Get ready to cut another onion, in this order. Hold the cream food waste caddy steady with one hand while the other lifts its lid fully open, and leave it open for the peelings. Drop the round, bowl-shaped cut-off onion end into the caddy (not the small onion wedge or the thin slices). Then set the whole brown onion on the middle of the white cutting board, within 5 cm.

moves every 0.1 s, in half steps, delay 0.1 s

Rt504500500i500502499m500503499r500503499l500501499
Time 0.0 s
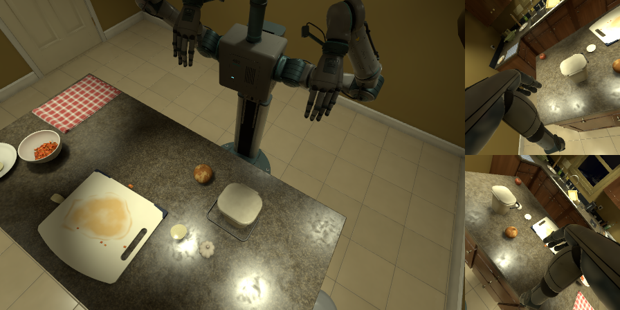C557 R471622427500600500475500403093t515490622i521603619m504605623r487605619l472601598e422617503 L562622373500600500526499597093t515510622i521397619m504395623r487394619l472398598e625638411

Rt517514499i501507497m500514495r499509496l497505497
Rt517514502i502505498r498509496l496503498
Rt515527503i502505498m501514495r498507496l496503498
Rt511528500i502505497m501513494r498507496l497503498
Rt510531496i501505497m500513493r499507495l497505496
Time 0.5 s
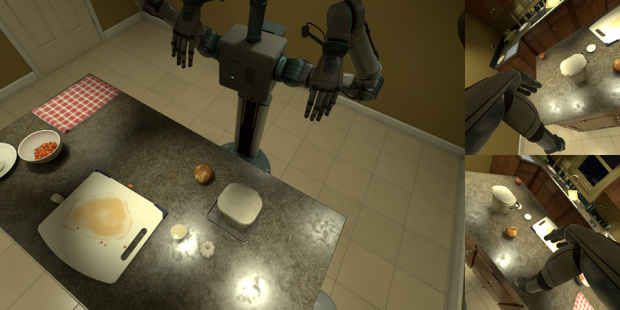C557 R471622427500600500474500403087t535515625i523611616m505623617r485616614l467606596e422617503 L562622373500600500526499597093t515510622i521397619m504395623r487394619l472398598e625638411

Rt507533491i501506497m500513493r499510494l498505496
Rt504531490i501510495m500512492r499510493l499504497
Rt501529488i501509494m500511491r499510493l498505495
Rt500522489i501505496m500510492r499505496l498505496
Rt499515491i501505497r499504496l499503497
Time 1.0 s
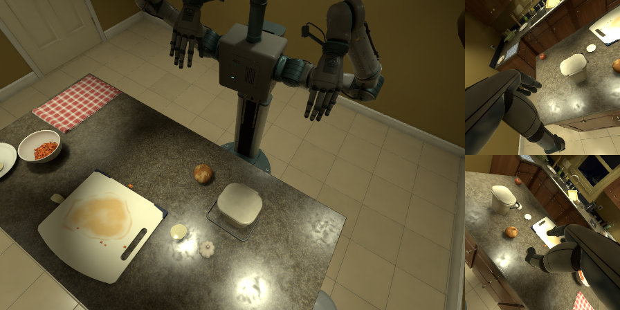C557 R471622427500600500474500403054t543564609i525622609m504643603r484630605l464614588e422617503 L562622373500600501526499597093t515510622i521397619m504395623r487394619l472398598e625638411

Rt502509491i501505496m500504497r499504496l499503497
Rt511508486i501508494m500504496r500505495l499503497
Rt510508486i500505496m500504496r499507493l499503496
Rt508507486i500504496m500504496r499507492l499503496 Lt500502500i500498499m500499500
Rt506507487i500504496r499506493l499503496 Lt500509498i500490495m500494497r500497499l500499500
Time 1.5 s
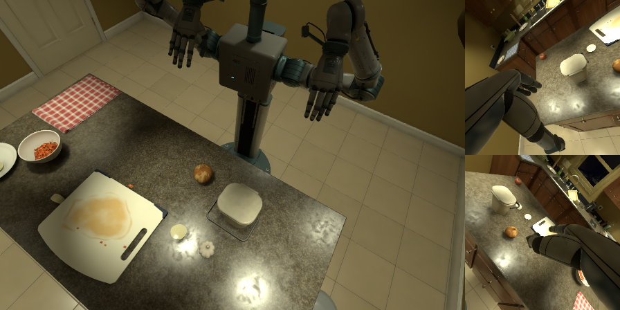C557 R471622427500600500474500403050t553575592i526630603m504649598r483638597l463618584e422617503 L562622373500600501526499597093t515510622i521396619m504395623r487394619l472398598e625638411

Rt505506487i500504496l499503496 Lt498518493i500480488m500485491r500491495l499494496
Rt504506488i501506493l499502497 Lt500522487i500475482m500479485r500480487l499489492
Rt502505489i501506493 Lt502519486i500484486m500480485r500480485l498483485
Rt500504492i501506493 Lt500510489m500489490r500485488l498485484
Rt499503495 Lt500504494i500498496m500493493r500494494
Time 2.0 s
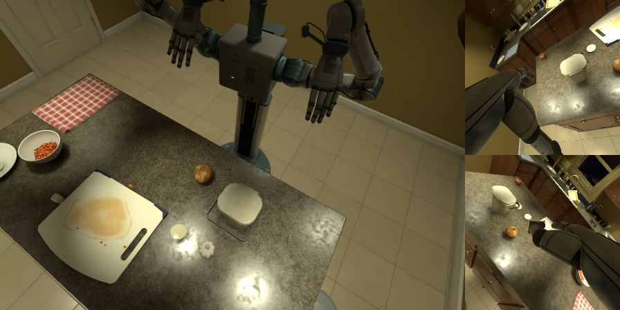C557 R471622427500600500474500403046t559584573i527639593m504650597r482641593l462621580e422617503 L562622373500600501526499597093t515536606i521371601m504370606r487371604l469380582e625638411

Rt498502496 Lr500495495
Li500499498m500498498l499497496
hold
Rt499500499 L503498495497502499500
L504496486494504495500
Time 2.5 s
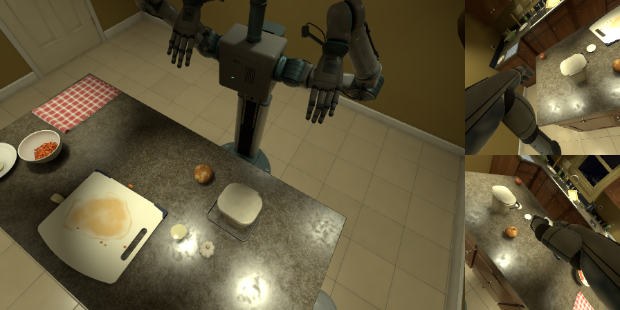C557 R471622427500600500474500403045t557585570i527640592m504650597r482641593l462621580e422617503 L562622372501600500527500596093t515537605i521370599m504368603r487368600l468376577e625638411

Rt499499499 L506492477491506492500
Rt498500499 L507488469486510490500
Rt495500498 L511484461483512486500
L515480453479514481500
L517476447474516479500
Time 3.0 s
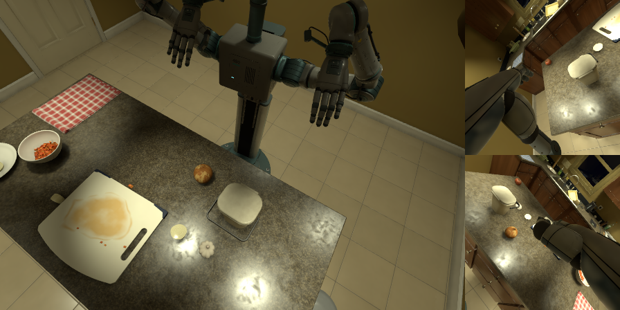C557 R471622427500600500474500403045t552586568i527640592m504650597r482641593l462621580e422617503 L565618363512598486536509593093t515537605i521370599m504368603r487368600l468376577e624637410

L520472437471518473500
L522468430470518470500
Rt501500501 L527462425466518465500
Rt502501501 L528454422463518461500
L529448420461518456500e492492496
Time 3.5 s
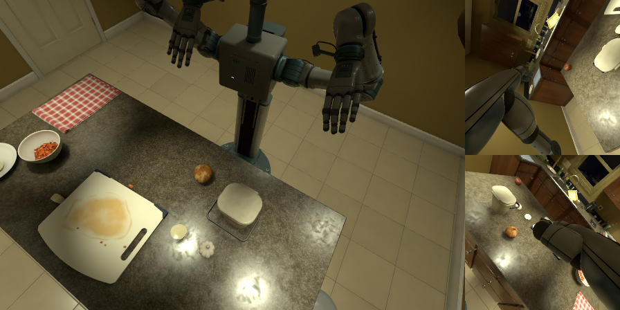C557 R471622427500600500474500403044t552586569i527640592m504650597r482641593l462621580e422617503 L572608342534583455556521580093t515537605i521370599m504368603r487368600l468376577e622636408

L531442417459518448500e493490498
Rt499499499 L531434417457518444500
L531428419456516438500
L531422423456512434500
L530416428455508430500
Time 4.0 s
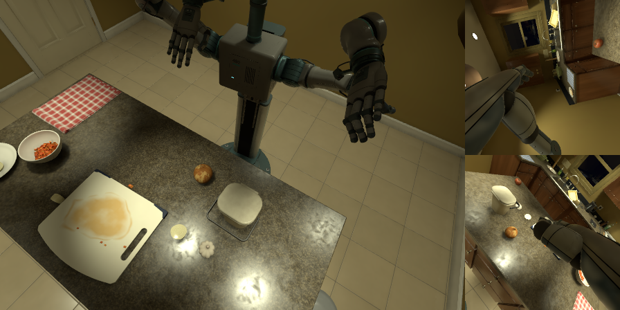C557 R471622427500600500474500403045t552586568i527640592m504650597r482641593l462621580e422617503 L581588319557534425577511563093t515537605i521370599m504368603r487368600l468376577e619634406

L525412433453506424500
Rt501501501 L518412442454502420500
L512408450453498416500
L505410461453496416500
Rt499500500 L495414470452492412500
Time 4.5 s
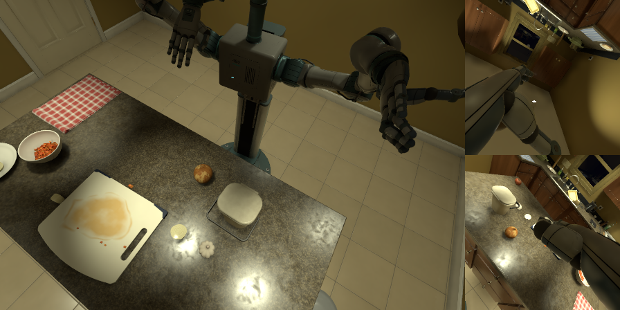C557 R471622427500600500474500403044t553586569i527640592m504650597r482641593l462621580e422617503 L585561304552458426574480564093t515537605i521370599m504368603r487368600l468376577e615632404

L486422481452488412500
L478432490452484414500
L472440496452482414500
L468454499454482418500
Rt501500500 L464468505453482423500
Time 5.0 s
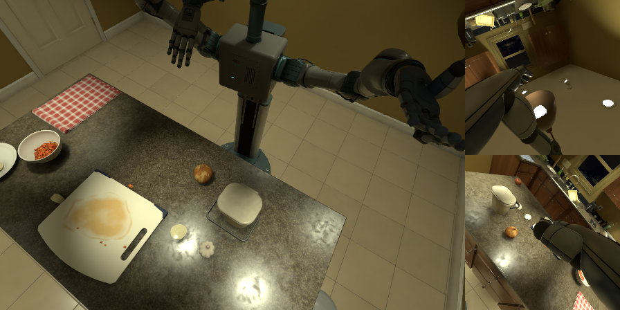C557 R471622427500600500474500403044t552586569i527640592m504650597r482641593l462621580e422617503 L577541302503408462539466586093t515537605i521370599m504368603r487368600l468376577e611630402

Rt502500501 L461482508453482424500
L459494509456482426500
Rt499500500 L455504510455482428500e486496494
L455516512455482430500
L459526515456484434500
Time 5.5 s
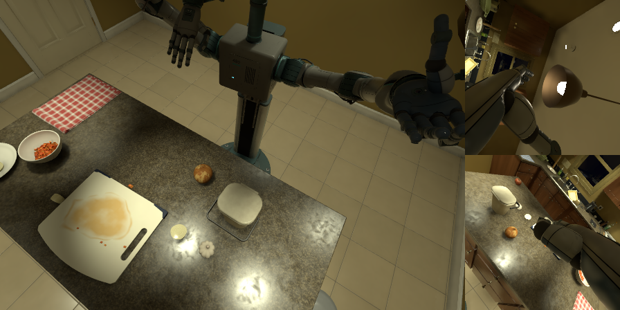C557 R471622427500600500474500403044t552586569i527640592m504650597r482641593l462621580e422617503 L563540306444417497507492599093t515537605i521370599m504368603r487368600l468376577e607629400

L460536512458486438500
L464540511459488442500
Rt501500500 L468546510462490445500
Rt502500500 L474550510465492448500e489492499
L480550510467494454500
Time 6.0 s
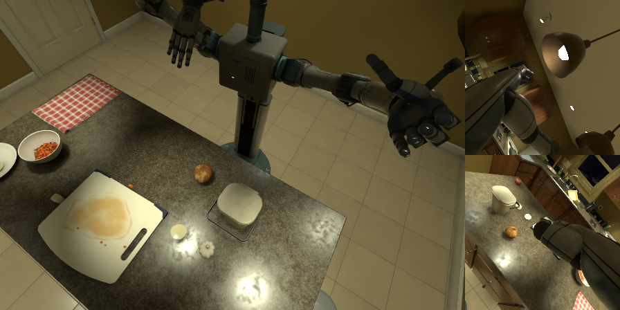C557 R471622427500600500474500403044t552586569i527640592m504650597r482641593l462621580e422617503 L552553309409459513501527596093t515537605i521370599m504368603r487368600l468376577e604629398

Rt499500499 L485546511468494458500
L487546506474496462500
L491544505477498465500
L493538504480498471500
Rt500500501 L495532504482500476500
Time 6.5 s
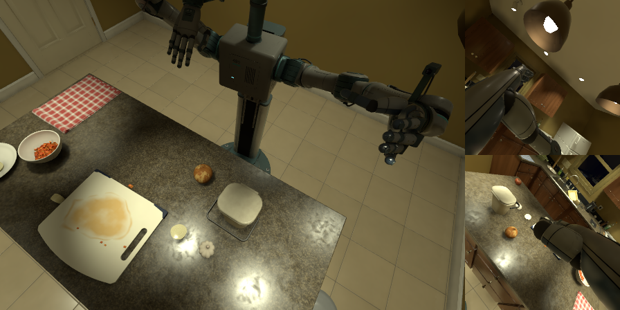C557 R471622427500600500474500403044t551586568i527640592m504650597r482641593l462621580e422617503 L549566311401495515511548587093t515537605i521370599m504368603r487368600l468376577e602629398

Rt501500501 L499526504486500481500
Rt502500501 L499520503490500487500
L501512502495500491500
Rt499500499
hold
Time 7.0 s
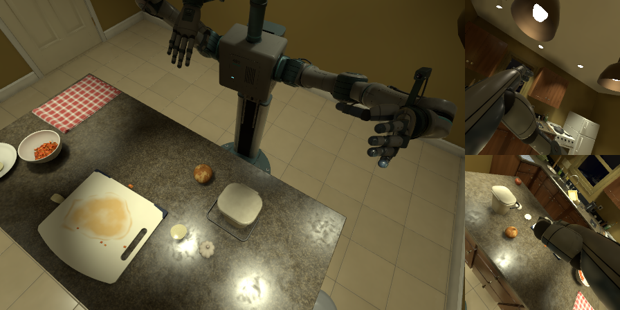C557 R471622427500600500474500403044t553586569i527640592m504650597r482641593l462621580e422617503 L549571312401508515516554583093t515537605i521370599m504368603r487368600l468376577e601629397

L498500501
hold
Rt501500500
R500504500t501500501 L500504500
R500516500t502500501e500516500 L500516500e498514501
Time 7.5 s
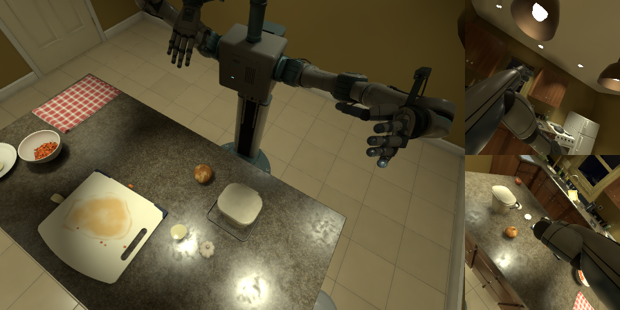C557 R471622427500600500475500403044t552586568i527640592m504650597r482641593l462621580e422617503 L549572312401508515517554583093t515537605i521370599m504368603r487368600l468376577e602629397

R500532500e500534500 L502532499e496530501
R499546498t499500500e500544500 L501546497e503544501
R499554498e496546501 L497552499e513548502
R500550500e496544501 L500550500e511546503
R501538502e500540500 L501538502e501540502
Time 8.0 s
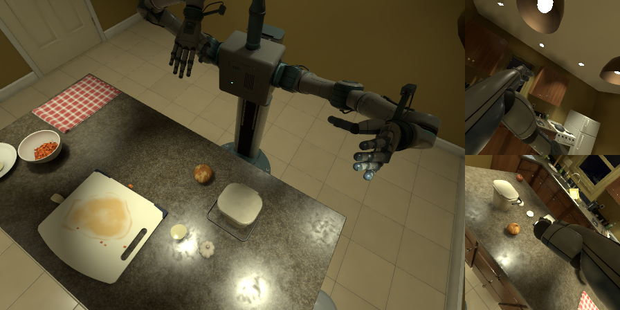C557 R471634427500600500474500403044t551586569i527640592m504650597r482641593l462621580e421628504 L549584312401508515516554583093t515537605i521370599m504368603r487368600l468376577e603640398

R501538502e502540499 L501538502e497540499
R500542500t501500500e500540500 L498542501e500540500
R499540498t502500501e500540500 L499540498e500540500
R499536498e502538499 L502536499e497538499
R500528500t499500500e504534499 L500528500e487532498
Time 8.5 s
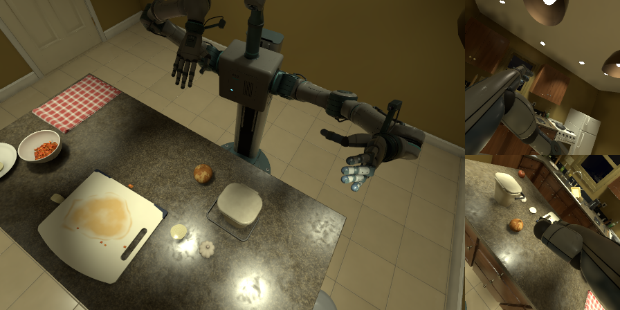C557 R471645427500600500474500403044t553586569i527640592m504650597r482641593l462621580e421639504 L549594312401508515516554583093t515537605i521370599m504368603r487368600l468376577e603650398

Re504522499 L499512503e485518498
Le494506500
hold
Rt501500500 L502502499
hold
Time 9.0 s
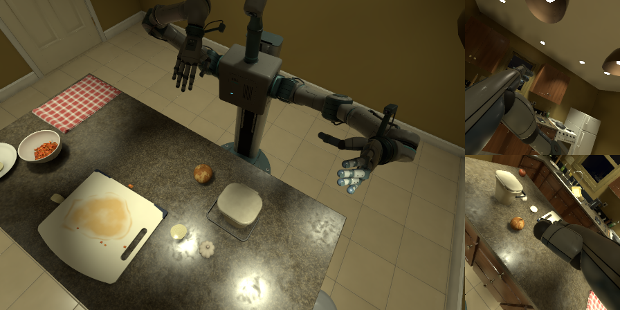C557 R471646427500600500475500403044t551586569i527640592m504650597r482641593l462621580e422641503 L549596312401508515517554583093t515537605i521370599m504368603r487368600l468376577e601653397

R501504497t502500501 L499504498
R511512488498498501500 L496522499501500497500
R526522475496494499500t499499499 L493546498505502496500
R542534460494490500500 L494574494510502493500
R551546449492486500500 L491596490513502490500
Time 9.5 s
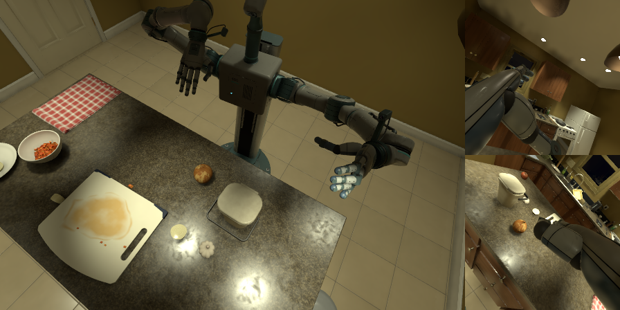C557 R476651422500600497478497402045t552586569i527640592m504650597r482642593l462621580e422641500 L547605312402510516519550585093t515537605i521370599m504368603r487368600l468376577e607657399

R557552442491484499500e500506448 L487606492513504490500
R559554442489484499500e503506442 L486608494513504490500
R559554442489486499500t501501501e507506441 L486608494515504489500
R560554444489486499500t502501501 L486606494515504489500
R559554442489484499500t502501501 L486608494515504487500
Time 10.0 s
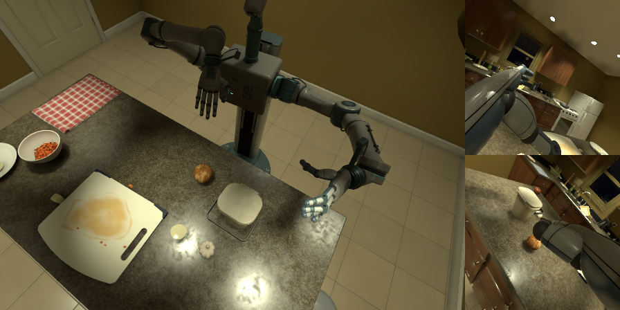C557 R492665405501599489492489401044t552586569i527640592m504650597r482642593l462621580e424642484 L544635310404517521526536590093t515537605i521370599m504368603r487368600l468376577e615666400

R559554440489484499500 L486606494513504488500
R559556440489486497500t498499499e517516434 L486610494513504490500
R561556441489486497500e518522431 L486608494513504490500
R559554442489484499500e523522434 L487608492515504489500
R559552440489484499500e527522437 L487606492515504489500
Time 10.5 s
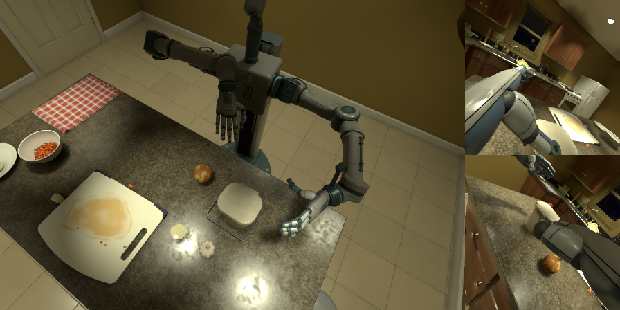C557 R509681387503598480508480402045t551585568i527640592m504650597r482642593l462621580e430645467 L540667308407524528533519593093t515537605i521370599m504368603r487368600l468376577e617672400

R559552440489486497500e529526439 L486606494513504488500
R557554442489486497500t501501501e532532440 L486606494513504488500
R557554442489486499500t502501501e532534442 L486604494513504490500
R554548444489486499500t502501501e534532448 L486600494513502490500
R543540455491490499500e527530458 L488584495512502490500
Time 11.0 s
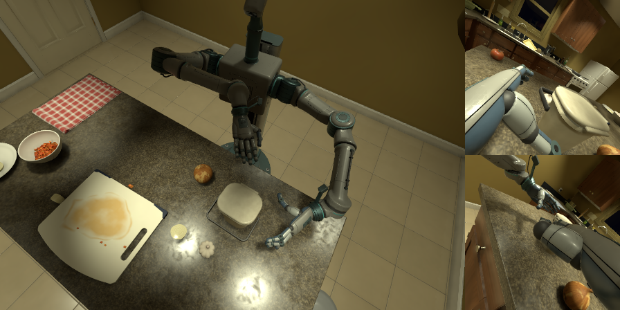C557 R523693372506596473519472406044t553586569i527640592m504650597r482642593l462621580e439653451 L536693307411529534537505593093t515537605i521370599m504368603r487368600l468376577e613676396

R528528470493494498500t499499499 L492558496508502493500
R516514483496496499500 L496528499
L498508501
Rt499500500
hold
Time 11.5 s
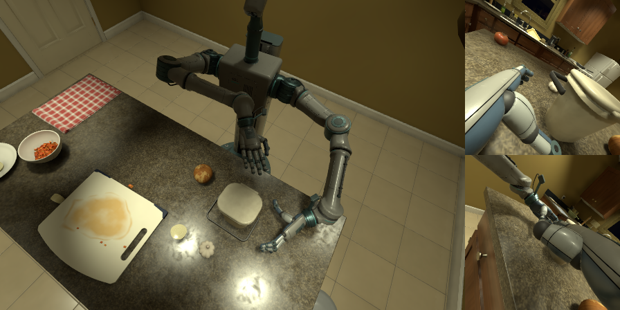C557 R527697368507595470522469407045t552586568i527640592m504650597r482642593l462621580e441656447 L535701307412531536538500593093t515537605i521370599m504368603r487368600l468376577e611678394

Rt501501501l500501499 L498500501t500496503i500504505m500505505r500506505l501504505
R500502494 L483502507t500491509i500512511m500512511r500513511l503509511
R504506486t502501501 L463506516500502500500t500488509m500512510r500513511
R505506482t500500501 L441508527t500489507i500513510m500513510r500513510l502507508
R504506480t499500500 L430510530t500490505i500513509m500513509r500513508l501509508
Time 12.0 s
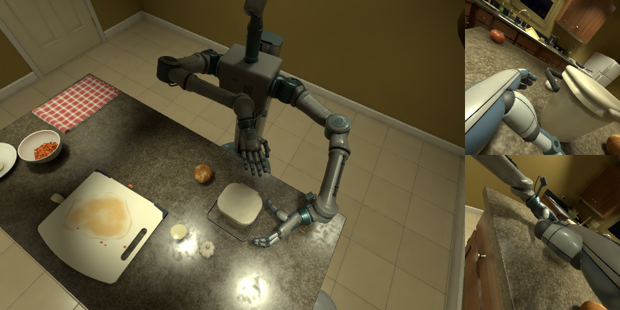C557 R528698365507595470522469407044t553586570i527640592m504650597r482642593l462622579e443657446 L526702311412531536538500592093t515525614i521384611m504382615r487383613l471386589e611677395

R506508477 L437508528t500490505i500513508m500512508r500513508l501510508
R506508473500502500500t500500499 L454504521i500513507m500513506r500512505l500511508
R508510470t501500500 L476502510500502500500t500495502i500512505m500513503r500511503l500510507
R508510470t502500501 Lt500497501i500511504m500512501r500511501l500509506
R506508477t503500501 Lt500494503i500497499m500513500r500512500l500507504
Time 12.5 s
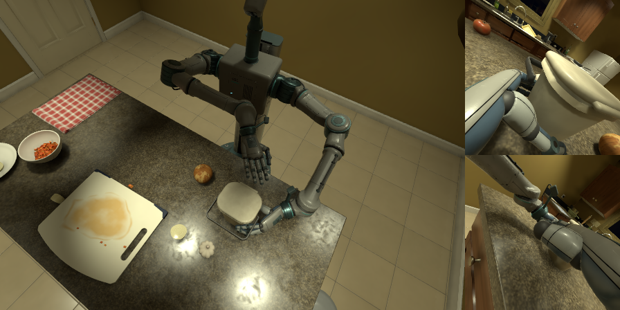C557 R529700358506595471522470407044t553587569i527640592m504650597r482642593l462622579e447658442 L517703315412531537539500592093t515515620i521401620m504401623r487400620l472400599e610676394

R503504482 L501500502t500491502m500512500r500511500l500506503
R504504486t499500499e508512491 Lt500488501m500505500r500509500l500508504
R504504486499502498500 Lt500489500m500500501r500505500
Lt500497501i500503501m500501500r500497500l500501501
R501500496 Lt500492502i500507503m500507500
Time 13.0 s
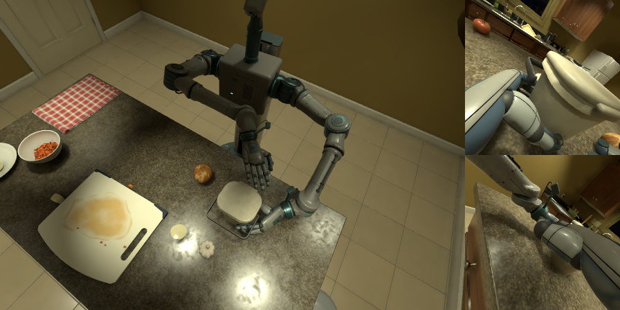C557 R530701354507595470520469407044t553587569i527640592m504650597r482642593l462622579e449660440 L518703315412531537539500592088t515504622i521395619m504406623r487410620l472410604e610677394

Rt501500501 Lt500484502i500511503m500511499r500498500
Lt501480501i500510502r500501500
Rt502500501 Lt501479501i500508502m500511499r500502500l500501500
Li500505501m500511499r500502500
R498500501t499500499 Lr500502500
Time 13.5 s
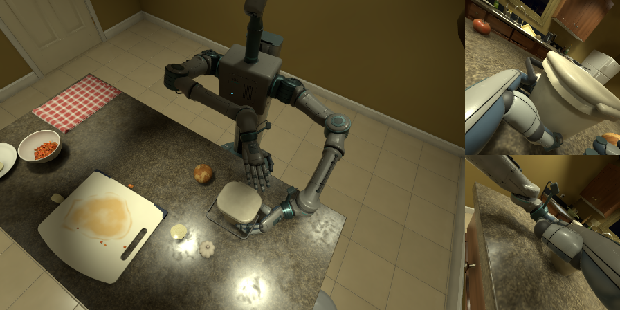C557 R530701354507595470520469407044t555587570i527640592m504650597r482642593l462622579e449660440 L518703315412531537539500592083t515503623i521403621m504408623r487410620l472409603e610677394

R486500496500498500500t498500499 Lr500501500
R474500491500496500500 Lr500499500
R471498488500494500500
R476494489t501500500
R483486493t502500501
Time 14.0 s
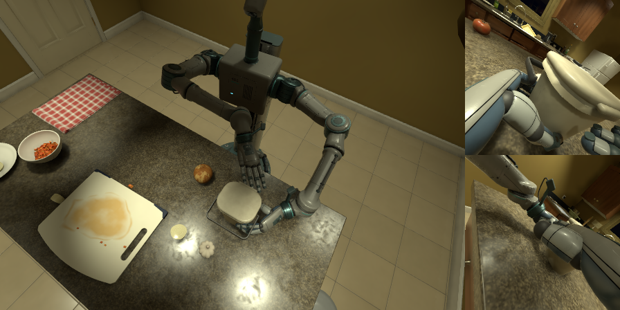C557 R525700352508595470524469408044t553587569i527640592m504650597r482642593l462622579e446661442 L518703315412531537539500592082t515503623i521403621m504408623r487410620l472409603e610677394

R492478496t502500501 Lr500501500
R496470493e502498499
R494464487t498500499r500502497l499500499 Lt498481500m501512499
R486456475r498504495l497501498
R480446464r497504495l496501498
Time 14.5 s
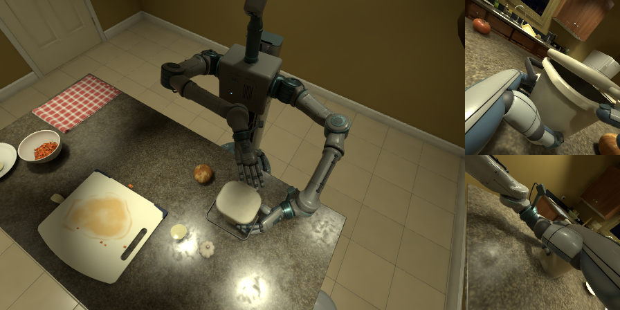C557 R522692349508595470524469408044t553587569i527640592m504650597r483642592l461622579e446660442 L518703315412531537539500592082t515502623i521403621m504408623r487410620l472409603e610677394

R471442461r499500500l495501498
R463446461t501500501l496501498e508498498
R457450457t502500501l499501498e508506493
R452462452t503500501r501499501l502502498e512508490
R445474450t502500501r501499501l506501499e510510491
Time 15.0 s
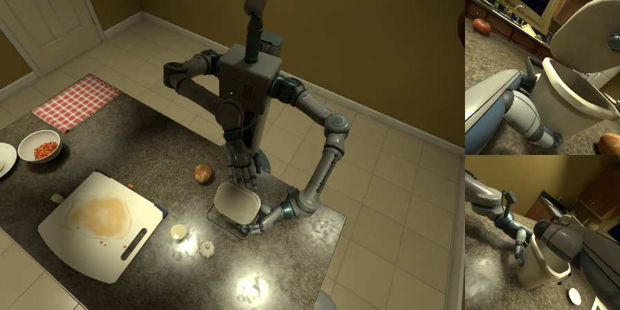C557 R512678338508595471524470408044t554587570i527640592m504650597r482642592l457623576e449659441 L518703315412531537539500592082t515503623i521403621m504408623r487410620l472409603e610677394

R444484448t499500499l506500501e513514488
R450494455t497500499l503498504e513516488
R460502464l500497505
R477504480t499500500
Rt501500500l499500501
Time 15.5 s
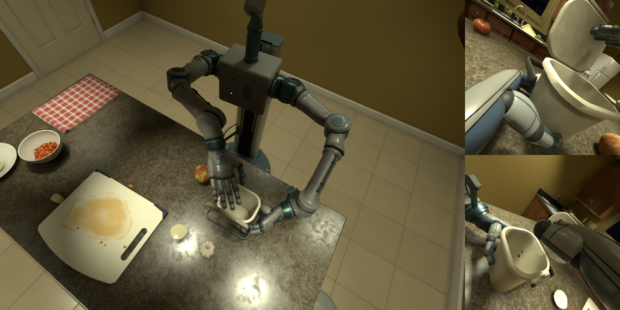C557 R500676327508595471524470408044t552587569i527640592m504650597r483641593l462621580e452663438 L518703315412531537539500592082t515503623i521403621m504408623r487410620l472409603e610677394

R495498512499502496500t502500501
R487496527497506490500t503500501
R478492543497510484500t502500501l500501499
R475492554497514478500t499500499
R474492556499514475500t497499499e431502547
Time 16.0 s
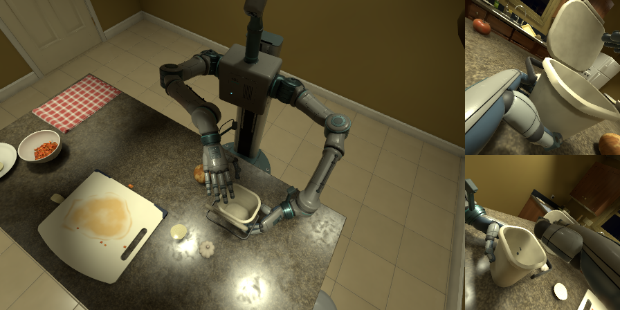C557 R497675335516593467513465407044t555587570i527640592m504650597r483641593l461622579e440661445 L518703315412531537539500592082t515503623i521403621m504408623r487410620l472409603e610677394

R475494556499512477500e439506546
R478496544498510482500t499500500e454502540
R485496532500508487500t501500500e469502528
R493498517502504493500t502501501e485502513
Rt502501501
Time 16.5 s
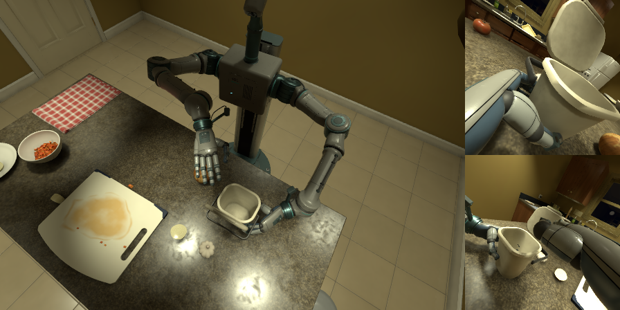C557 R492674346527589464500463407044t554586569i527640592m504650597r483641593l461622579e429662454 L518703315412531537539500592082t515503623i521403621m504408623r487410620l472409603e610677394

hold
Rt499500499
Rt504495504i498491510m500481516r502484515l502493508 Lt500485501i500503501m500510500r500499500
R492506507498502494500t513476522i495466526m499455525r505459527l510478520 Lt500494500i500501500m500504500r500499500
R483512514498508486500t506448543i495469524m499465522r504471522l509484516 Lt500501500i500499499m500499500l500499499
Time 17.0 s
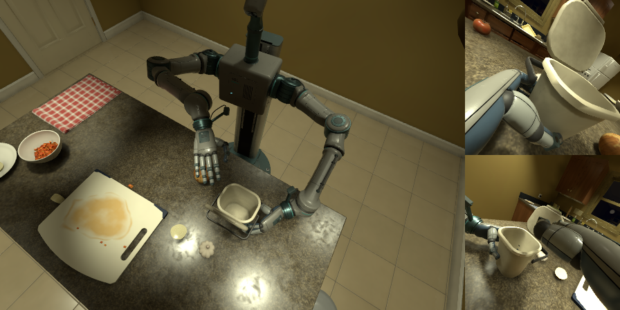C557 R492674346528589464499462407035t560581575i525630603m504632612r485626607l465615588e428663455 L518703315412531537539500592083t515503623i521402621m504407623r487410620l472409603e610676394

R473520521498512480500t473422548 Lt500503500i500497498m500497500r500497500l500497498
R467524529498516473500t449426532i498489505m500490503r501496503l502496503 Lt500505500i500495497m500495500r500495500l500494497
R464526532497518470500t457450512r501496502 Lt500513496i500482490m500479495r500482497l499483490
R465528534497518470500t475476499 L502500499t500520493i500479488m500479493r500474491l498478485
R465530534497516470500t491491498l501499501 L520498492500498500500t502516493i500484491r500477491
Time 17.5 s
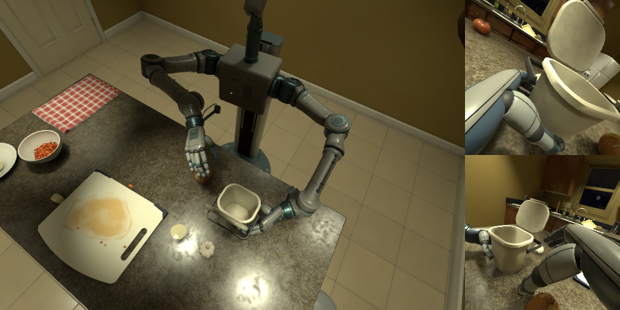C557 R484680354543579455476462410093t520493623i521604619m504606623r488606619l471602598e418668466 L518703315412531537539500592093t515517620i521387612m504390619r487393617l471393594e610677394

R465530534497516470500t498496499 L543494483499498498500t501509496i500495498m500490494r500487493l500493494
R465528534497518470500t497499499e469546547 L567484473499496496500t499503497r500495497l501498499
R464528532497518470500t499500500e474544546 L584474466498494494500t499502499i500501501
R463530530497518470500e476542549 L593464463498490492500
R465532530497516470500 L590456466497486490500
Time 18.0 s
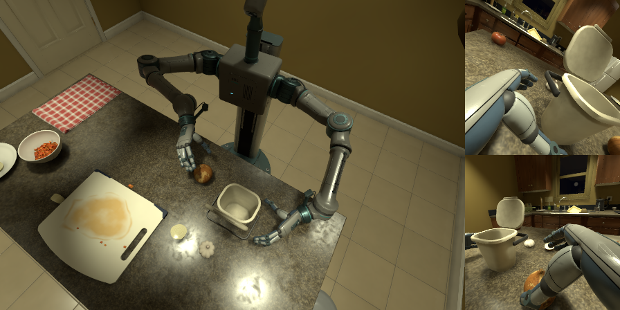C557 R474689363556561443449471419093t515490622i521604619m504605623r488605620l471602598e410679479 L538697306412536531533500594093t515526615i521381609m504380613r487380610l471385587e613675396

R467532529497516470500 L583442472496482487500
R468532527497516471500 L576434481495478485500
R472526519497514478500 L546428500497472482500e540478540
R481520512499510484500 L513432521500468481500
R490512507499504490500 L486434536498468482500
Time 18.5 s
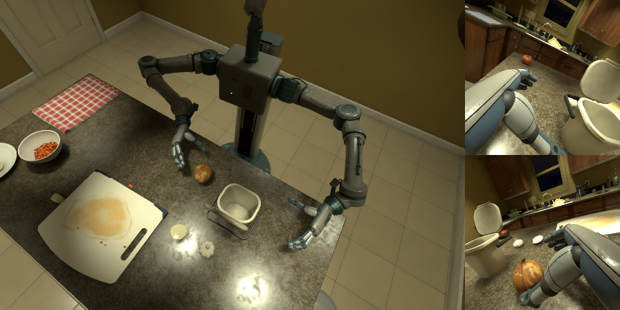C557 R467695368560547435435480426093t515490622i521604619m504605623r488605620l471602598e408688489 L551681304413548511511499599093t515527615i521381609m504380613r487380610l471385588e622669405

L477438541499470484500
L484448530498476486500e518488526
L497458516499482490500e510500513
L504478505500490494500
L501492502499496498500
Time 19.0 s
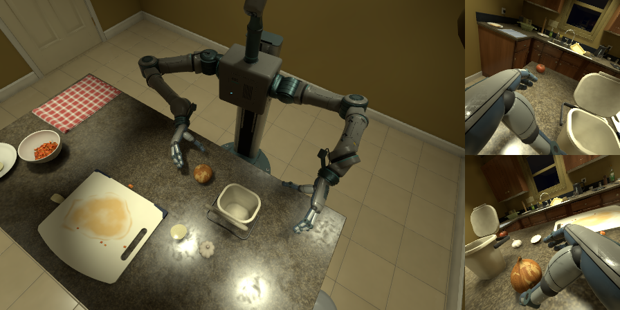C557 R467695368560546435435481427093t515490622i521604619m504605623r488605620l471602598e407688490 L549669310418557493491500600093t515527615i521381609m504380613r487380610l471385588e627666412

hold
hold
R508512485500502500500 Lt500497501i500505504m500505504r500505504l500505504
R516524470 Lt500488505i500513508m500512508r500512508l501511509
R524530461 L501500497t500487505i500513508m500512508r500513508l500511509
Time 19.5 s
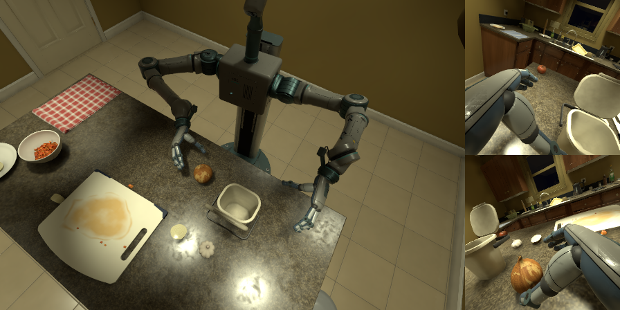C557 R468698365560546434434481427093t515490622i521604619m504605623r488605620l471602598e408690486 L549669310418557492491501600093t515524616i521386613m504384617r487384614l471389592e627666412

R530530461 Lt500490504i500513507m500513506r500514506l500510508
R534530462 Lt500495502i500511505m500513503r500512503l500509506
R535528464 Lt500497502i500504502m500505502r500504501l500505503
R528526468500502500500 Lt500495502i500502501m500505501r500504500l500503502
R521520474 Lt500493501i500502501m500502500r500502500l500502501
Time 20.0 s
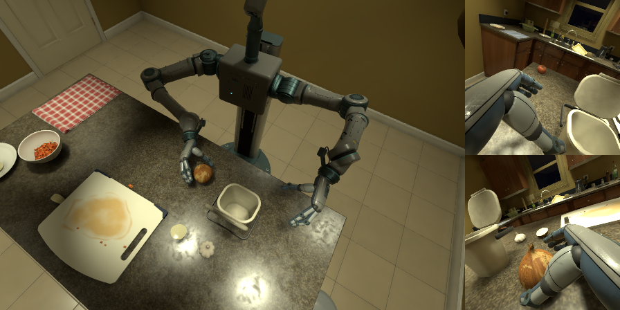C557 R477706355559546434434481427093t515490622i521604619m504605623r488605620l471602598e413695474 L549669310418557492491500600093t515511621i521400620m504399623r487399620l472402600e627666412

R512512486 Lt500498500i500502501m500501500
R505504496 Lt500492501i500506502m500502500
Lt500498500i500501500m500499500
Lt500490501i500503501m500502500
Rt500506500i500494502m500494500r500494500l500496502 Lt500501500i500498500m500499500
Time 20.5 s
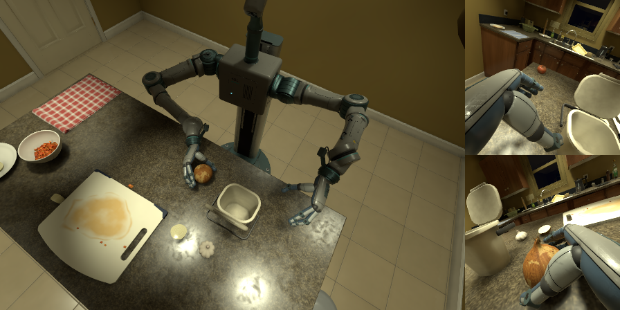C557 R478707353559546434434481427093t515490622i521604619m504605623r488605620l471602598e414696471 L549669310418557492491501600086t515503622i521404621m504401623r488401620l472403601e627666412

Rt500512500i500489503m500488500r500488500l501491504 Lt500495501i500502501m500501500
Ri500489503 Lt500502499i500498499
Rt500510500i500490503m500489500r500490499
Rt499497500i500492502m500489500r500490500l500498501 Lt500502499
Ri500484501m500488500r500489500l500498501
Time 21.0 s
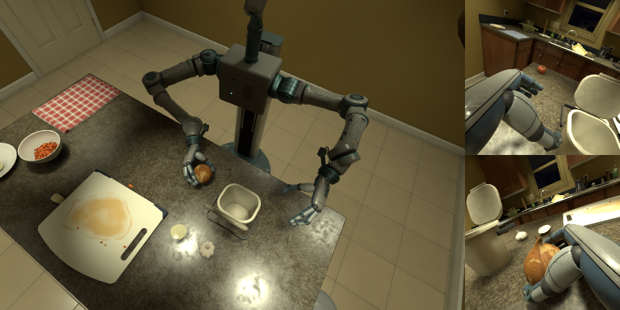C557 R478707353559546434434481427073t515502622i521590623m504589623r488590619l472593602e414696471 L549669310418557492491500600085t515502622i521403621m504402623r488401620l472403601e627666412

Ri501500500m500488500r500488500
Rt500501500i500502500m501500500r500496500l500494502
Rt501514500i500501500m500501499l500492503
Rt501523500i499490501m500499499r500501500l500492503
R500496500t501528498i499485501m500494499 L496502501
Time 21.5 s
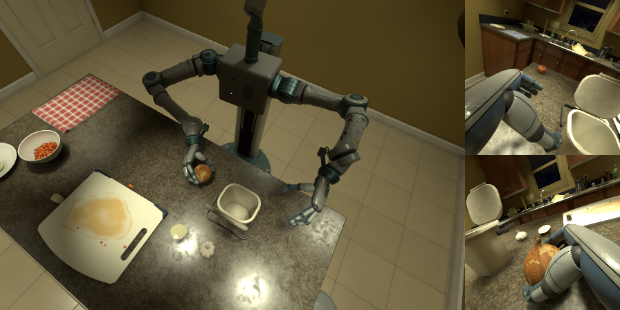C557 R478707353559546434434481427067t515504623i521588623m504582622r488581620l472584606e414696471 L549669310418557492491500600085t515503622i521403621m504402623r488401620l472403601e627666412

R495476497t501524498i499484500 L476506505499496498500
R488454495500502500500t503528496i500479499m500491499r500495500l500495501 L452508513498492494500e492492494
R465440488500508500500 L427506523498488492500e486488490
R443436478500514500500 L409506530497484490500e477470486
R423446469500518500500i499482499 L399502538496484489500e469456487
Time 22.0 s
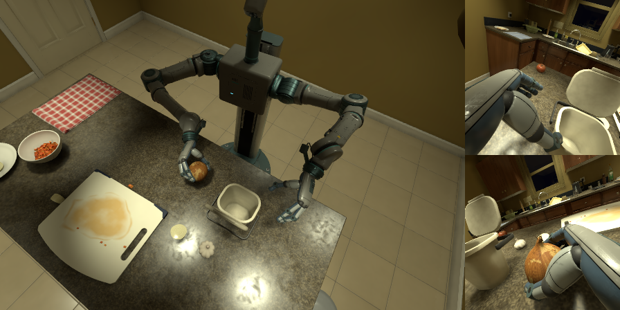C557 R471696350555546431430481431063t515505623i521585623m504581623r488579620l472579607e413690471 L534671314422561485483503598085t515503622i521402621m504402623r488401620l472403601e624662410

R412466467500520500500 L400500542497484490500e458446486
R407480462500522500500 L399496544497484490500e444434488
R407488462500524500500 L399496544497484490500e430426490
R405496463501524502500t500525496i500482500m501490498r500496499 L398496542497484490500e418426492
R405498463501524502500 L401498539497484490500e408432495
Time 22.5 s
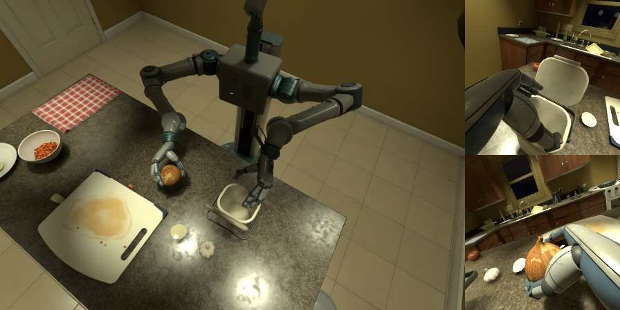C557 R446690340540546421417481447063t516506623i521586622m503581623r487580620l472578607e414687470 L507671326432568472469508595085t515503622i521402621m504402623r488401620l472403601e608644407

R406502460500524500500 L398502536498486492500e396438497
R406504460500524500500t499525496i499480499 L397506532498486492500e389446499
R407506462500522500500 L398516521498486492500
R407506462498522501500 L399524513498486492500
R406506460498524501500i500483500 L403538499500486492500
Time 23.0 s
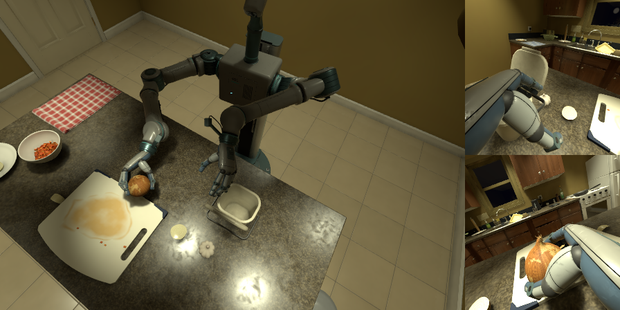C557 R419691330523546414408481465063t515506623i521585622m504582623r487580619l472578607e417687464 L480675332442572462458513590085t515503622i521402621m504402623r488401620l472403601e577632407

R408506460500524500500i500482500 L413550483500486492500
R410506459500524500500 L430564463500488494500
R415508464501522502500 L449570449501492497500
R432506471501518502500 L468572439500494500500
R454502479500514500500 L484570436500494500500
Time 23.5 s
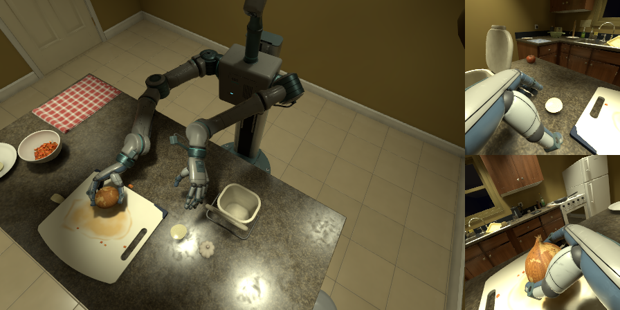C557 R395693320506546412403481484064t514506623i522586623m504583623r487580619l472578607e426686452 L463692322450575458450514585086t515503622i521402621m504402623r488401620l472403601e550641403

R478500490 L496554447e473552473
L503538461500498500500
L506518477
Rt501525496i498480499
R501498502
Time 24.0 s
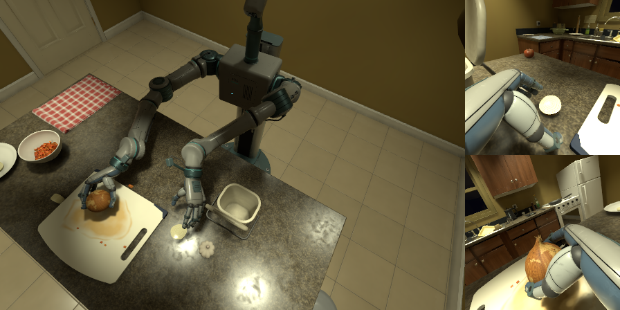C557 R392693319503546411403481487064t514506623i522586623m504583623r487580619l472578607e428685450 L462701313451576457448514584086t515503622i521402621m504402623r488401620l472403601e545650399

hold
Ri499482500
hold
hold
Rt502525496i499480499 Lt500502500i501498499m501499499r500507501l500501501
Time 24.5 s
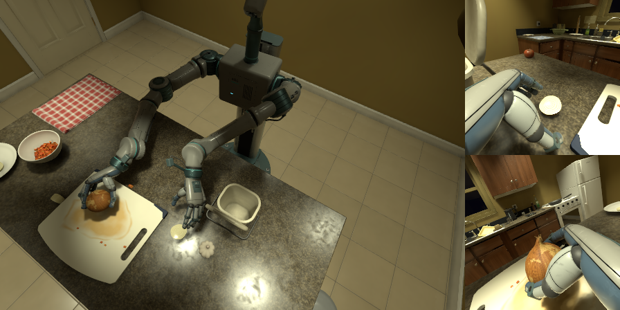C557 R392693319503546411403481487064t514506623i521587623m504583623r487580619l472578607e428685450 L462701313451576457448514584086t515503622i521402621m504402623r488401620l472403601e546650399

Lt500504500i502496499m501496500r500527498l501515505
Lt500506500i502495498m502494500r502555481l504538501
Rt501525496i499482500 Lt500506500i502496499m502494500r503557462l508556483
Lr505539461l508547469
Lr504515476l507527469
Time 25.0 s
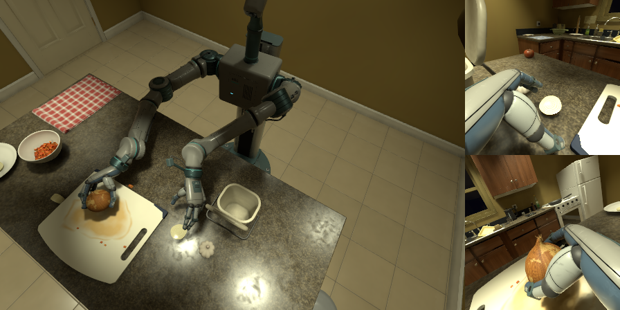C557 R392693319503546411403481487064t515506623i521587623m504582623r487580619l472578607e428685450 L462701313451576457448514584093t515510622i524397619m506395623r491467584l479463584e546650399

Ri499480499r501497500 Lr500502495l503509482
Lr500501497l502501496
L501508491t500488500i500511503m500512500r500501497l502501497
Ri499482500 L502522474
L503534461t500489500m500511500
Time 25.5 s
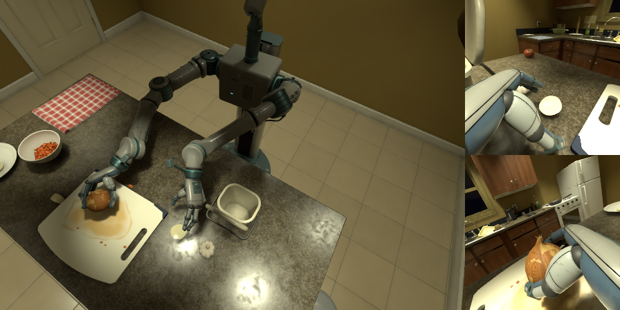C557 R392693319503546411403481487063t515506623i521586623m504582623r488580619l472578607e428685450 L462703311451576457448514584082t515502622i524405622m506404623r491469579l482468572e545652398

L499540456t500494500i500502500m500503500r500500498l501500498
Ri499480499 L495538464t500498500i500501500m500502500r500500499l500500499
L491532471
L492520481l500500501
Rt500525496i499482500 L496510493
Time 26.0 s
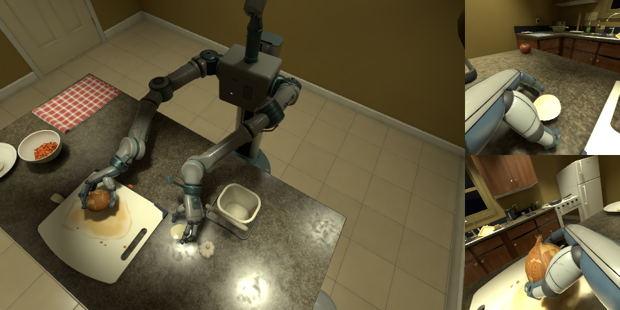C557 R392693319503546411403481487063t515506623i521585622m504582623r488580619l472578607e428685450 L460712302451576457448514584074t515497622i524408622m506408623r492469578l482468570e539662395

hold
hold
Ri499480499m501488498
Lt499488500i500517501m500512500
hold
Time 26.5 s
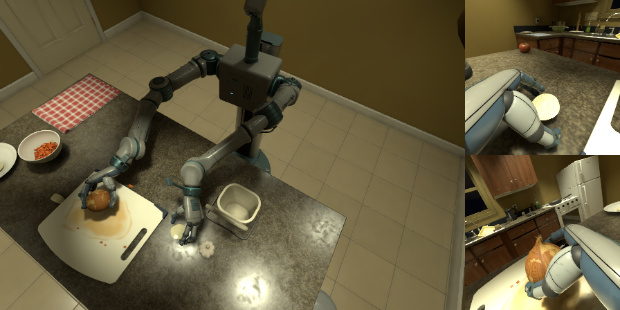C557 R392693319503546411403481487063t514506623i521586623m504582623r488580620l472578607e428685450 L460712302451576457448514584070t516495622i524411623m506410623r492469578l482468571e539663395

Rt501525496i499482500 Li500515501m500512500
Lt500494500i500496500m500512500
Lt500507500m500512500
Ri499479499 Lt500503499i499507499m500500499r500500499l501500499
Lt500495499i499513499m500499499r500501496l501500497
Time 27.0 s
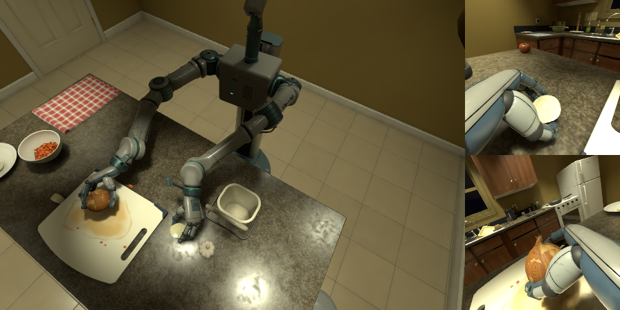C557 R392693319503546411403481487063t515506623i521586623m504582623r488580620l472578607e428685450 L460712302451576457448514584051t515491622i524423623m506426623r492469578l482468570e539663395

Ri499481500 Lt500487499i499515499m500501498l502501496
L498488507t501487499i499510499m500505499r500501496l502501496
L498470520t501487498i499512499m500506499r500501496l502500496
Ri499479499 L493452538498496501500t502486498i499514498m500506499r500501496l501501496e508462512
L484438555496492501500r500501496l501501496e502456520
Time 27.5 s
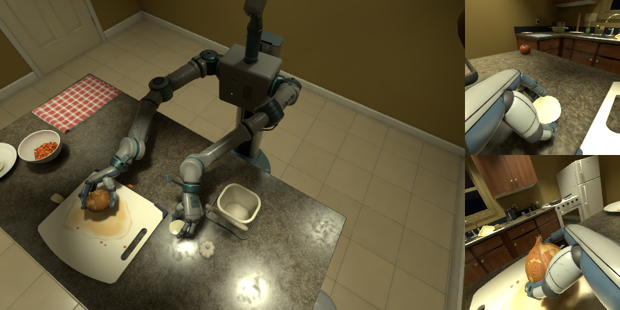C557 R392693319503546411403481487064t515506623i521587623m504582623r488580620l472578607e428685450 L460707306451575456447514584043t515486622i524428623m506429622r492470573l483469564e540658397

Ri499481500 L480428569496492501500t502486497i499513498m500505499r500501496l501501496e500448527
L483424574498494501500r500501496
L498424574498494501500r500501496l501500497
Ri499480499 L518424570498496501500r500501496
L541426558498500501500e556436526
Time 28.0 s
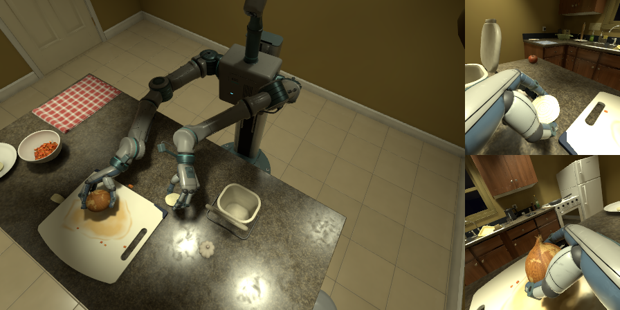C557 R392693319503546411403481487063t515506623i521586623m504582623r488580620l472578607e428685450 L460685326453573451442516580042t515486622i524429623m506430622r492472567l484470558e544642405

L563432541500504500500r500500497l500499499
L583442524502508499500
L593454511501510497500
L600464498501510497500r499500497e612482503
L601474487504510499500e614498496
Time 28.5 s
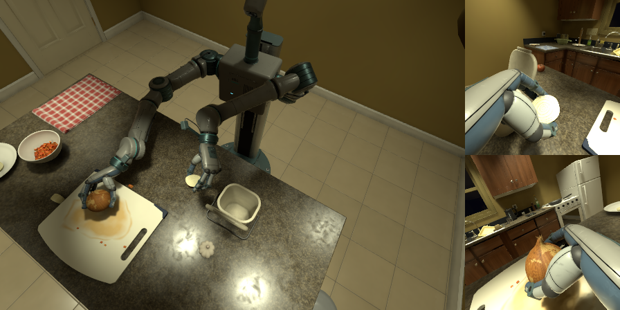C557 R392693319503546411403481487063t515506623i521585622m504582623r488580620l472578607e428685450 L480673330450573454447517583042t515486622i524429623m506430622r492472565l483469557e569630409

L602482479506512498500e611512495
L604490472504512499500e608522498
L601502468504512499500e599534496
L592514465504512499500e586540494
L572526467503508497500e565538492
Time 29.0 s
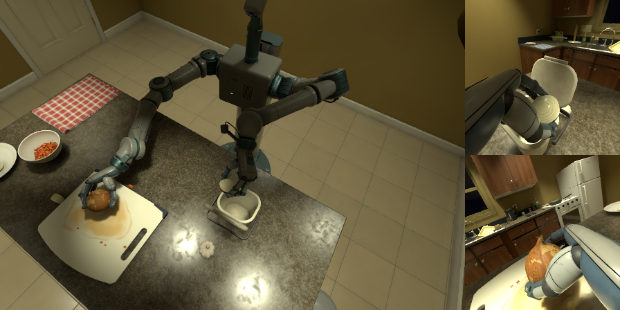C557 R392693319503546411403481487063t515506623i521585622m504582623r488580620l472578607e428685450 L507672322446575462457514589042t515486622i524429623m506430622r492472565l483469557e597637408

L545532477502504499500
L520528490500502500500t503486497r500499498
Lt503490498i498510498m500502500
hold
Li498510499
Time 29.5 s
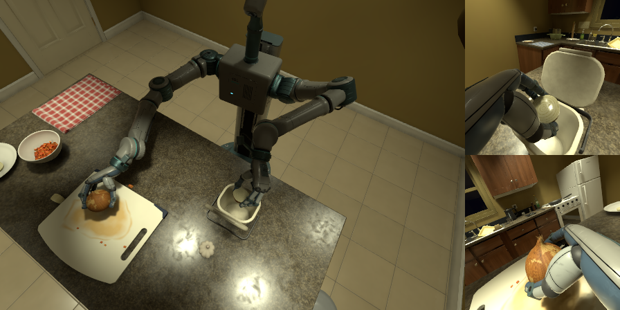C557 R392693319503546411403481487063t515506623i521585622m504582623r488580620l472578607e428685450 L513677319446576464460514590042t517486622i524429623m506430622r492471564l483469557e603641406

Lt501490498
Lt500495500i500505500m500501500r500500499l501500500
L500500500t499500500i500501500m500500499r500501500l500500501
Lt500502500i500499499m500498500r499500500l500500501
Lt500503499i500497499m500496500r500500499l500500501
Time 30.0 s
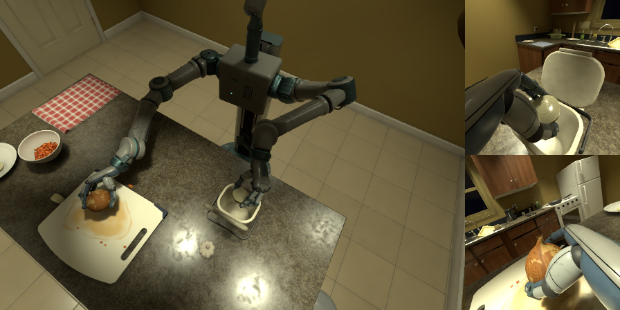C557 R392693319503546411403481487063t515506623i521585622m504582623r488580620l472578607e428685450 L513677319446576464459514590046t516488623i524426624m506429622r492472565l483469557e602641406

Lt500510499i500486499m500485500r500500503l500500502
Lt499514499i499483500m500482501r500499505l501501506
Lt499508500i499489500m500486500r500499505l500499507
Lt499499500i500495500r500499504l500500507
L501488504t500495500r499498505l499498508
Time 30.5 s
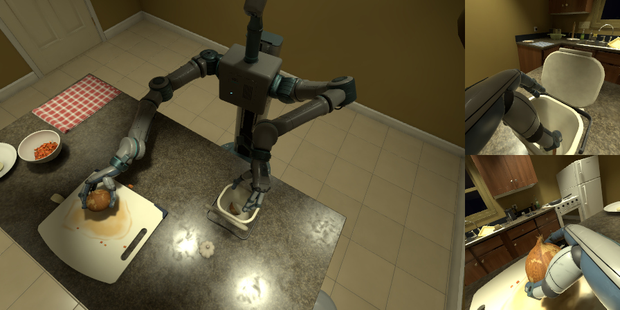C557 R392693319503546411403481487063t515506623i521585622m504582623r488580620l472578607e428685450 L513677319446576464459514590074t515499622i523411623m507410623r492471571l483469563e602641406

Rt502525496m501488497 L505466511t500496500r499498505
R498508492 L521448521r499499503l500498505
R492524480 L545438530r500499502e546516521
R490536474 L565444534r500500502e569546512
R492540473 L578456534502502499500e575568506
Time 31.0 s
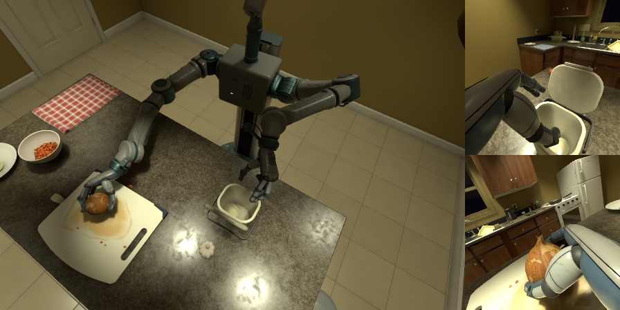C557 R390698316503546411403481487063t516506623i521585622m504583623r488580620l472578607e433687445 L521664325446576463459515590070t515495622i524410623m507410623r491468577l482468570e612644410

R493538479 L575466531e564570503
R496530487 L558476524e543556503
R494518495 L534484517l500500501e523534501
R497510499
hold
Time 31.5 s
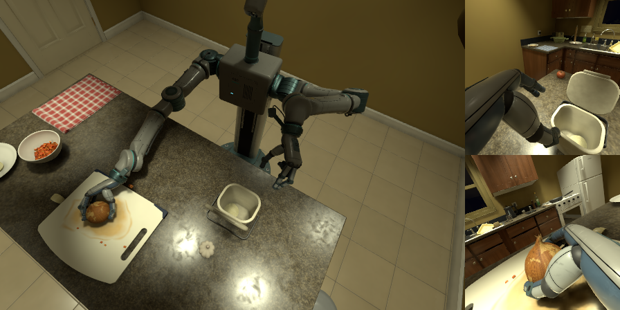C557 R389703312503546411403481487063t517506623i521585622m504583623r488579619l472578607e443689439 L534658331446576464460514591070t515495622i524410623m507410623r491469579l482468570e622657411

R497508499t498525496
hold
hold
L499500498
Rt496525496
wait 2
R497502499
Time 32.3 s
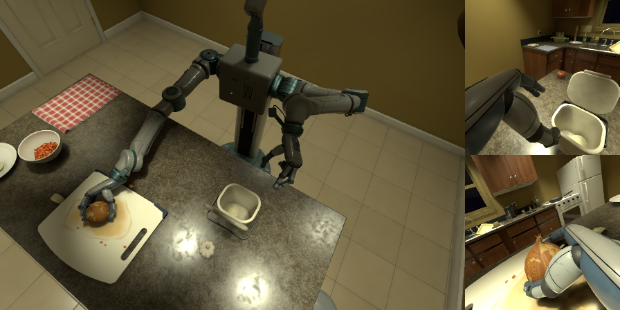C557 R389703312503546411403481487064t517506623i521585622m504583623r488579619l472578607e443688439 L534658330446576464460514591070t515495622i524410623m507410623r491469579l481468570e622656411

hold
hold
R498502501 L497500499
R500500500
hold
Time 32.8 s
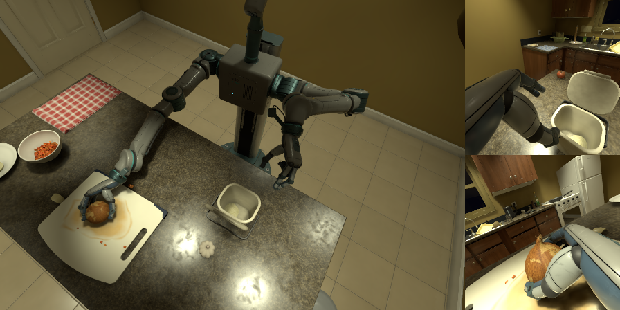C557 R389703312503546411403481487064t515506623i521585622m504584623r488579620l472578607e443688439 L534658330446576464460514591070t515495622i524410623m507410623r491469579l481468570e622656411

hold
hold
R500500500500500500500
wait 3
Rt498520498i499485500m501489498
Rt499508499i500494500m500496499r500499500
Rt500499500i500501500m500501500r500501500l500501500
Rt500497500i500503500m500503500r500503500l500503499
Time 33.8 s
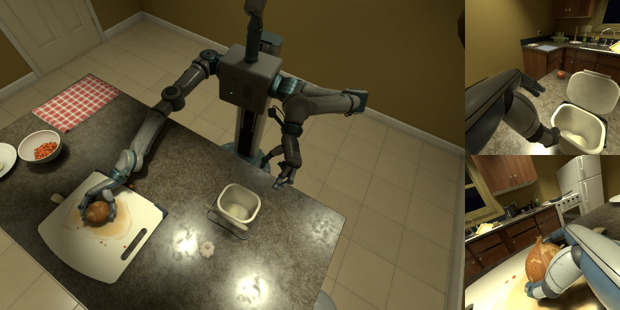C557 R389703312503546411403481487064t515506623i521586622m504584623r488580620l472578607e442688439 L534658330446576464460514591070t515495622i524410623m507410623r491469579l481468570e622656411

Rt500495499i500504500m500505500r500505500l500505499
Rt500487498i500511498m500515500r500520500l500517494
Rt500483498i500519495m500519500r500523500l501519493
Rt500489499m500514500l500515494
Rt500497500i500507498m500507500l500508496
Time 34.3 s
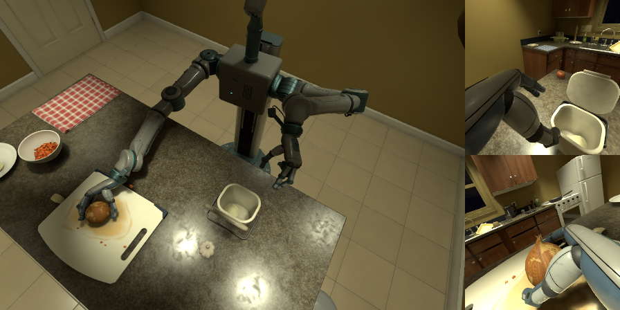C557 R389703312503546411403481487093t515490621i521602619m504601623r488602620l472596601e442688439 L534658330446576464460514591070t515495622i524410623m507410623r491469579l481468570e622656411

Ri500499501l499504498
hold
R498494513
R497486532
R495476550
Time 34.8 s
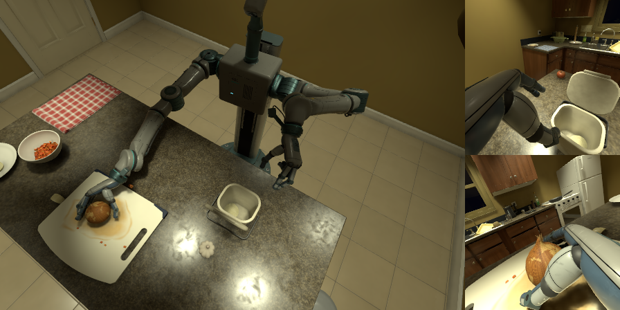C557 R389702314503546411403481487093t515490622i521604619m504605623r488606620l472602598e434688444 L534658330446576464460514591070t515495622i524410623m507410623r491469579l481468570e622656411

R498464561
R504456568
R511452570
R518446572
R523444573500498500500 L500500500
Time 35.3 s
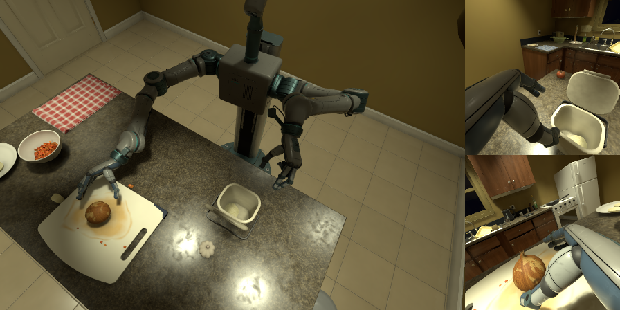C557 R390692331503546411403481487093t515490622i521604619m504605623r488606620l472602598e417684465 L534658330446576464460514591070t515495622i524410623m507410623r491469579l481468570e622656411

R522452562
R518462545
R512480524
R504492507
R500500500
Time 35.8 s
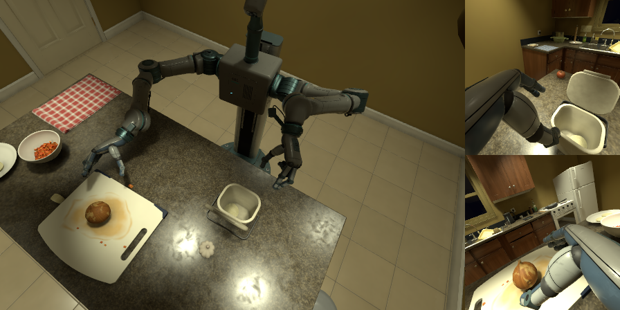C557 R394683344503546411403481487093t515490622i521604619m504605623r488606620l472602598e412681474 L534658330446576464460514591070t515495622i524410623m507410623r491469579l481468570e622656411

hold
hold
hold
hold
hold
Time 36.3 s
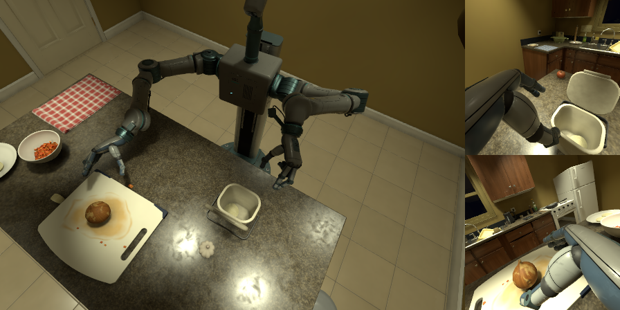C557 R394683344503546411403481487093t515490622i521604619m504605623r488606620l472602598e412681474 L534658330446576464460514591070t515495622i524410623m507410623r491469579l481468570e622656411

hold
hold
hold
hold
hold
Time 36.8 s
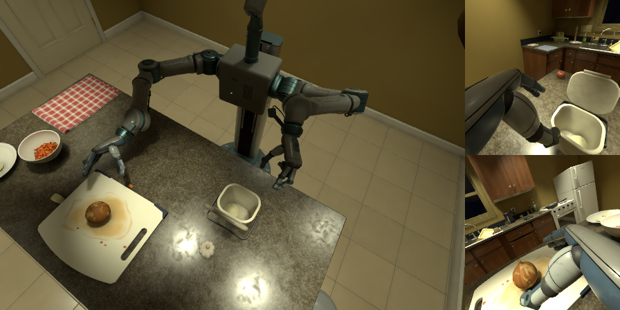C557 R394683343503546411403481487093t515490622i521604619m504605623r488606620l472602598e412681474 L534658330446576464460514591070t515495622i524410623m507410623r491469579l481468570e622656411

done
